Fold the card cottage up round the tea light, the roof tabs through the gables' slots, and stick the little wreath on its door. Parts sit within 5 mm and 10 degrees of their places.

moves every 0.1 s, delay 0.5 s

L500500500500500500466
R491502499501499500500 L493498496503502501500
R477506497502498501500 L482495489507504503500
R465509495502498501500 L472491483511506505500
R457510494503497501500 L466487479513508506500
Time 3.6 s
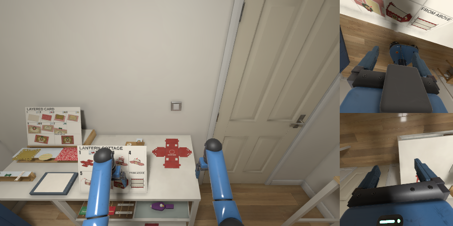C535 R551690367500600500400500490094e553653290 L429690352500600500600500510094e441654276

R454511495504496501500 L464484477514509506500
R454513495504496501500 L465481476514510507500
R455513495503497501500 L466478476514510507500
R455512495503497501500 L467475476514510507500
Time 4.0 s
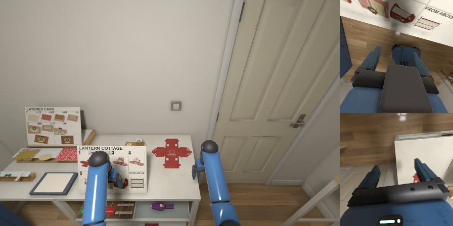C535 R544692366499600502401499489094e551654288 L424689349497600507600502505079e440656272

R454512495504496501500 L467473476514510507500
R454513495504496502500 L467471475513510506500
R454513495503497502500 L467469474513510506500
R454512496503497501500 L468468474514510506500
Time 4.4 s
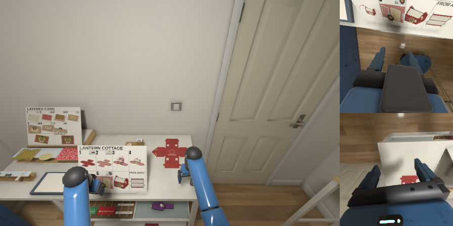C535 R525698364498600507401499483094e545655285 L409681339490595530599512492060e439662257

R458510496504496501500 L469468474514510506500
R463509496503497501500 L470468474513510506500
R475507497502498501500 L473470476513509505500
R490502499 L477473480512508504500
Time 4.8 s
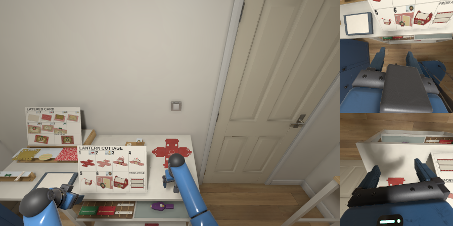C535 R504704362496599512402499478094e539655282 L394668328488585551595525481060e439664245

L485482486508505503500
R501500500500500501500 L494493494503502502500
hold
hold
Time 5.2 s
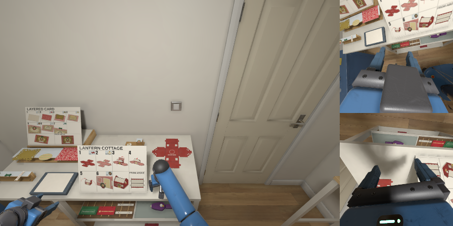C535 R486708360495599516404499474094e532654282 L381654316490571569588538473060e438664241

L500500501
hold
hold
hold
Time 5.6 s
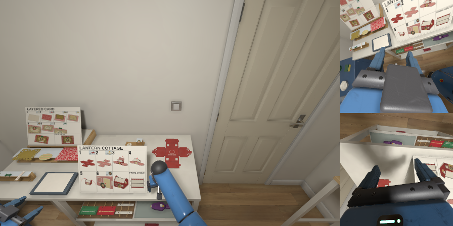C535 R485709360494598516404498473094e531653282 L375648311493564577585544471060e434663241

L500499500
hold
L500500500
hold
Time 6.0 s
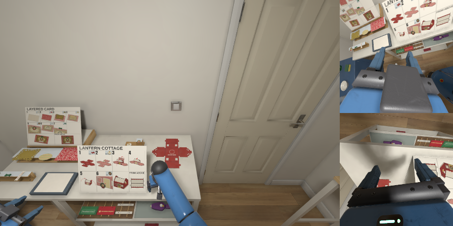C535 R485709360494598516404498473094e531653282 L375648311493564576585544471060e434663241

hold
B501503495
B502507486
B504512477
B506516469
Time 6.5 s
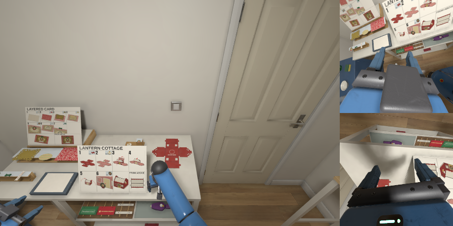C535 R485709360494598516404498473094e531653282 L375648311493564576585544471060e433663241

B507520460
B508523452
B510527445
B512530439
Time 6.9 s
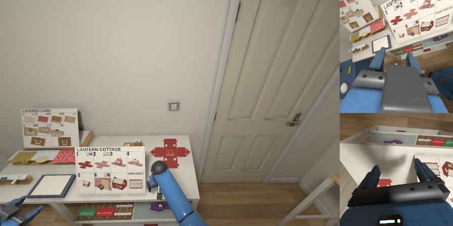C535 R485709360494598516404498473094e530653283 L375648311492564576585544471060e433663241

B513533433
B513535429
B514537425
B515538422
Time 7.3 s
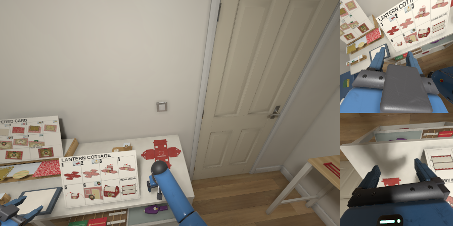C535 R485709360494598516404498473094e531653283 L375648311493564576585544471060e435663239

B516538421
B516539420
B515539420
B515538422
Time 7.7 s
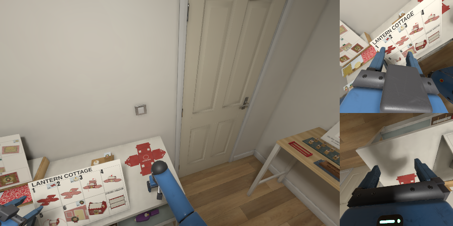C535 R485709360494598516404498473094e531653283 L375648311493564576585544471060e435663239

B514536426
B513535429
B512532435
B512529440
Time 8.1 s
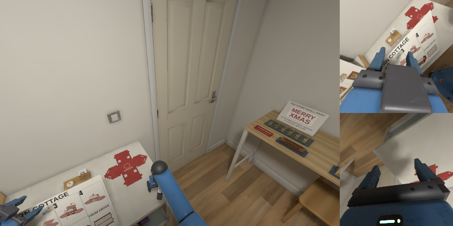C535 R485709360494598516404498473094e531653283 L375648311493564576585544471060e435663238

B510526446
B508523452
B507519461
B505515470
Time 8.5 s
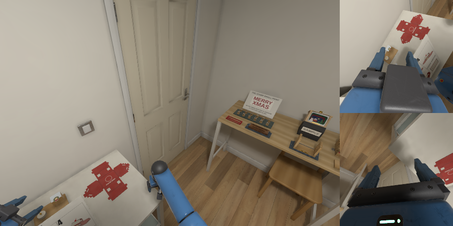C535 R485709360494598516404498473094e532653283 L375648311493564576585544471060e435663239

B503511478
B502507487
hold
hold
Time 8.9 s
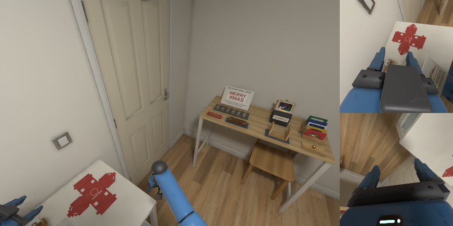C535 R485709360494598516404498473094e532653282 L375648311493564576585544471060e435663239

L501499500
hold
hold
hold
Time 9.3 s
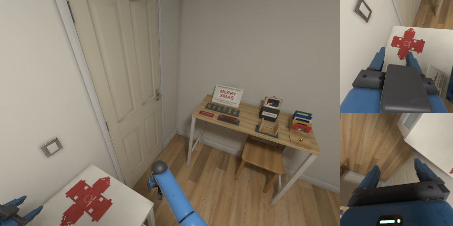C535 R485709360494598516404498473094e531653282 L375648311493564576585544471060e434663241

L489513497496502501500
L479526493491505503500
L473533492489507504500
L468536491487507503500
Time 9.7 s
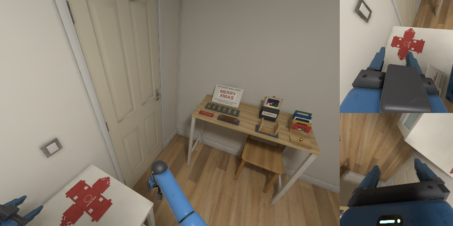C535 R485709360494598516404498473094e531653282 L375648311492564576585544471060e433663241

L465537491486507502500
L464536491487508502500
L464535491487508501500
L464534490486508500500
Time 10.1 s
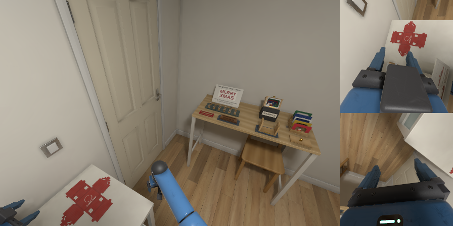C535 R485709360494598516404498473094e531653282 L369655309494570571582544463060e431663242

L464533489486509500500
L464534489486509501500
L466535488486509501500
L467536487486510502500
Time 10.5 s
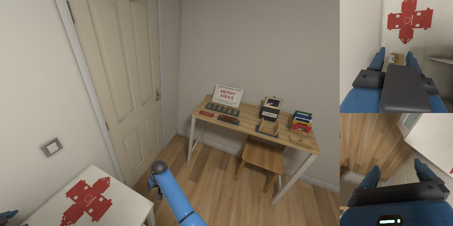C535 R485709360494598516404498473094e531653282 L351674305501584554574535443060e418659246

L470538485486510503500
L473540483486510504500
L477541480487510505500
L481541479488510506500
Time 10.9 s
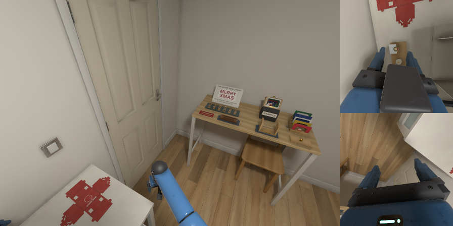C535 R485709360494598516404498473094e531653282 L337688301507593537566523429060e407654250

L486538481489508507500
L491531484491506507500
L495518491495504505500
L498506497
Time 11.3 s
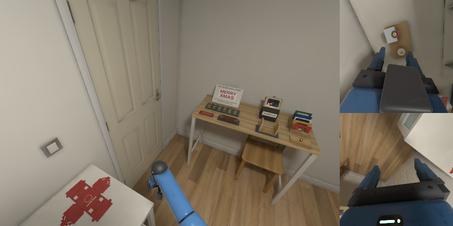C535 R485709360494598516404498473094e531653282 L325705294509598516553509416060e395646255

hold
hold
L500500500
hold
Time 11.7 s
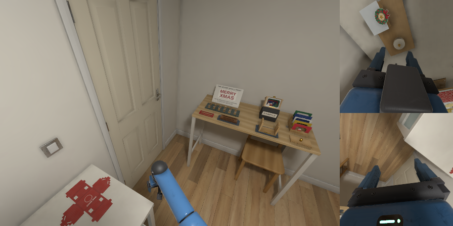C535 R485709360494598516404498473094e531653282 L320721286502600501543500410060e391642257

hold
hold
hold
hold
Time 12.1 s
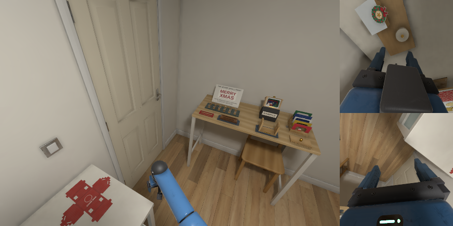C535 R485709360494598516404498473094e531653282 L319721285500600500542500409060e391642257

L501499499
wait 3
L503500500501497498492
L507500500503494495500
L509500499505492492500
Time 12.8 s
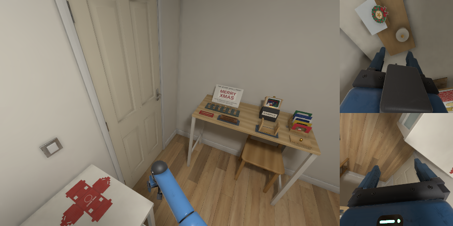C535 R485709360494598516404498473094e531653282 L319721285500600500542500409060e391642257

L510500498506489491500
L511500498506488490500
L512502499506489490500
L511508502505492493500
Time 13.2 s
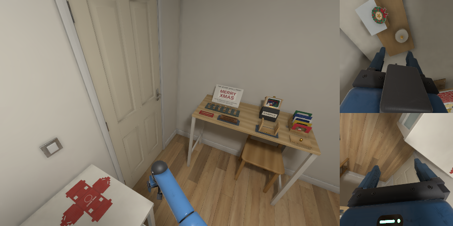C535 R485709360494598516404498473094e531653282 L320721285503600501545500411060e391642257

L511515504503495496500
L509516506
L507515506
L505513504
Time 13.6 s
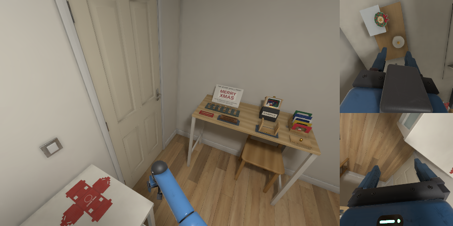C535 R485709360494598516404498473094e531653282 L325722285515598512559500419052e389641254

L504511503
L502506502
L501502500
L500500500
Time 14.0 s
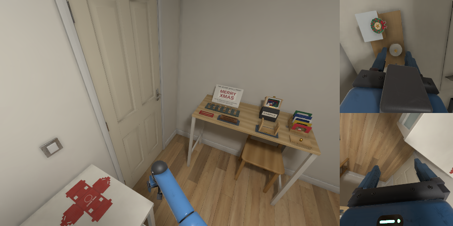C535 R485709360494598516404498473094e531653282 L329728287520597516564500423052e388640254

L500500500500500500476
hold
hold
hold
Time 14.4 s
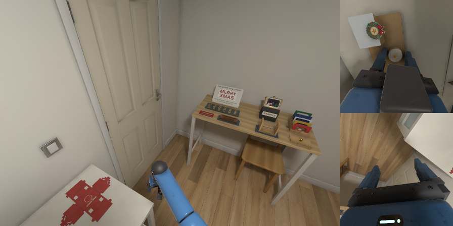C535 R485709360494598516404498473094e531653282 L331732288520597516564500423052e386639255

hold
hold
hold
L501499500500500500490
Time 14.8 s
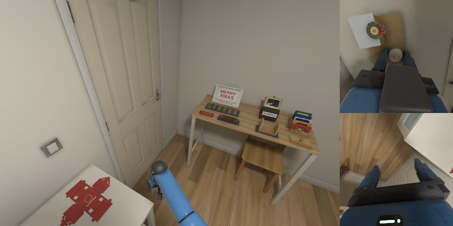C535 R485709360494598516404498473094e531653282 L330732288520597516564500423040e386638255

hold
L500500500
hold
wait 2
R483500501502500500466 L499493500
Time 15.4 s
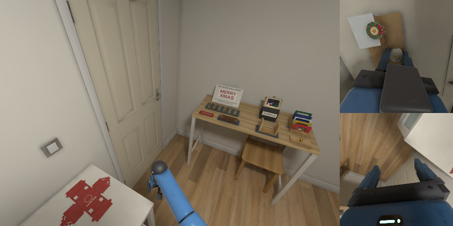C535 R485709360494598516404498473094e531653282 L331732288520597516564500423036e386639255

R466500502504500501500 L497486501
R455499502505501501500 L496481502
R450499502506501501500 L495478504
R448499503507500501500 L492473506500501499500
R449499503507500501500 L492469510499502499500
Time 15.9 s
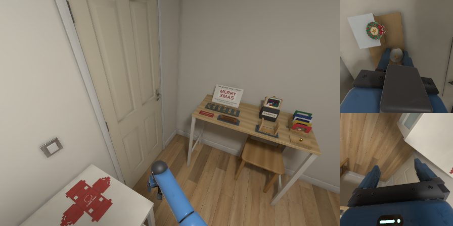C535 R485709360494598516404498473094e531653282 L331732288520597516564500423036e386638255

R454499502506501501500 L499467520500504501500
R461499502505500502500 L508468531501506502500
R478499501 L516471537503507502500
R494499501 L520474539503508503500
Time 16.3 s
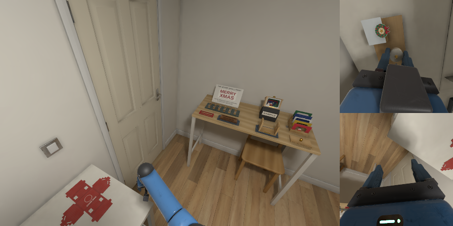C535 R467709361493597524403499474071e521649285 L329724289519597516564500423036e389641255

L523476539503508503500
R502499500500500500500 L522476539504508503500
R501500499 L520476538504509504500
L519475539504509504500
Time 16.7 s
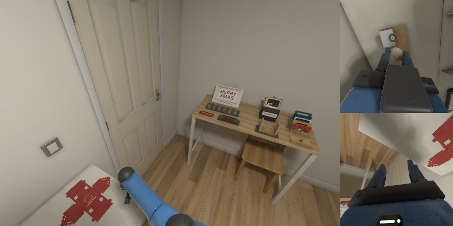C535 R447709362492594532403500474060e509639289 L328710298519597515560501420036e391641259

L517474539504508504500
L516472538504508504500
L514470537504508504500
L513468536504508504500
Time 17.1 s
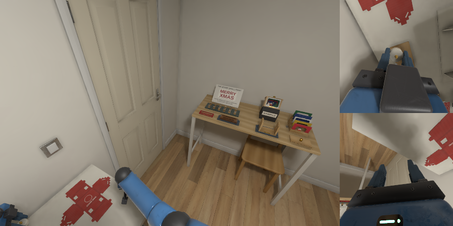C535 R445708362491594533403500474060e507638289 L337699315516597518549508413036e396644264

L510469532503507504500
L507474525503506504500
L503484514
hold
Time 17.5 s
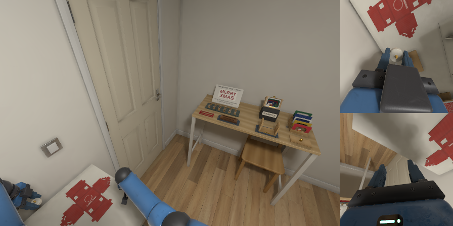C535 R445709362491594533403500474060e507638289 L345687332512597522537516408036e400643271

hold
hold
L500500500
hold
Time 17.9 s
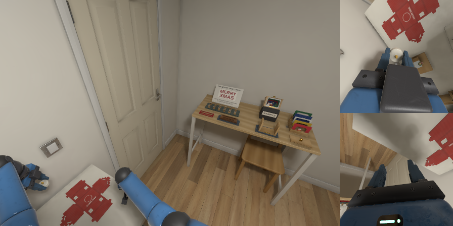C535 R445709362491594533403500474060e507638289 L349674346508596525525522406036e400638278

hold
R501500501
hold
R500499500
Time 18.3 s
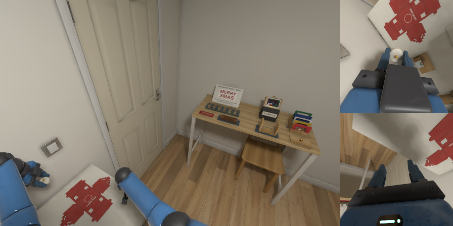C535 R445709362491594533403500474060e507638289 L349673348508596526525523406036e400638279

hold
hold
B501499502
B504495509
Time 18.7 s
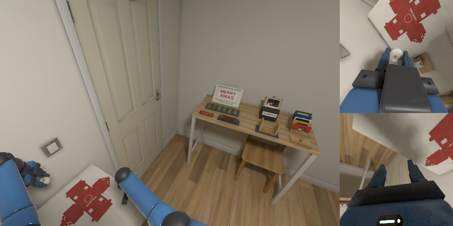C535 R445709362491594533403500474060e507638289 L349673348508596526525523406036e400638279

B509489520
B514483531
B518478540
B522474548
B526471556
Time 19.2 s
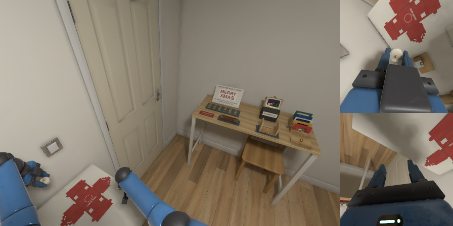C535 R445708362491594533403500474060e507638289 L349673348508596526525523406036e400638280

B530467563
B532465568
B533463571
B534463573
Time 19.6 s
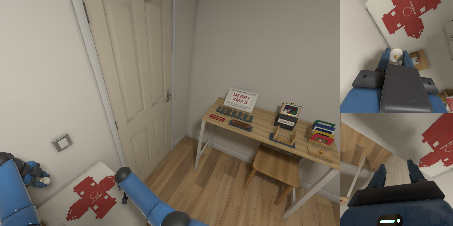C535 R445708362491594533403500474060e507638288 L349673348508596526525523406036e400638280

B535462574
B535462574
B533464570
B531466566
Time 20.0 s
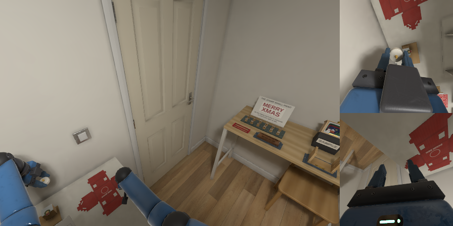C535 R445708362491594533403500474060e507638287 L349673348508596526525523406036e400638281

B528468561
B524472554
B521476546
B517481537
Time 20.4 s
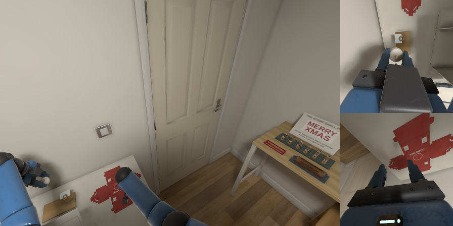C535 R445708362491594533403500474060e507638287 L349673348508596526525523406036e400638280

B512486528
B507491517
B503496507
hold
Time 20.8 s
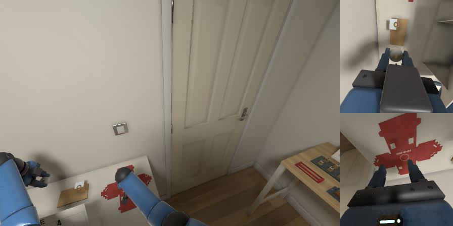C535 R445709362491594533403500474060e507638287 L349673347508596526525523406036e400638279

hold
hold
hold
hold
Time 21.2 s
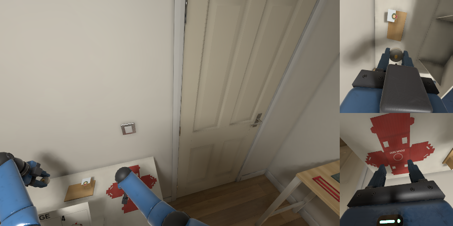C535 R445709362491594533403500474060e507638288 L349673347508596526525523406036e400638279

hold
R500505500e500505500 L500504500e500505500
R500512499e500513500 L500512499e500513500
R500519499e500519500 L500520499e500519500
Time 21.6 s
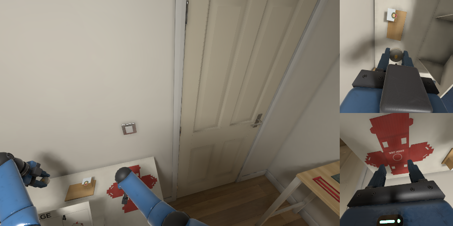C535 R445708362491594533403500474060e507638289 L349673348508596526525523406036e401638280

R500524500e499519501 L500525500e501521499
R500524501e499518501 L500524500e501521499
R500520501e499519500 L500520500e500520500
R500519500e500521500 L500518500e500520500
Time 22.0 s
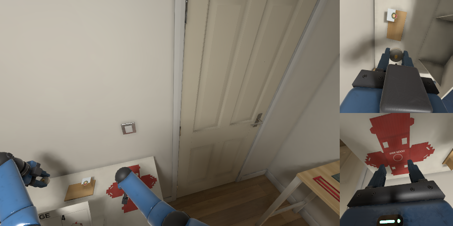C535 R445709362491594533403500474060e507637289 L349673348508596526525523406036e400637279

R500515499e501523499 L501514500e499519501
Re501515499 L500506499e499512501
hold
L500499500
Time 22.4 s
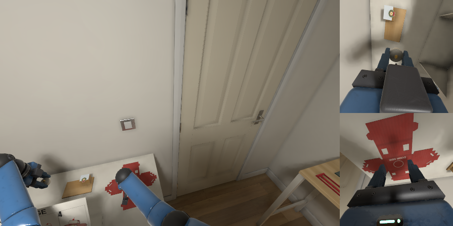C535 R445710362491594533403500474060e507636289 L349675348508596526525523406036e401637279

hold
hold
R500510500 L500500500500500500507
R499519500
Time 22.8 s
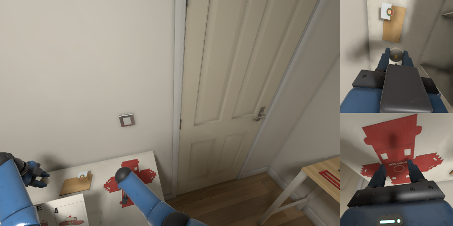C535 R445708362491594533403500474060e507638289 L349673347508596526525523406036e400638279

R499518499
R499512500
R500509500
R501507500
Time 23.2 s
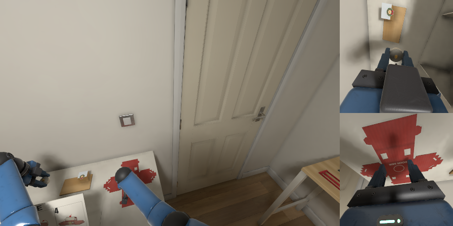C535 R445709362491594533403500474060e507638289 L349673348508596526525523406036e400638279

hold
hold
R500501499500500500497
hold
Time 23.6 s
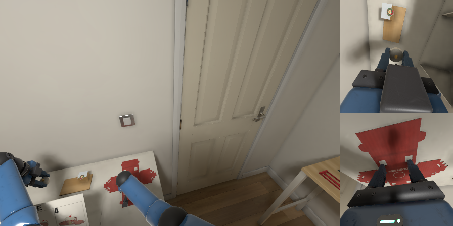C535 R444716362491594533403500474060e505635291 L349673348508596526525523406036e400638279

hold
R500501500500500500497
R501501500500500500497
R501501500500500500497
R501501500500500500497
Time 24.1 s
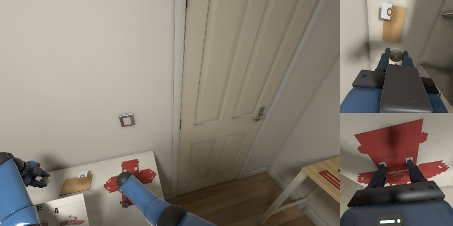C535 R444717362491594533403500474060e504634292 L349673348508596526525523406036e400638279

R500501500500500500497
R500501500500500500497
hold
R501501499500500500497
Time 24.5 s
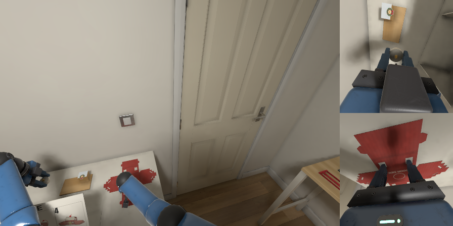C535 R444717362491594533403500474054e504634292 L349673348508596526525523406036e400638280

R502501496500501500500
R504501493500503500500
R507501487500505500500
R511501481500507500500 L501499499
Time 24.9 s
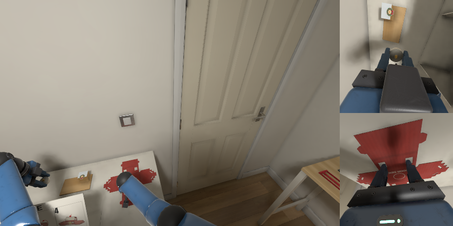C535 R444717362491594533403500474051e504634292 L349673348508596526525523406036e400638280

R514501476500509500500
R515501472500510500500
R516501471500510500500
R516501471500511500500
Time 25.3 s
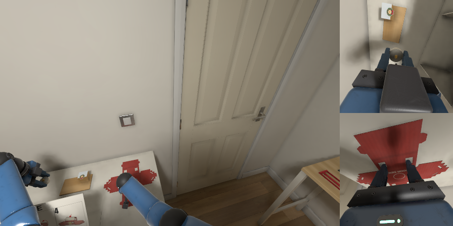C535 R445717361492594533403500476051e506636290 L349673348508596526525523406036e400638279

R516501471500511500500
R516501473500511500500
R513501477500509500500
R511501480499508500500
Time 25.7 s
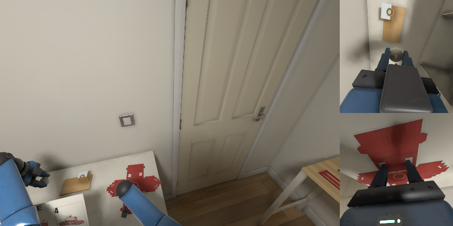C535 R450717351496594534401500488051e513647280 L349673348508596526525523406036e400638279

R508501486499506500500
R506501491500504500509
hold
hold
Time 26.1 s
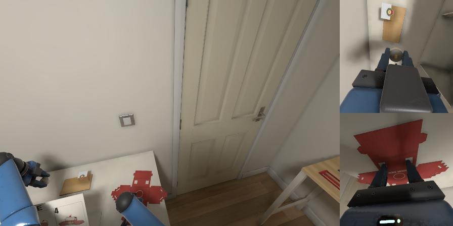C535 R457717338501594535400500505051e520654270 L349673348508596526525523406036e400638279

L500500500
hold
hold
R501500500
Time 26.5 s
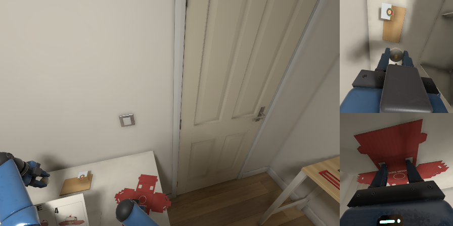C535 R461717332505594534401500514051e524657266 L349673348508596526525523406036e400638279

R501495500
R501488500
R500481500
R500479500499501500506
R501486500498504503500
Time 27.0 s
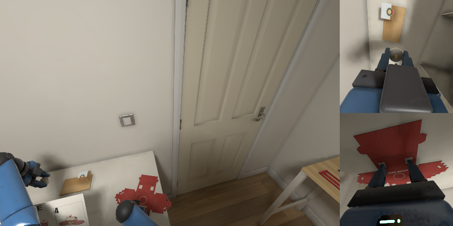C535 R461717332505594534401500514060e524657266 L349673348508596526525523406036e400638279

R503496501496507506500
R505501502494510507500
R506500503493513509500 L503499501
R506500503493514510500 L515495505502500501500
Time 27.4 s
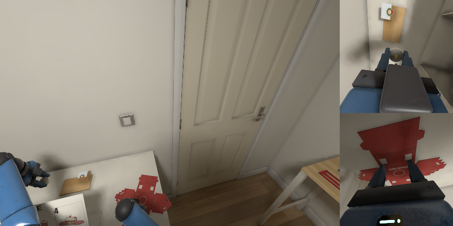C535 R461713331505594534401500514060e524657266 L349673348508596526525523406036e400638279

R506500502493513510500 L528492510504500502500
R506500501493513510500 L539491512505500503500
R507500502493513509500 L545492512505501503500
R507500502493513509500 L548495511504501502500
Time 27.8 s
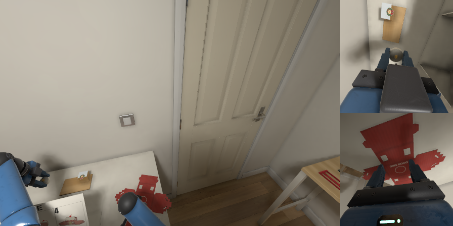C535 R463709332501596528403494524066e526657267 L349673348508596526525523406036e400638279

R507500502492513510500 L548499510503502501500
R507500503492514510500 L548503508502502501500
R507499503493514509500 L549506506500502501500
R507499503493513509500 L548508505499503500500
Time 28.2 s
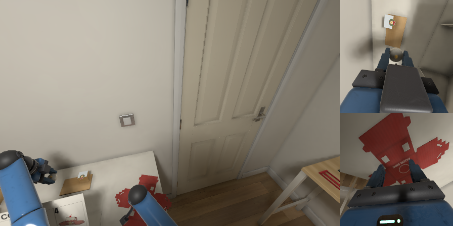C535 R465709333491598518412483545066e529658268 L360670351505595531524529407036e408643278

R507500503493513510500 L548510503498504500500
R507499504493513510500 L548513502498504500500
R508499504493513510500 L548515501497504499500
R508500504493513509500 L547517499496504499500
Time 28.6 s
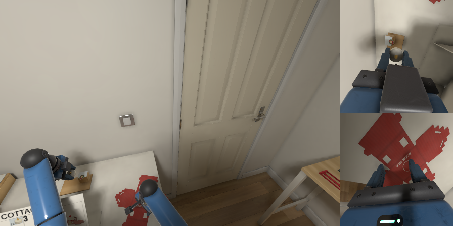C535 R468709334479597510427478564066e533659269 L381670356503594535521534408036e419650276

R508500504493514509500 L546519497495504498500
R509499504493514510500 L545521496495505498500
R509500504493513510500 L545521495495505498500
R509500505493513510500 L544523493494505497500
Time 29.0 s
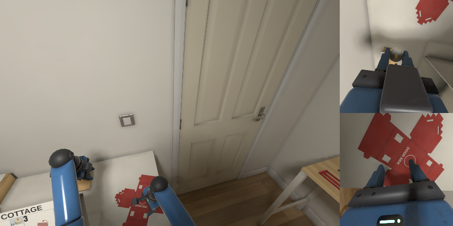C535 R471709336466594505445476580066e537660268 L403674358504595532516532406036e430654273

R509500506493513510500 L543525491493506497500
R510501506493513509500 L542527490493507496500
R510501506493514509500 L541528489493507496500
R510500506493514510500 L539529487492508495500
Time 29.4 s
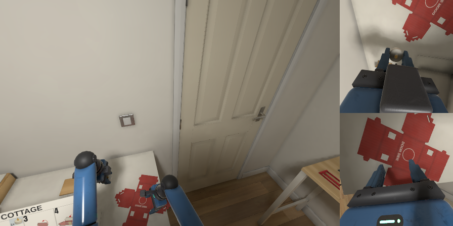C535 R475709338454588503467480592066e542661266 L424683357508596525510525404036e438657270

R510500506493513510500 L535529486492509494500
R508501506494511508500 L526525489493508494500
R506501505496508506500 L516519493494507495500
R504500503498505504500 L508510496496505496500
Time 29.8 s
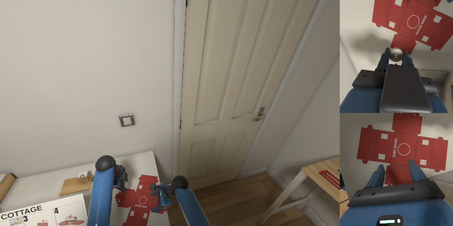C535 R479709340442581504489487598066e545662264 L443694353514598515502514401036e443658268

R501500500499502501500 L503503498
hold
L500500499
hold
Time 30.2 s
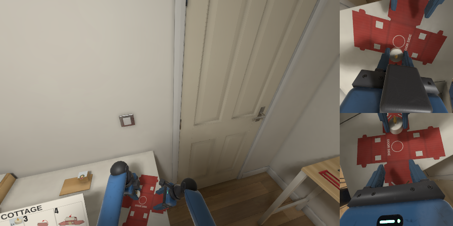C535 R483710343432573508509497600066e548663262 L458707348522598501490503401036e446658268

hold
hold
hold
hold
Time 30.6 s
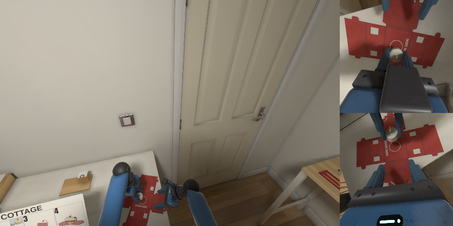C535 R484710344430571510514500599066e549663261 L460709347526597496486500401036e446658269

L499500500
R499500499
hold
R500500500
hold
R500500500 L501500499500500500490
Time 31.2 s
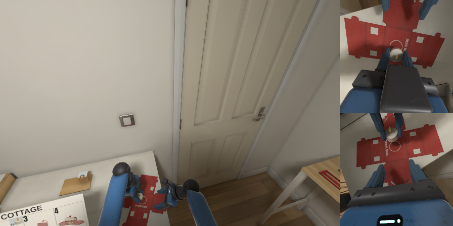C535 R484710344430571510514500599066e549663261 L460710347525597496486500401036e446658269

R498507501 L506506499
R496513502 L511511499
R497512502 L510512499
R499509501 L506510499
R500507500 L503508499
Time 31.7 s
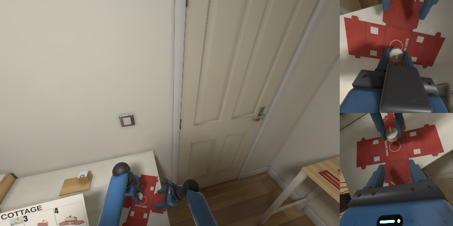C535 R484710344430571510514500599066e549663261 L460710347525597496486500401036e446658269

R500506499 L501507499500500500523
R500504499 L500504500
R500504499499500500500
hold
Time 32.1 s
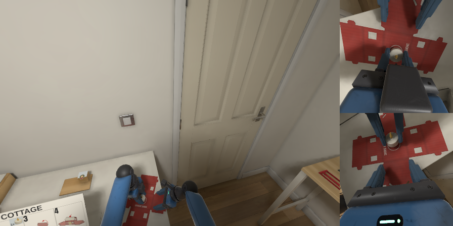C535 R483715344430571510514500599066e548663263 L464715347525597496486500401036e447658269

hold
hold
hold
hold
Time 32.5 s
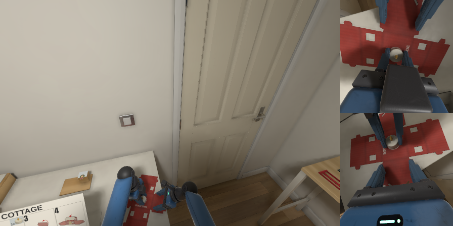C535 R483716345430570510514500599066e548663264 L464717347525597496486500401036e447658269

L500499500
L500495500
L500491501
L500487501
L500485502
L502483513
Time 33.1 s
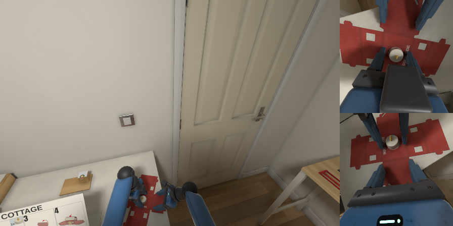C535 R483716345429570510514500599066e548663264 L464717347525597496486500401059e447658269

L503483525501500501460
L504489537505500504460
L505497545508499508460
L505501547511498510460
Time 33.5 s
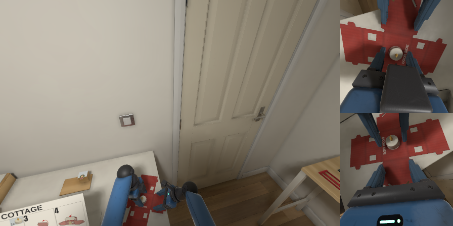C535 R483716345429570510514500599066e548663264 L464713347525597496486500401059e447658269

L505504547512499511460
L505508546511499510500
L505512543510499508500
L504517533506499505500
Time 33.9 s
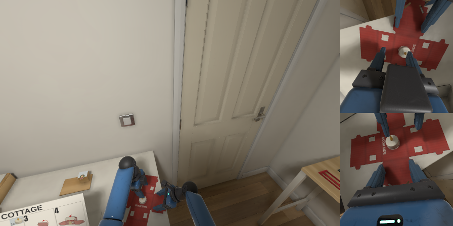C535 R483716345429570510514500599066e548663264 L465706357523597500486503401055e449654277

L502519523
L501513513
L500506505
hold
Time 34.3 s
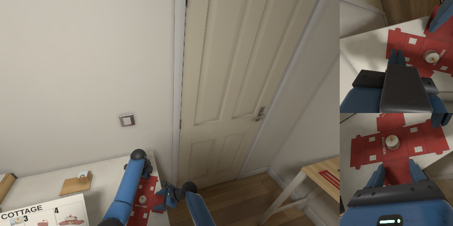C535 R483716345429570510514500599066e548663264 L468708377508599515487516402000e453646289

hold
hold
hold
hold
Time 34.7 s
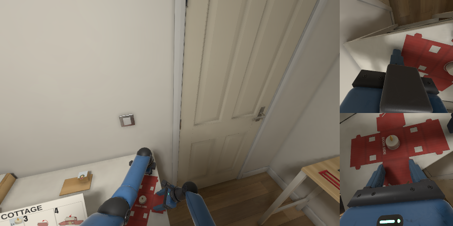C535 R483716345429570510514500599066e548663263 L469715388503598520487520403000e456637300

hold
L500501501
hold
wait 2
L500505500
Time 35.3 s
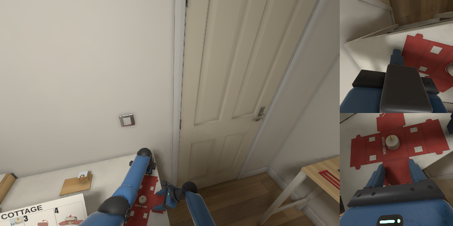C535 R483716345429570510514500599066e548663264 L469716388503598520487520403000e456636300

L499509499501500501500
L499507496
L499502494500500500500
L499500495
L499498498
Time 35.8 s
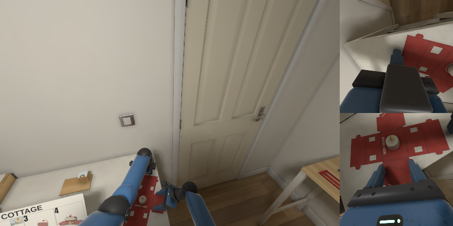C535 R483716345429570510514500599066e548663264 L469716388503598520487520403000e456636300

L500495499
L500493498
L500492497
L499492496
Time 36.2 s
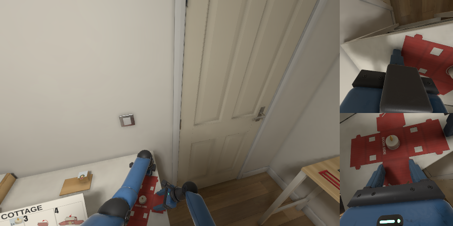C535 R483716345429570510514500599066e548663264 L469718387502598521487521403000e456638299

L499492494497500500500
L499492492495500501500
R500504500 L500492491494500501500
L499492490493501501500
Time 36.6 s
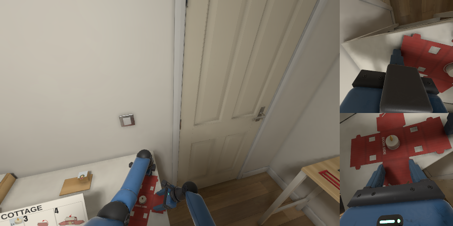C535 R483716345429570510514500599066e548663263 L469716386502598521487521403000e456640297

L499493489492501501500
L499494488492500501500
L499497487494500500500
L499500486
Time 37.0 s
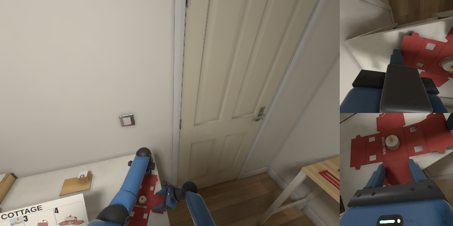C535 R483716344429570509513500599066e548663264 L468711385502598519487519403000e456641296

L498503488498500500500
L498504491
L499505493
L499505494
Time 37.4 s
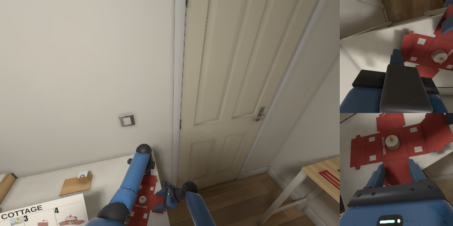C535 R483716345429570509513500599066e548663264 L468707381500600509486509401000e456640297

L499497492
L498488488501500500500
L497486486503500500500
L497487486504500500500
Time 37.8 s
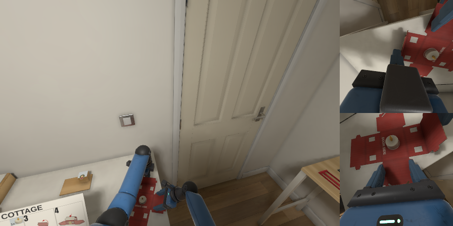C535 R483716345429570510513500599066e548663264 L467707376501600506486506401000e455643293

L498493491
hold
L500500501
L500500501
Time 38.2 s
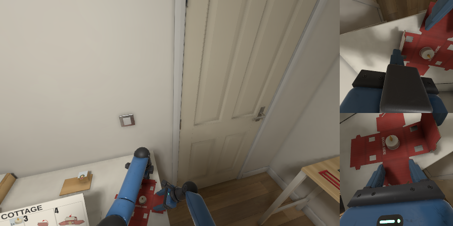C535 R483716345429570509513500599066e548663264 L467706371501600507486507401000e454647288

hold
hold
L498497488503500499500
L496494475505499499500
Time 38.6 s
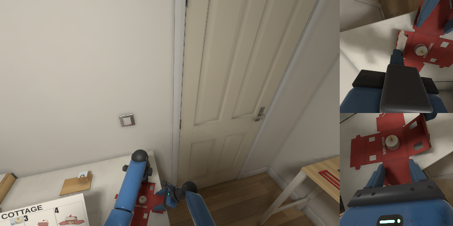C535 R483716345429570510513500599066e548663264 L466702367501599511486511402000e454651283

L495497468507499499500
L495501468509500499500
L496508470512500498500
L496513473515500498500
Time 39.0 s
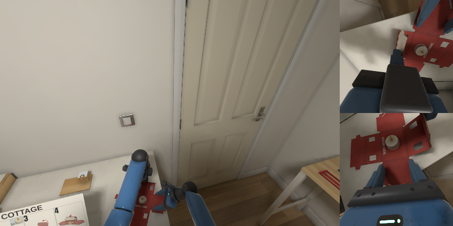C535 R483716345429570510513500599066e548663264 L466702367501599511486511402000e454651282

L496517476517500498500
L497519479517500498500
L497521483513500498500
L498520487509500498500
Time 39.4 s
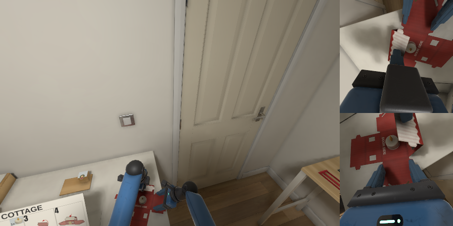C535 R483716345429570510513500599066e548663264 L464701355502598522487522403000e451660265

L499512494505500499500
hold
L500496503497500501500
L500490504493500501500
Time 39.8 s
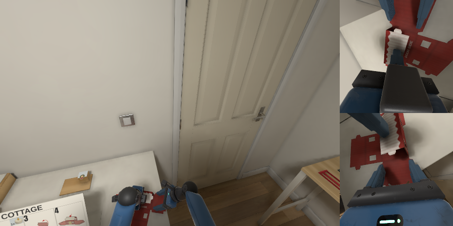C535 R483716345429570510513500599066e548663264 L463707344505589545488545412000e447665240

L501483508489500501500
L501480510486500502500
L502480514485500502500
L502482517485500502500
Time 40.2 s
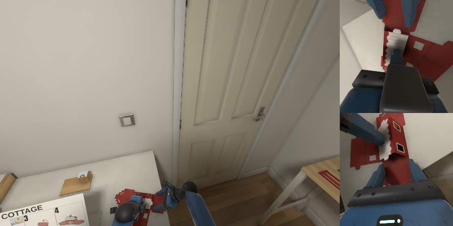C535 R483716345429570510513500599066e548663264 L462712340507585553489553416000e446665231

L503483522485500502500
L503484525486500502500
L504487528489500502500
L504489529493500501500
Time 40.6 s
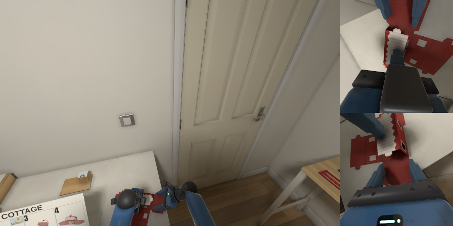C535 R483716345429570510514500599066e548663264 L463706343505592539488540409000e448664242

L504488525501500500500
L502486519509500499500
L500486506513500498500
L498488492513500498500
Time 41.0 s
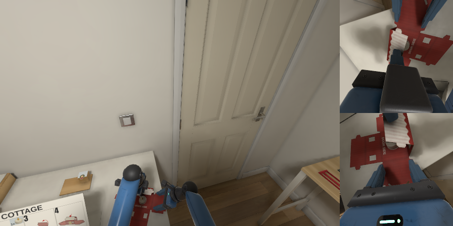C535 R483716345429570510514500599066e548663264 L464698352502598518487518403000e451660264

L496498474
L495509461500500500500
L494514455497500500500
L493515454496500500500
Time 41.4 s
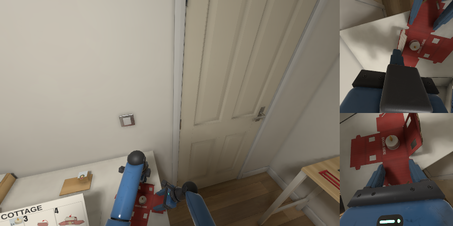C535 R483716344429570510514500599066e548663263 L465692362502598518487519403000e453655275

L493515455496500501500
L494516455495500501500
L494519455493500501500
L494523457492500501500
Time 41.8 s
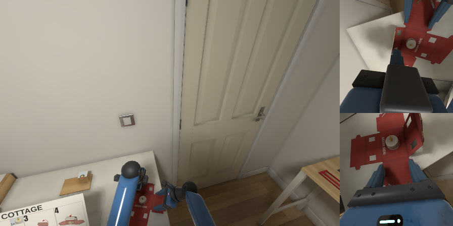C535 R483716345429570510514500599066e548663264 L464691352503596529487529405000e451661261

L494528460490500501500
L494531463488500502500
L495529468488500502500
L496524475489500501500
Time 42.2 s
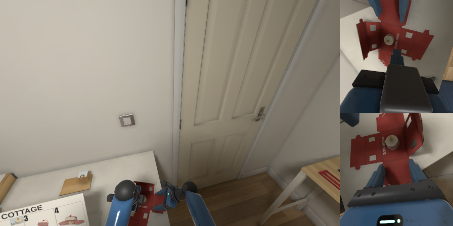C535 R483716345429570510514500599066e548663264 L461698331503597523487524404000e448664243

L498514486
L499506495497500500500
hold
hold
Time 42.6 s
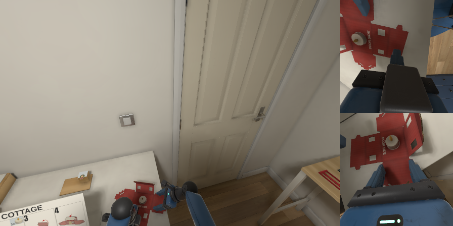C535 R483716345429570510514500599066e548663264 L459709313501600509487509401000e446665230

hold
hold
L501505502
L501509503
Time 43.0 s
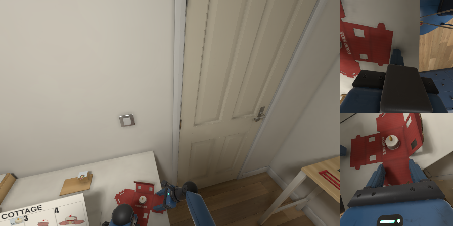C535 R483716345429570510514500599066e548663264 L458716306500600499487499401000e445664228

L501507505
L501502507
L501500508501499500500
L501498506
L500495503
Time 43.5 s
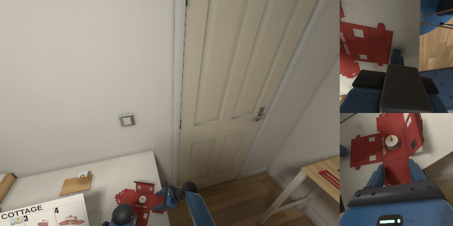C535 R483716345429570510514500599066e548663264 L458717306500600498487498401000e445664228

L500492503
L501491503
L501490504
L501490506
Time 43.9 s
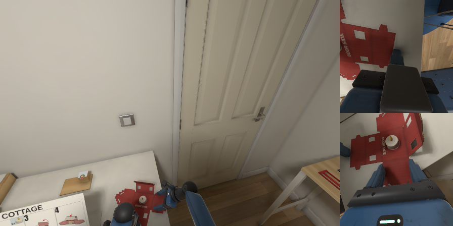C535 R483716345429570510514500599066e548663264 L458718308500600498487498401000e446665231

L502490508
L502490510
L502490512
L502490513
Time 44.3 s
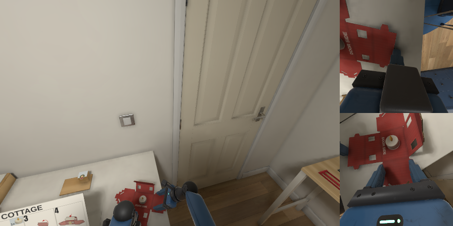C535 R483716345429570510514500599066e548663264 L458716308499600498488498401000e446665231

L503491514
L503495514
L503499515
L502503514
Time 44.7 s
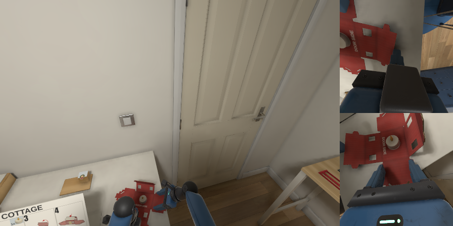C535 R483716345429570510514500599066e548663264 L458711310499600498488498401000e446665234

L501505511
L501504508
L501503507501500500500
L501496510502500500500
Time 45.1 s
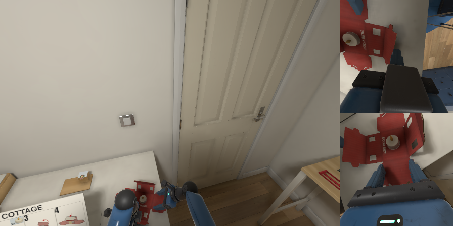C535 R483716345430570510514500599066e548663264 L459707315499600498487498401000e447665239

L501488513503500500500
L502486515503500500500
L502488515502500500500
L501493510
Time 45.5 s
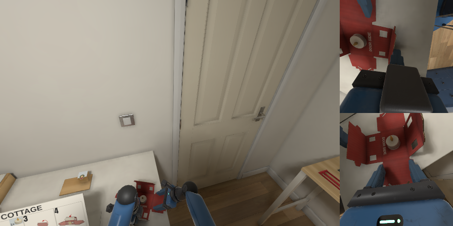C535 R483716345429570510514500599066e548663263 L460708319499600498487498401000e448664243

L500498504501500499500
hold
L500500500500500500500
hold
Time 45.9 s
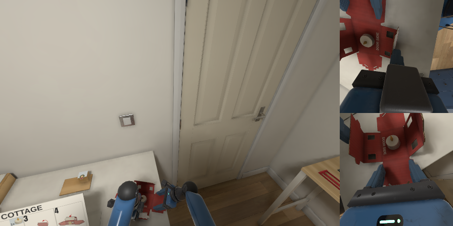C535 R483716345429570510514500599066e548663264 L460705324499600502487502401000e448664246

hold
L501497512501500500500
L503494524502500500500
L504496530
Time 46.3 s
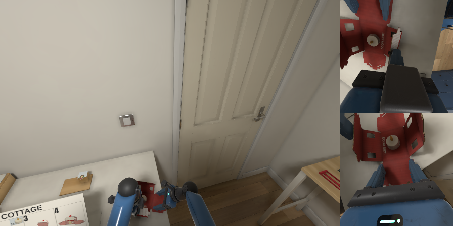C535 R483716345429570510514500599066e548663264 L461703327500600504487504401000e449664248

L504501531
L503505527
L502505519
L500499503
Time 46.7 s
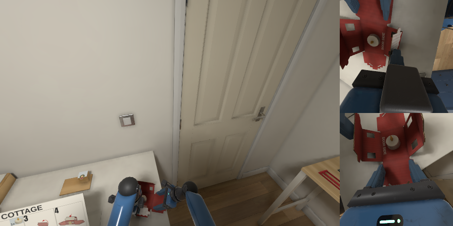C535 R483716345429570510514500599066e548663264 L461702329500600504487504401000e449663250

L498491488
L496490476500500500500
L495492470498500500500
L496497469496500500500
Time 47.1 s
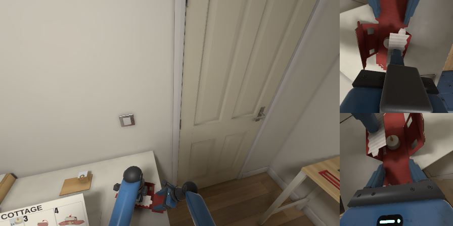C535 R483716345429570510514500599066e548663263 L463702341500600505487505401000e451661261

L496501470497500500540
L496500475503500500540
L497496481510500499540
L499492490514500497540
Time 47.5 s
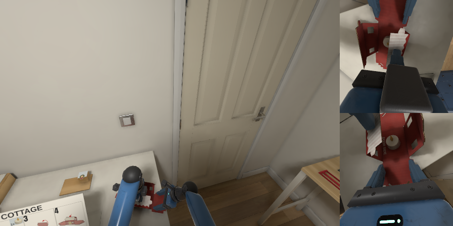C535 R483716345429570510514500599066e548663264 L462700337500600505487505401000e450661258

L501489499514501495540
L504486511514502493540
L505484520514502492540
L505485520511502492532
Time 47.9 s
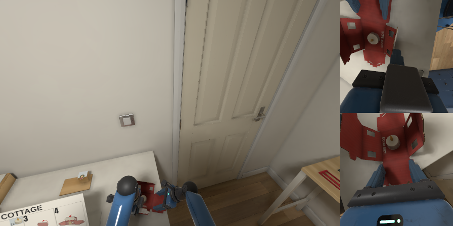C535 R483716345429570510514500599066e548663263 L460699324500600504487504401005e448664247

L504488516509501494500
L502493510506501496500
L501497504
hold
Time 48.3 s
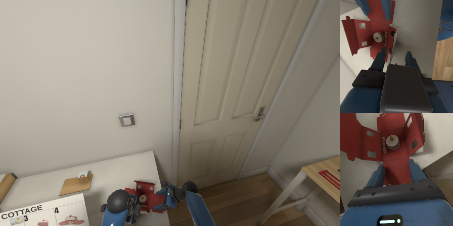C535 R483716345429570510514500599066e548663264 L461694324507596526487526404062e446665235

hold
hold
L500513502
L500526504
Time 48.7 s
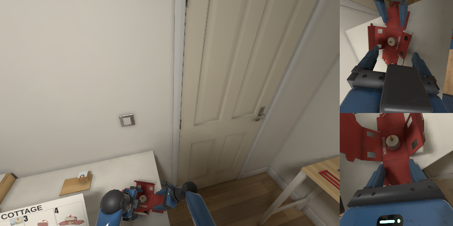C535 R483716345429570510514500599066e548663264 L463689331517591538488541409094e446665234

L500533506
L500534507500501499500
L501531508
L501523509500501498500
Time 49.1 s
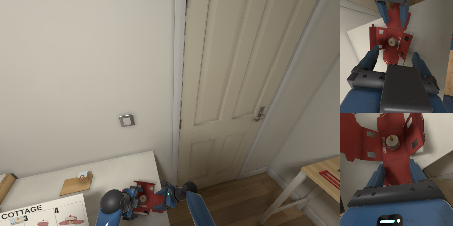C535 R483716345429570510514500599066e548663264 L463689331517591539488541410094e446665234

L501506512502501496500
L501491514505502494500
L502484514508504492500
L501484512511505491500
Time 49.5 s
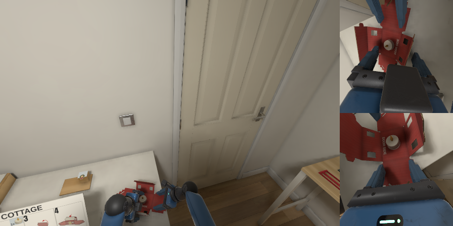C535 R483716345429570510514500599066e548663264 L463703334518591538488541409094e446665233

L501487511511505490500
L501489511511505490500
L501492511512506491500
L501494513511506492500
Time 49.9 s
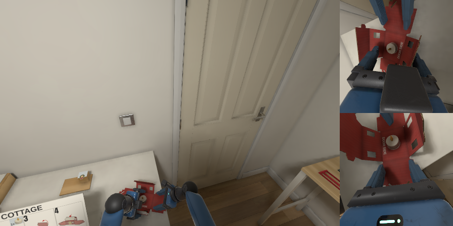C535 R483716345429570510514500599066e548663264 L464704339526587542488546412094e446665235

L502500517508504494500
L502504521505502496500
L501505515499501499500
L501505507493500501500
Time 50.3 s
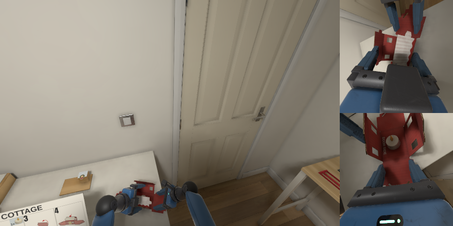C535 R483716345429570510514500599066e548663264 L464698344543572554489564424094e447665233

L501505504488500502500
L500505505485500502500
L500505505484500502500
L500506505483500502500
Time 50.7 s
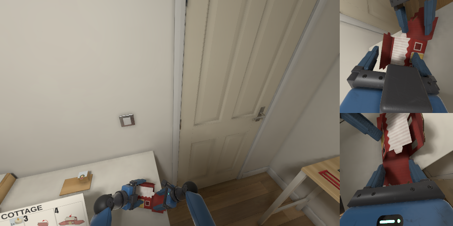C535 R483716345429570510514500599066e548663264 L465699351550565558490570430094e446665237

L501506505483500503500
L500505504484500503500
L500506503484500502500
L500507503483500502500
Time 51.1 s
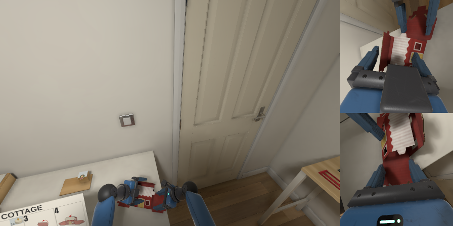C535 R483716345429570510514500599066e548663264 L465701353548576544489555418094e445664247

L500506503483500503500
L500505502484500503500
L499504498487500502500
L499502493490500501500
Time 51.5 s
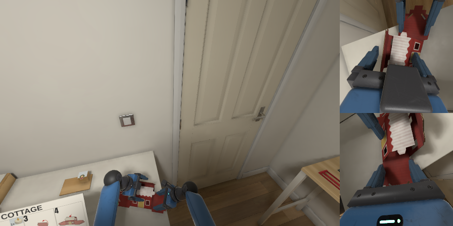C535 R483716345429570510514500599066e548663264 L466704355545586523487532406094e445661260

L498500487494500501500
L498498484498500500497
L498499487
L499501493500500500493
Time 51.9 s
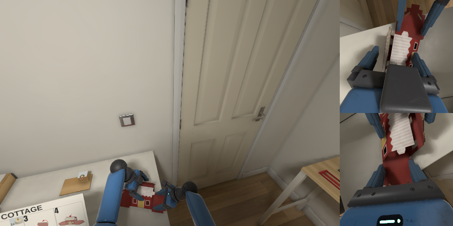C535 R483716345429570510514500599066e548663264 L466706355542591501487508401094e445656274

L499502497
L499502498
L499501499
hold
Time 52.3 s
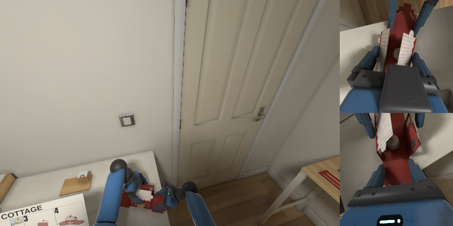C535 R483716345429570510514500599066e548663264 L465706350542591495487500401094e445656274

L500500500500500500496
hold
L500500500
hold
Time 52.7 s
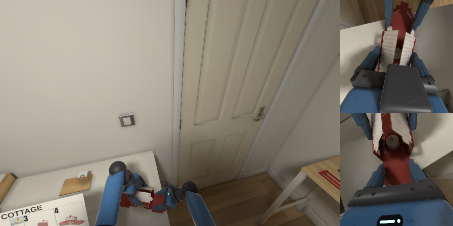C535 R483716345429570510514500599066e548663264 L465706348542591495487500401087e445657271

L500501500500500500497
L500501500500500500497
hold
hold
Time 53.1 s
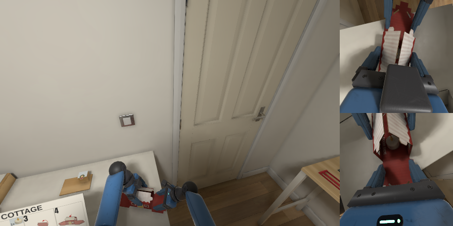C535 R483716345429570510514500599066e548663264 L465706348542591495487500401083e445657271

hold
R500500499
R501496498500500499469
R508495498499500496500
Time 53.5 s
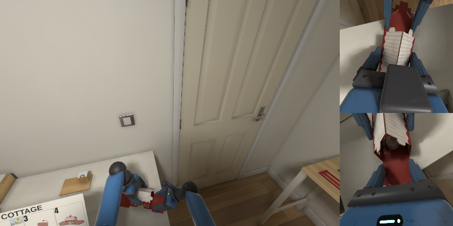C535 R483716345429570510514500599066e548663264 L465707348541591495487500401080e445657271

R518496498499499492500
R526497497498500489500
R530497496498500488500
R527498497498500489500
R521498498499500491500
R512499499499500494500
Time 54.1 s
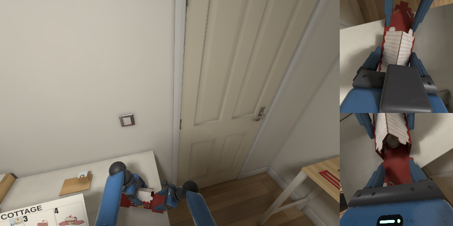C535 R486714344433573509514500599066e549663262 L465707347542591495487500401080e445657271

R504500499
hold
R500499500
hold
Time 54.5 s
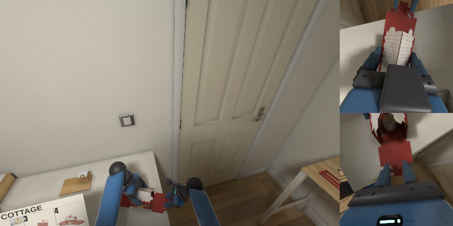C535 R497713343446584507514500599035e550663261 L465707347542591495487500401080e445657271

hold
R500500500
hold
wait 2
L500499499
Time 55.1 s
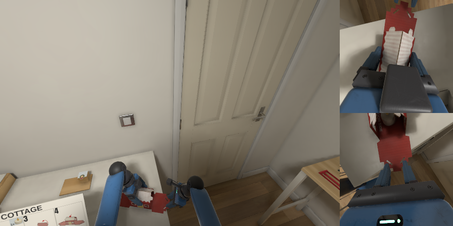C535 R500713342449586507514501599035e550663261 L465707347541591495487500401080e445657271

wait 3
R500504499
R500509499
R500509499
R500507499 L500499500
R500504499
hold
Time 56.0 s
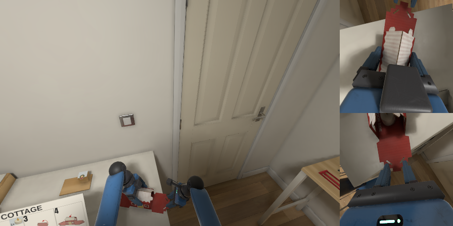C535 R500713343449586507514501599035e550663261 L465707347542591495487500401080e445657271

hold
R500500500501500500497
hold
hold
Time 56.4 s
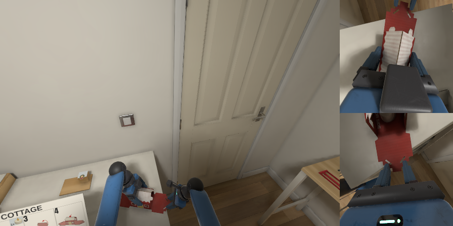C535 R500717342449586507514501599035e550663261 L465707347542591495487500401080e445657271

hold
R500499500500500500497
hold
R500500500500500500497
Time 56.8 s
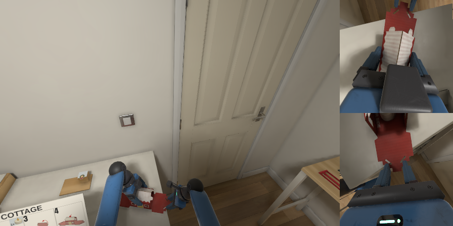C535 R500717342449585507514500599035e550663260 L465706347542591495487500401080e445657271

hold
R500500500500500500497
hold
R500499500500500500497
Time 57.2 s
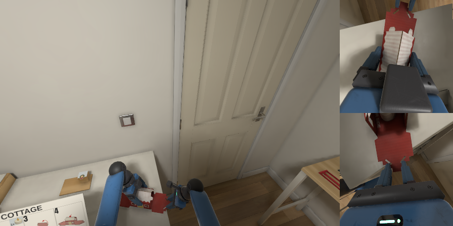C535 R500717342449585508514500599029e550663260 L465706347542591495487500401080e445657271

hold
hold
R500498500499500498500
R500496500499500495500
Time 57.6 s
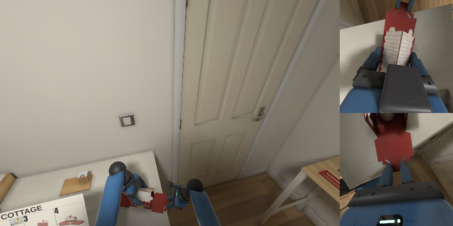C535 R500717342449585507514500599024e550663260 L465706347541591495487500401080e445657271

R499494500499500491500
R498492500498500488500
R498490500498500486500
R497489500498500485500
R496489500498500484500
R496489501498500484500
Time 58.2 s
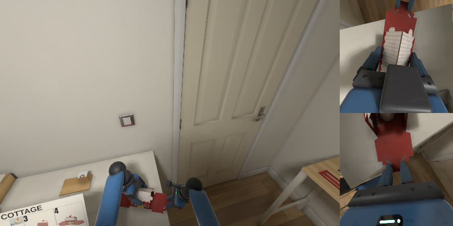C535 R499716342452587507514500599024e549663261 L465706347541591495487500401080e445657271

R496489501497500484500
R495490500497500485500
R495491500498500487500
R496493500499500490507
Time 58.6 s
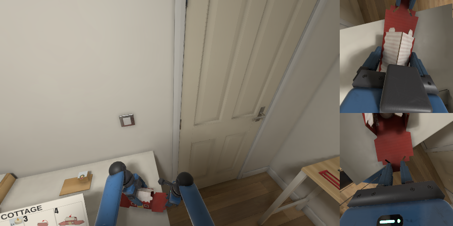C535 R499712342471596504514500599024e545662266 L465706347541591495487500401080e445657271

R498496500499500495500
hold
R500499500500500500500
R502500499
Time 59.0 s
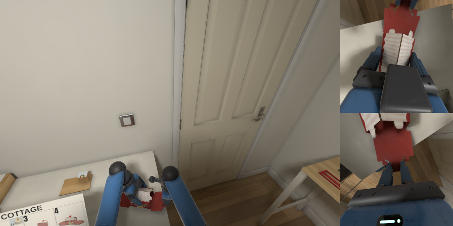C535 R497707343495600501514500599024e538659273 L465706347541591495487500401080e445657271

R509503498500500502500
R517506497500500504500
R520513497501500505500 L500501500
R519519497501500505500
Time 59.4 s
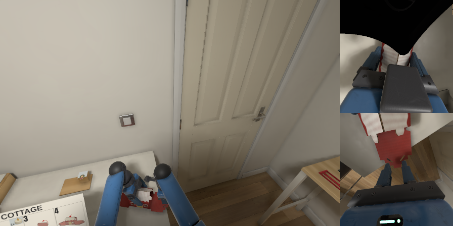C535 R496706343505600499514500599031e535657276 L465706347541591495487500401080e445657271

R511522498501500504500
R502521500501500503500 L500500500
R498513500
R499504500
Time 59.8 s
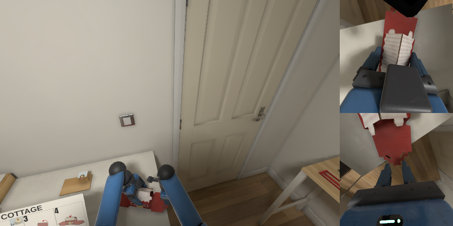C535 R500707342502600499514501599031e538658273 L465707347542591495487500401080e445657270

hold
hold
R500500500
R500500500
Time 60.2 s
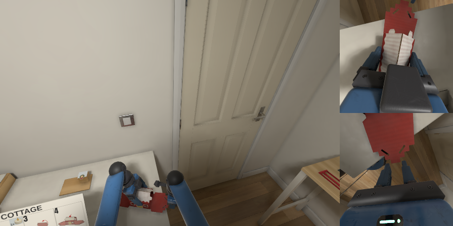C535 R504716341495600501514500599031e542661269 L465707347541591495487500401080e444657271

hold
hold
R499501500500500498500
R497502500499500497500
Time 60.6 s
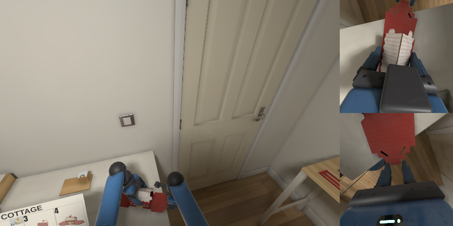C535 R504717341495600501514500599031e542661269 L465707347542591495487500401080e445657271

R495502501499500497500
R495501501
hold
R499498500501499502500
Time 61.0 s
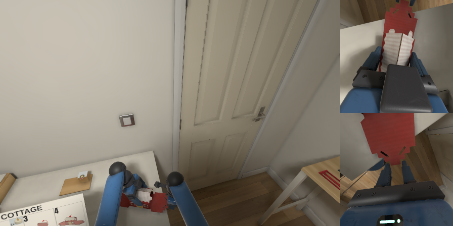C535 R504717342496600501514500599031e542661269 L465707347542591495487500401080e445657271

R499494500501499507500
R498492500501500511500
R497489500502500514500
R495486501503500515500
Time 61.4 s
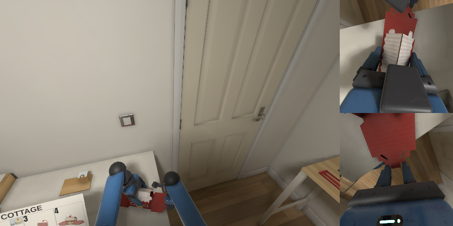C535 R502718342499600500514500599031e540660271 L465707347541591495487500401080e445657271

R492483500503500511500
R489480501503500506500
R486479502503500503500
R483480503503500501500
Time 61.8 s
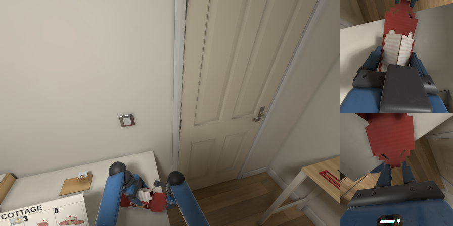C535 R502716342487599502514500599031e542661269 L465707347542591495487500401080e445657271

R481483503503500499500
R480486503503500499500
R480488503503500500500
R481491502502500500500
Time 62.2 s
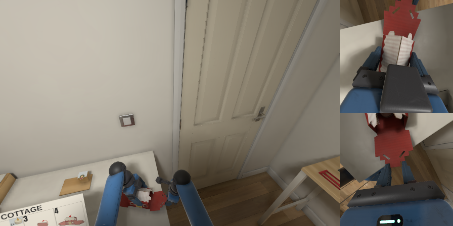C535 R498708343473596506514497599031e545662266 L465707347541591495487500401080e445657271

R488495501
R495498501
hold
hold
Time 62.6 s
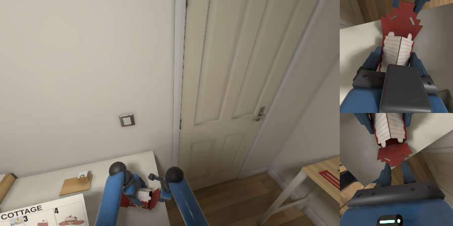C535 R489700344474596511514493599031e542661268 L465707347541591495487500401080e445657271

hold
R496499500
R492498501
R490498501
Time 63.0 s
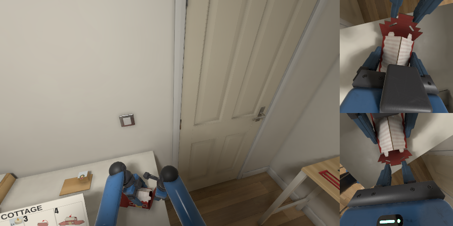C535 R485699344474596512514491599031e540660270 L465707347542591495487500401080e445657271

R490499502
R491499502
R493499501
R494499500
R494499500
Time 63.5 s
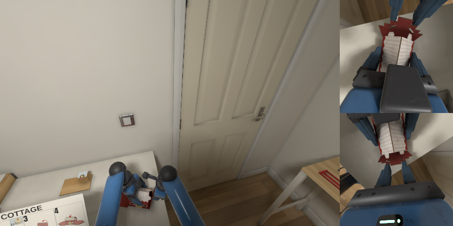C535 R483698345474596512514492599031e538660271 L465707347541591495487500401080e445657271

R496499500
hold
hold
L500500500500500500514
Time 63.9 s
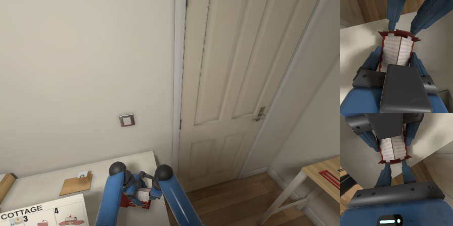C535 R479698345474596512514492599031e537659272 L465707347541591495487500401080e445657271

hold
hold
hold
L498499500
R501500500 L489498501500500503500
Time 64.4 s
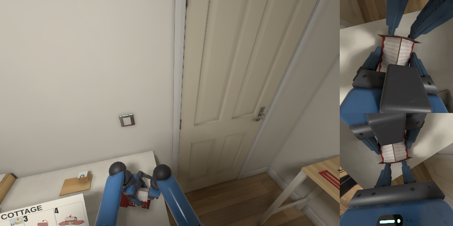C535 R478698345474596512514491599031e536658273 L465707347541591495487500401080e445657271

R502499500 L479498503501500506500
R501492500 L470497504501500508500
R498487500498499498500 L464497504501500510500
R495491501496499496500 L461497505502500511500
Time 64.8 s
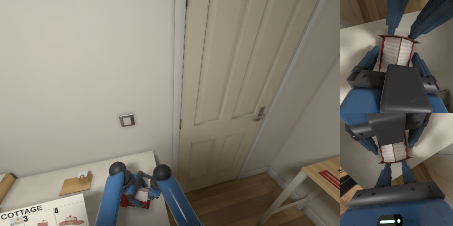C535 R477698345474596512514491599031e536658273 L465707347541591495487500401094e445657271

R493498501495500495500 L461497505502500512460
R495503500 L461501506502500514460
R498505500499500499500 L460505506502500517460
L460507505502500519500
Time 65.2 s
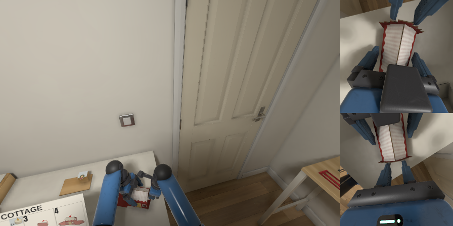C535 R478696345474596511514492599031e535658274 L454706349533594496487500401094e442656272

L462508505502500518460
L471515504502500514462
L481521503502500509500
L491517501501500505500
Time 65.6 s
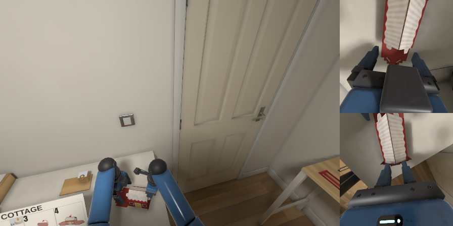C535 R476695346479598506513496599031e532656277 L439706351517599498487500401094e441656273

L497507500
hold
hold
hold
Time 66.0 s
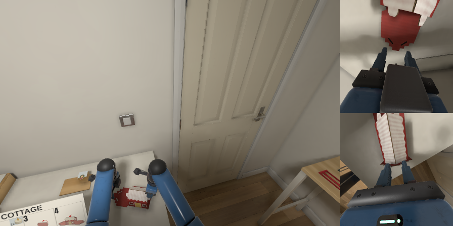C535 R475695346479598506513497599031e531656278 L423710353492600501487500401044e440656274

L500504501
L499508501500501500500
L499508501
L499506500
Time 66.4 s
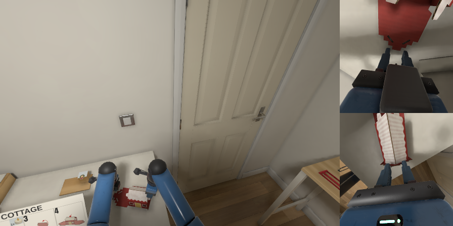C535 R476695346479598506513497599031e532656278 L420714353488599502487500401035e440656273

L500503500
L500501500
hold
L500501500500500500497
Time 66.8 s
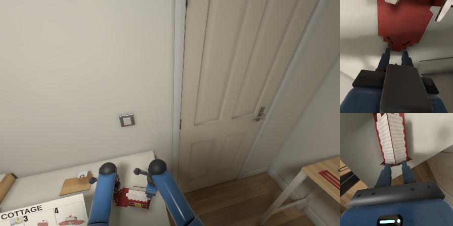C535 R476695346479598506513497599031e532656278 L420716353488599502486500401035e440656274

L500501500500500500496
hold
hold
L500500500500500500497
hold
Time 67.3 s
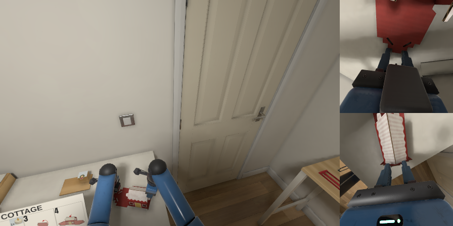C535 R476695346479598506513497599031e532656278 L420718354488599502486500401035e440656274

L500501500500500500497
hold
L500500500500500500497
hold
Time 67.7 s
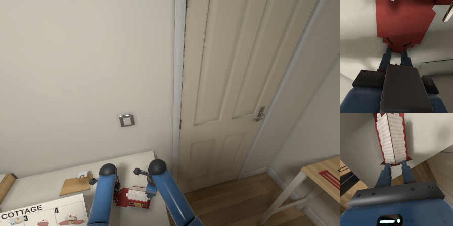C535 R476695346479598506513497599031e532656278 L420718354488599502486500401028e440656274

hold
L500500500500500500496
L501495500500500499509
L502485500
L506475500500500498500
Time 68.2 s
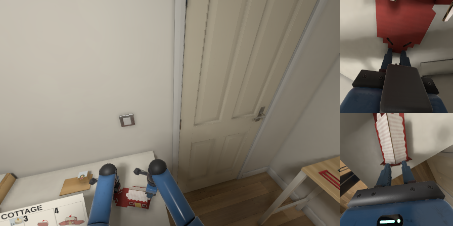C535 R476695346479598506513497599031e532656278 L420718353488599502486500401025e440656274

L511469499501500496500
L516467498503500494500
L522469497504500493500
L526474496505501492500
L529479495505501491500
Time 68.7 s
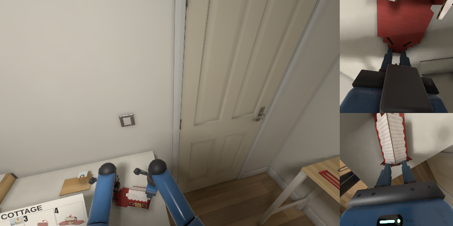C535 R476695346479598506513497599031e532656278 L420715353488599502486500401025e440656273

L529485496504500492500
L526491497502500494509
L521496498501500496500
L515498498500500497500
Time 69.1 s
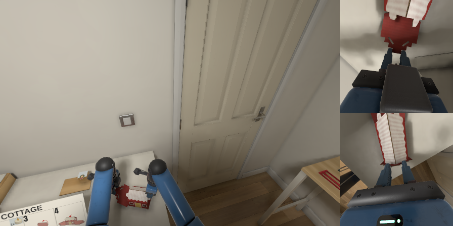C535 R476695346479598506513497599031e532656278 L427701353496600506486506401025e441657271

L512500499
L511501499500500499500
L508501499
hold
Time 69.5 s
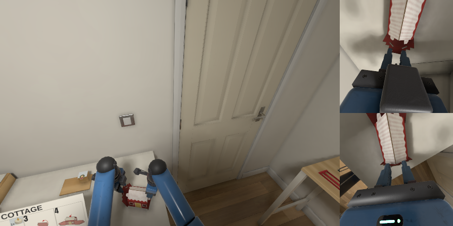C535 R476695346479598506513497599031e532656278 L439694351507599512486513402025e443659267

hold
hold
L500501500500500500511
hold
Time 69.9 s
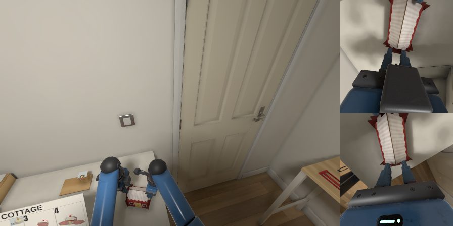C535 R476695346479598506513497599031e532656278 L445693350510599512486514402025e445659267

hold
hold
R500495500 L498493501
R500483500 L494482501
R500476500 L490480505500497500512
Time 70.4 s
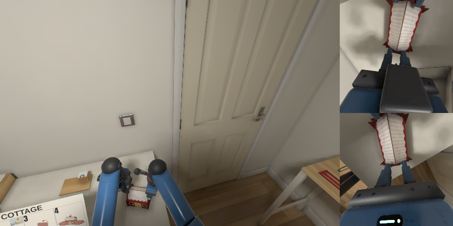C535 R476695346479598506513497599031e532656278 L446693350510599513486514402026e445659266

R500478500 L486487511501492500500
R500485500 L483492518502488501500
R500493500 L479494522503485501500
L477494524503483501500
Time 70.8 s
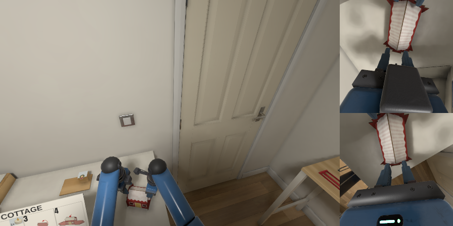C535 R476694346479598506513497599031e532656278 L446691350510599513486514402036e445659266

L477493524503482501500
R500500500 L478492522503482501500
L479492521503482500500
L479492520503482500500
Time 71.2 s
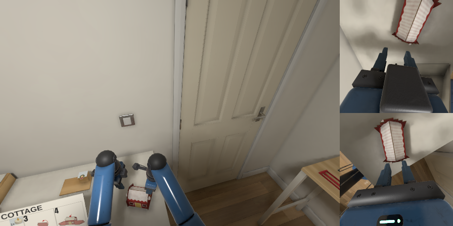C535 R476685346479598506513496599031e530654280 L439686356507598516500516401048e443657271

L479493520502483500500
L480493519501483500500
L481492517501482499500
L482492515501482499500
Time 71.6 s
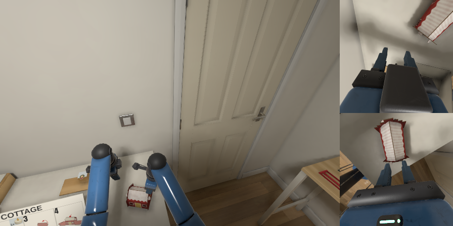C535 R476685346479598506513497599031e530654280 L429683366501598521527520406048e440653278

L483493514500482499500
L483493512500482498500
L484494510500482498500
L485495508499483498500
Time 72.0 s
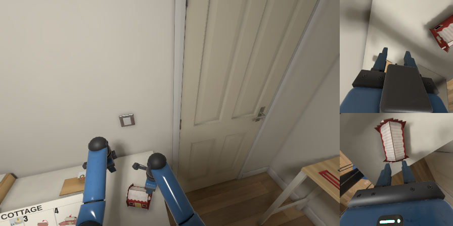C535 R476685346479598506513497599031e530654280 L419680375496597523551522417048e437648286

L485495506498483498500
L485496504498483498500
L486498502497483497500
L486500500497482497500
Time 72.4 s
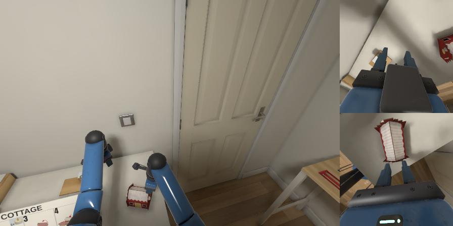C535 R476685346479598506513497599031e530654280 L412677381492597521573520434048e434643292

L485501498497482498500
L485502496497483498500
L484503494498483497500
L483506493498483497500
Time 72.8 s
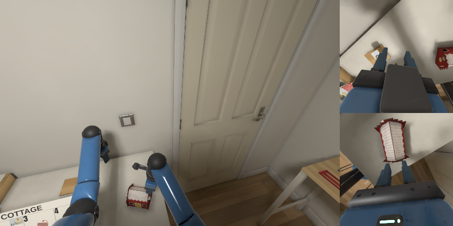C535 R476685346479598506513497599031e530654280 L405675383491598516588516455048e431637298

L483508492497483498500
L481509491497483498500
L480511490498483498500
L479512489499482498500
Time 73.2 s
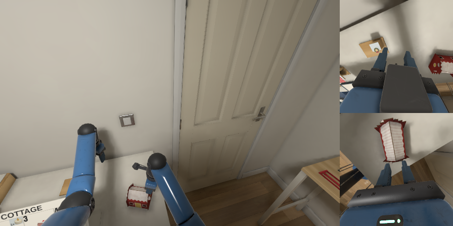C535 R476685346479598506513497599031e530654280 L398676382491599509598510481048e427632301

L478514489499482498500
L476515490499483497500
L474517490500483497500
L476516490500484498500
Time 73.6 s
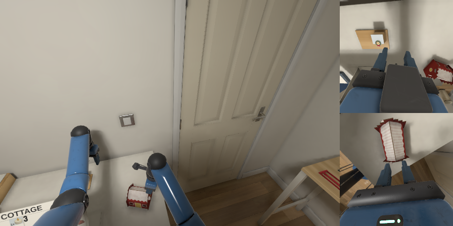C535 R476685346479598506513497599031e530654280 L390680378494600503600506507048e422630302

L480514492500486499500
L486509495501490499500
L493504497
L498501499500499500500
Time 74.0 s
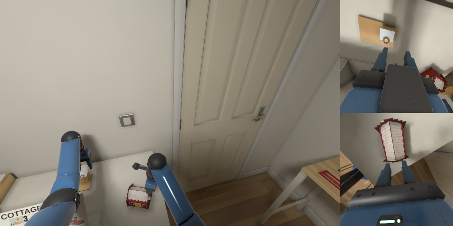C535 R476685346479598506513497599031e530654280 L380687374497600500594502533048e416628302

hold
hold
hold
hold
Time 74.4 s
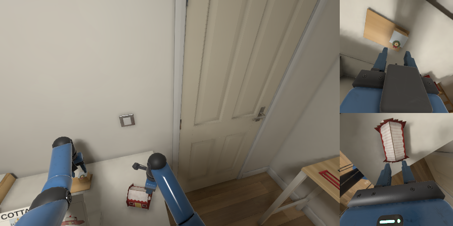C535 R476685346479598506513497599031e531654280 L372692371500600500587500550048e411625301

L501510499500501500497
L502520498500501500496
L502521498
L501518499500501500500
L500513500500501500497
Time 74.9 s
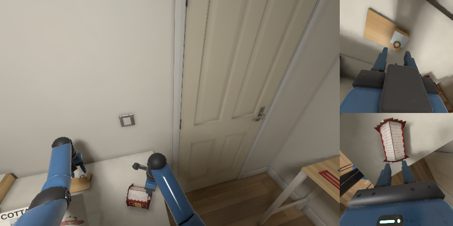C535 R476685346479598506513497599031e530654280 L372692371500600500586500550048e410624301

L500508500
L500504500501500500497
hold
L500500499500500500497
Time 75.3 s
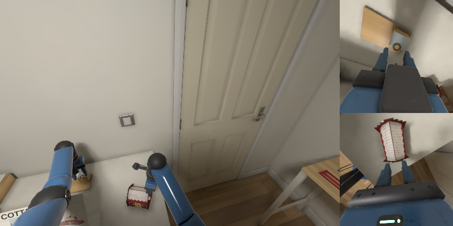C535 R476685346479598506513497599031e530654280 L372699370500600500587500550044e410623302

hold
L500500500500500500497
hold
L500500500500500500497
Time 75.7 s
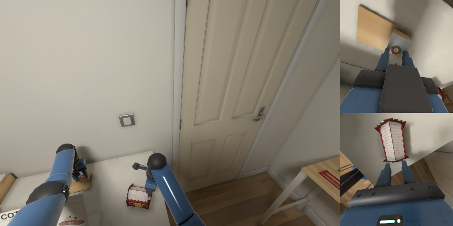C535 R476685346479598506513497599031e530654280 L373703370500600500587500549038e409620303

hold
L500500500500500500497
hold
L500500500500500500497
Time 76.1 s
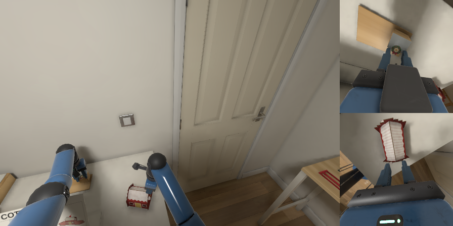C535 R476685346479598506513497599031e530654280 L373703370500600500587500549032e409621303

hold
hold
L500500500500500500496
L500500500500500500509
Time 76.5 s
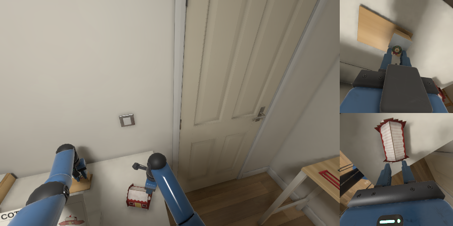C535 R476685346479598506513497599031e530654280 L372703370500600500587500549027e409621303

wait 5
R483499503499500502540 L500498500
R467500506498500504540 L500495500
R463507505498501503540 L500492500
R467514502499501502540 L501488501
R479510500500500502540 L507481507502500501500
R492503500500500501540 L515473514504500503500
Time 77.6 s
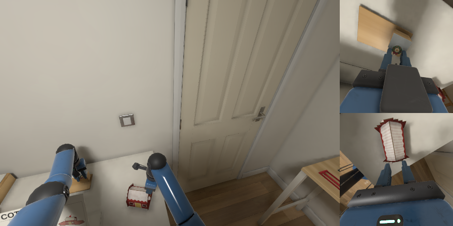C535 R475685346479598506513497599031e530654280 L372703370500600500587500549026e409620303

R500500500 L522466518505501503500
L525461521506501503500
L526461518507501503500
L528462513508501503500
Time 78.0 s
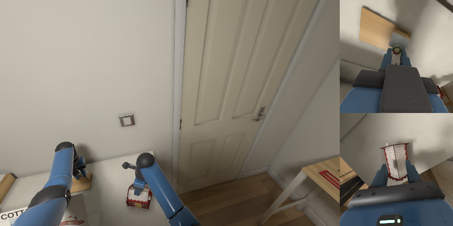C535 R460689347475597503514500599057e524650284 L373699371500600501587500549026e411623302

L531462506509502503500
L533464498509502503500
L535468490510502503500
L536472483511503502500
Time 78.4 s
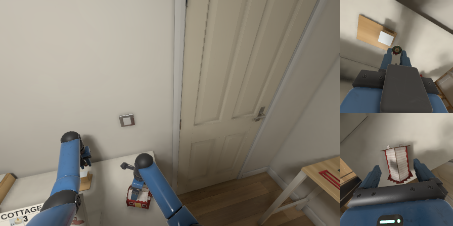C535 R459690348475597503514500599090e522649284 L382683379495599510588500548026e416629301

L536478475512504501500
L535484470511504501500
L533491466511504501500
L532496464511504501500
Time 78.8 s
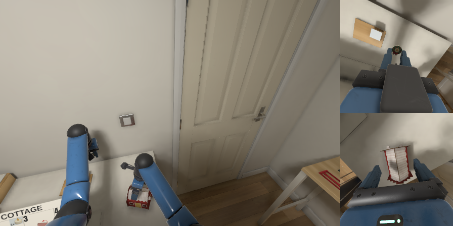C535 R459690348475597503514500599090e523649284 L396667381490597524589498545026e425637297

L530502462510504500500
L530506461510505500500
L529510462510505500500
L528514462509506499500
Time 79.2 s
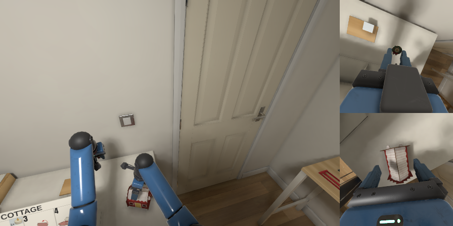C535 R459690348474597503514500599090e523649284 L412658369489590541592493540026e433649284

L527519463509506499500
L526522465509506499500
L525526468508507499500
L525531471508508499500
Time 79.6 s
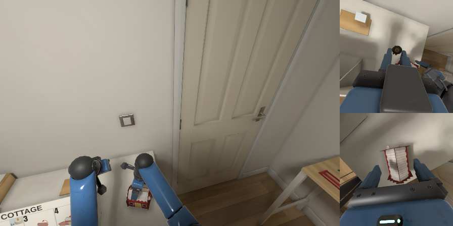C535 R459690348474597503514500599090e523649284 L425659352492582556594488532026e441660262

L524535475508508498500
L523538479507508497500
L521542485507509498500
L519545491506509498500
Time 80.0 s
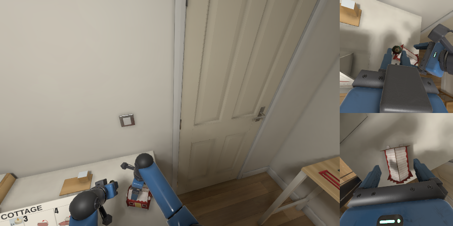C535 R459689348474597503514500599090e523649284 L437668337498574567596483521026e447665233

L518546498505509497500
L517546503504509497500
L514541506503508498500
L510533506502507498500
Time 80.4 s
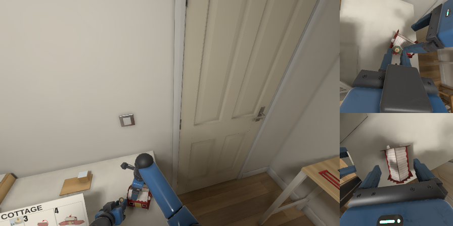C535 R459689348474597504514500599090e523649285 L448684327509566574598479507026e449660207

L506519504501504499500
L502506502
L501501500500501500500
hold
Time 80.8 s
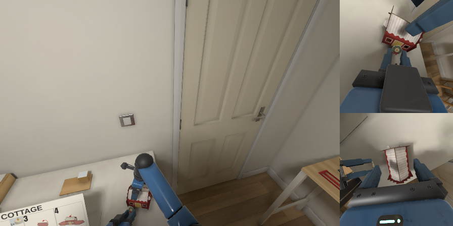C535 R459689348475597504514500599090e523649284 L456704326522560577597475492026e449658201

L500500500
hold
hold
hold
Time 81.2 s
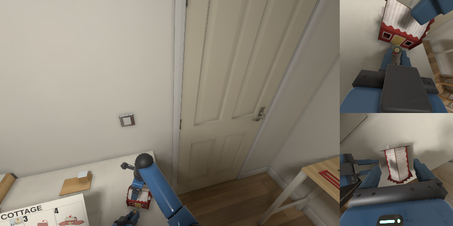C535 R459690348475597504514500599090e523649284 L458711327526558577596475487026e449659204

R499510498 L500500502
R499521497500501501500 L501501504
R499525498 L501501504
R500523499500500500500 L501500505
R500522499 L502500510500500501500
R500521499 L502500513
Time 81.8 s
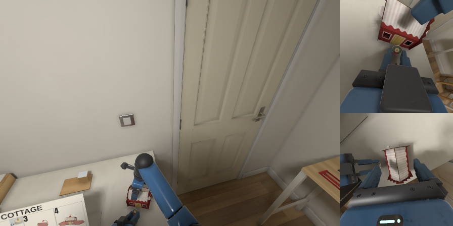C535 R459690348475597504514500599090e523649284 L458711327527558577596474486026e449659204

R500512499 L502501511500500500500
L501502508
L501502505
R500500500 L501501504
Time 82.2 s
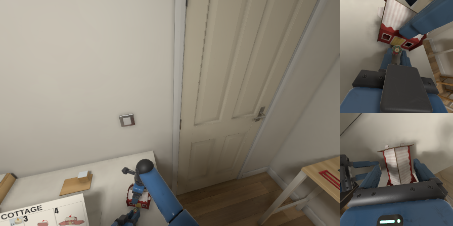C535 R459699347474596504514500599090e524651283 L458712329527558577596474486026e449660206

R500503500 L501501504
R500506500 L501500504
R500507500 L501500503500500500509
R500508499500500500497
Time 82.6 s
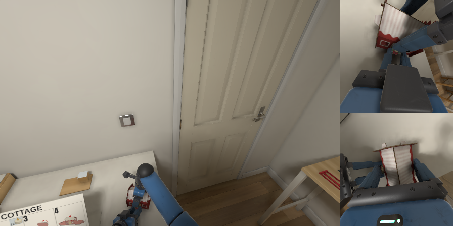C535 R459705347474597504514500599090e524651282 L459712334526559577596475486026e448661211

R500506499
R500503499
R500502499499500500497
R500501500
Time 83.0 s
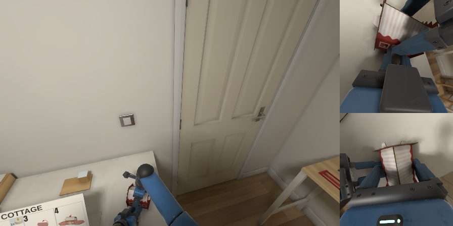C535 R459706347474596504514500599090e524651282 L459713336526559577596475487026e448662213

R500501499499500500497
R500501499
R500501498499500500497
hold
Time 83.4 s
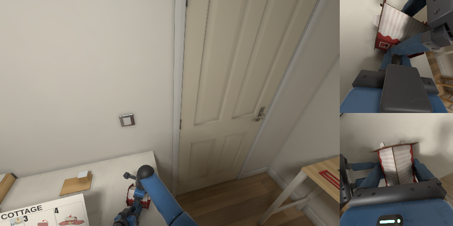C535 R459708347474596505515499599088e524651282 L459713336526559577596475487026e448662213

hold
hold
hold
hold
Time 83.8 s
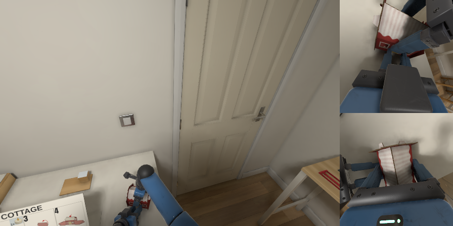C535 R459708348474596505515499599083e524651283 L459713336526559577596475486026e448662213

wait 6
L500499501501500500510
L500499501501500500507
hold
hold
L500500500
L500502496
L500503493
hold
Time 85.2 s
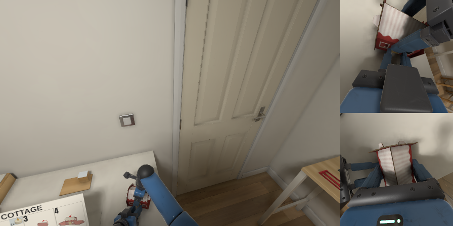C535 R459708348474596505515499599082e524651283 L459713336526558577596475486035e448662212

L500500498
L500500499500500500479
hold
hold
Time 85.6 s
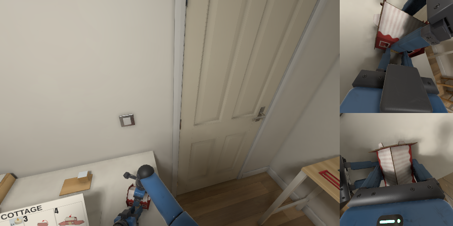C535 R459708347474596504515499599082e524651282 L459713335526558577596475486033e448662212

hold
hold
hold
hold
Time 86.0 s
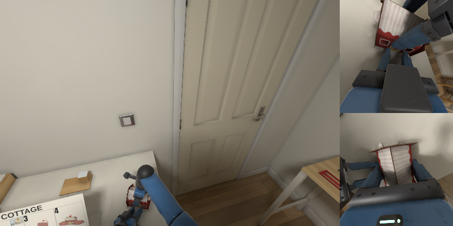C535 R459708347474596504515500599082e524651283 L459714334526558577596475486033e448661211

L500500501
L501501503
L501502504
L501501505
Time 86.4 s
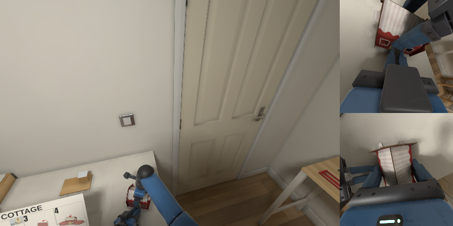C535 R459708347474596504515500599082e524651283 L459714334526558577596475486012e448661211

hold
hold
hold
hold
R500501499499499500512
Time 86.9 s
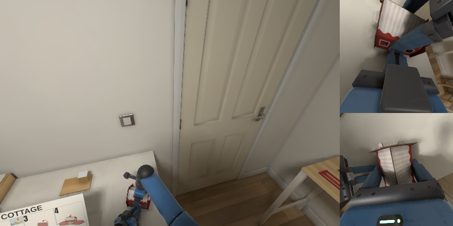C535 R459708347474596504515500599082e524651283 L460714335526558577596475486012e447662212

hold
hold
L500499502
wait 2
L499496498500500500538
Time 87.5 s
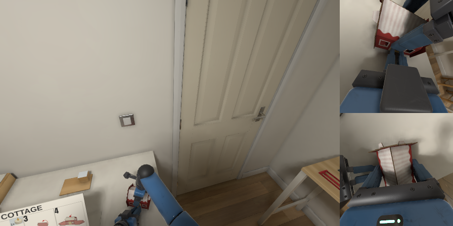C535 R459708348474596504514500599082e524651283 L460714335526558577596475486012e447662212

L496492485
L493487474
L492485470
R500495500 L494488475
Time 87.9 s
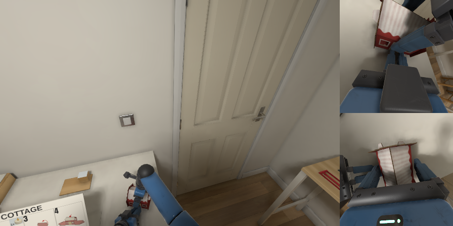C535 R459708348474596504514500599093e524651283 L460715335526558577596475486012e448662212

R500483500 L496493487
R500472500 L499498496
R500466501
R503465500 L500500500
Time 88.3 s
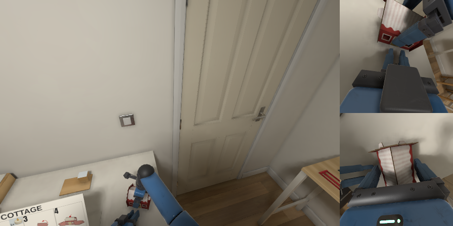C535 R459709347474597503514501599094e524651283 L458711327526559577596475486027e449660206

R512466499
R520471497
R525479497
R523488497
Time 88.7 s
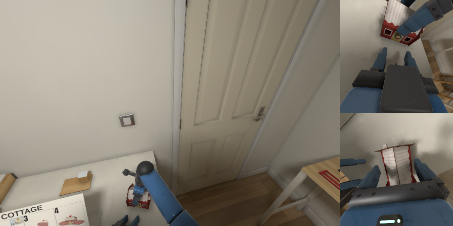C535 R459700347474596503514500599094e524651283 L456708322526558577596475486050e451657199

R512496498
R503499500
hold
hold
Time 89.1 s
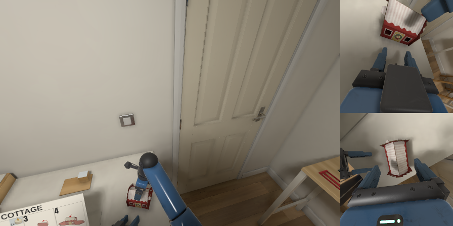C535 R465686347474596504514500599094e526651283 L456708322526558577596475486050e452657199

hold
hold
hold
hold
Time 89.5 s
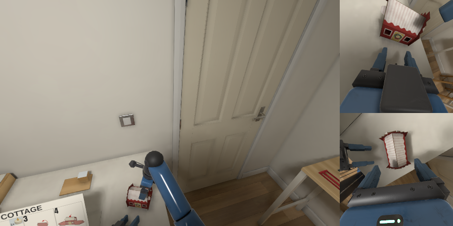C535 R470684346474596503514500599094e528653282 L456708322526558577596475486050e451657199

hold
hold
hold
hold
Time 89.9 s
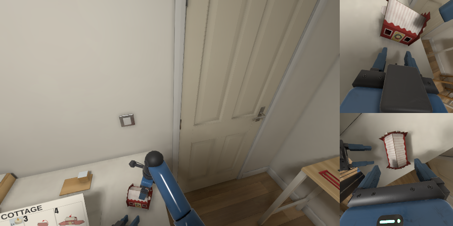C535 R470684346474597503514500599094e528653282 L456708322526558577596475486050e451657199

hold
hold
hold
hold
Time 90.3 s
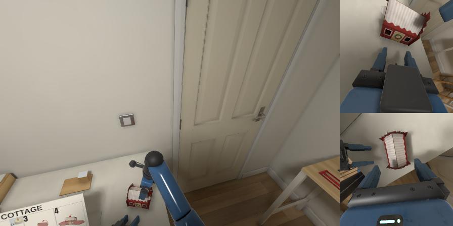C535 R470684346474597503514500599094e528653282 L456708322526558577596475486050e451657199

hold
hold
hold
hold
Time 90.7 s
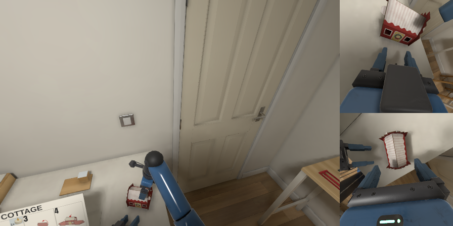C535 R470684346474597503514500599094e528653282 L456708322526558577596475486050e451657199

done
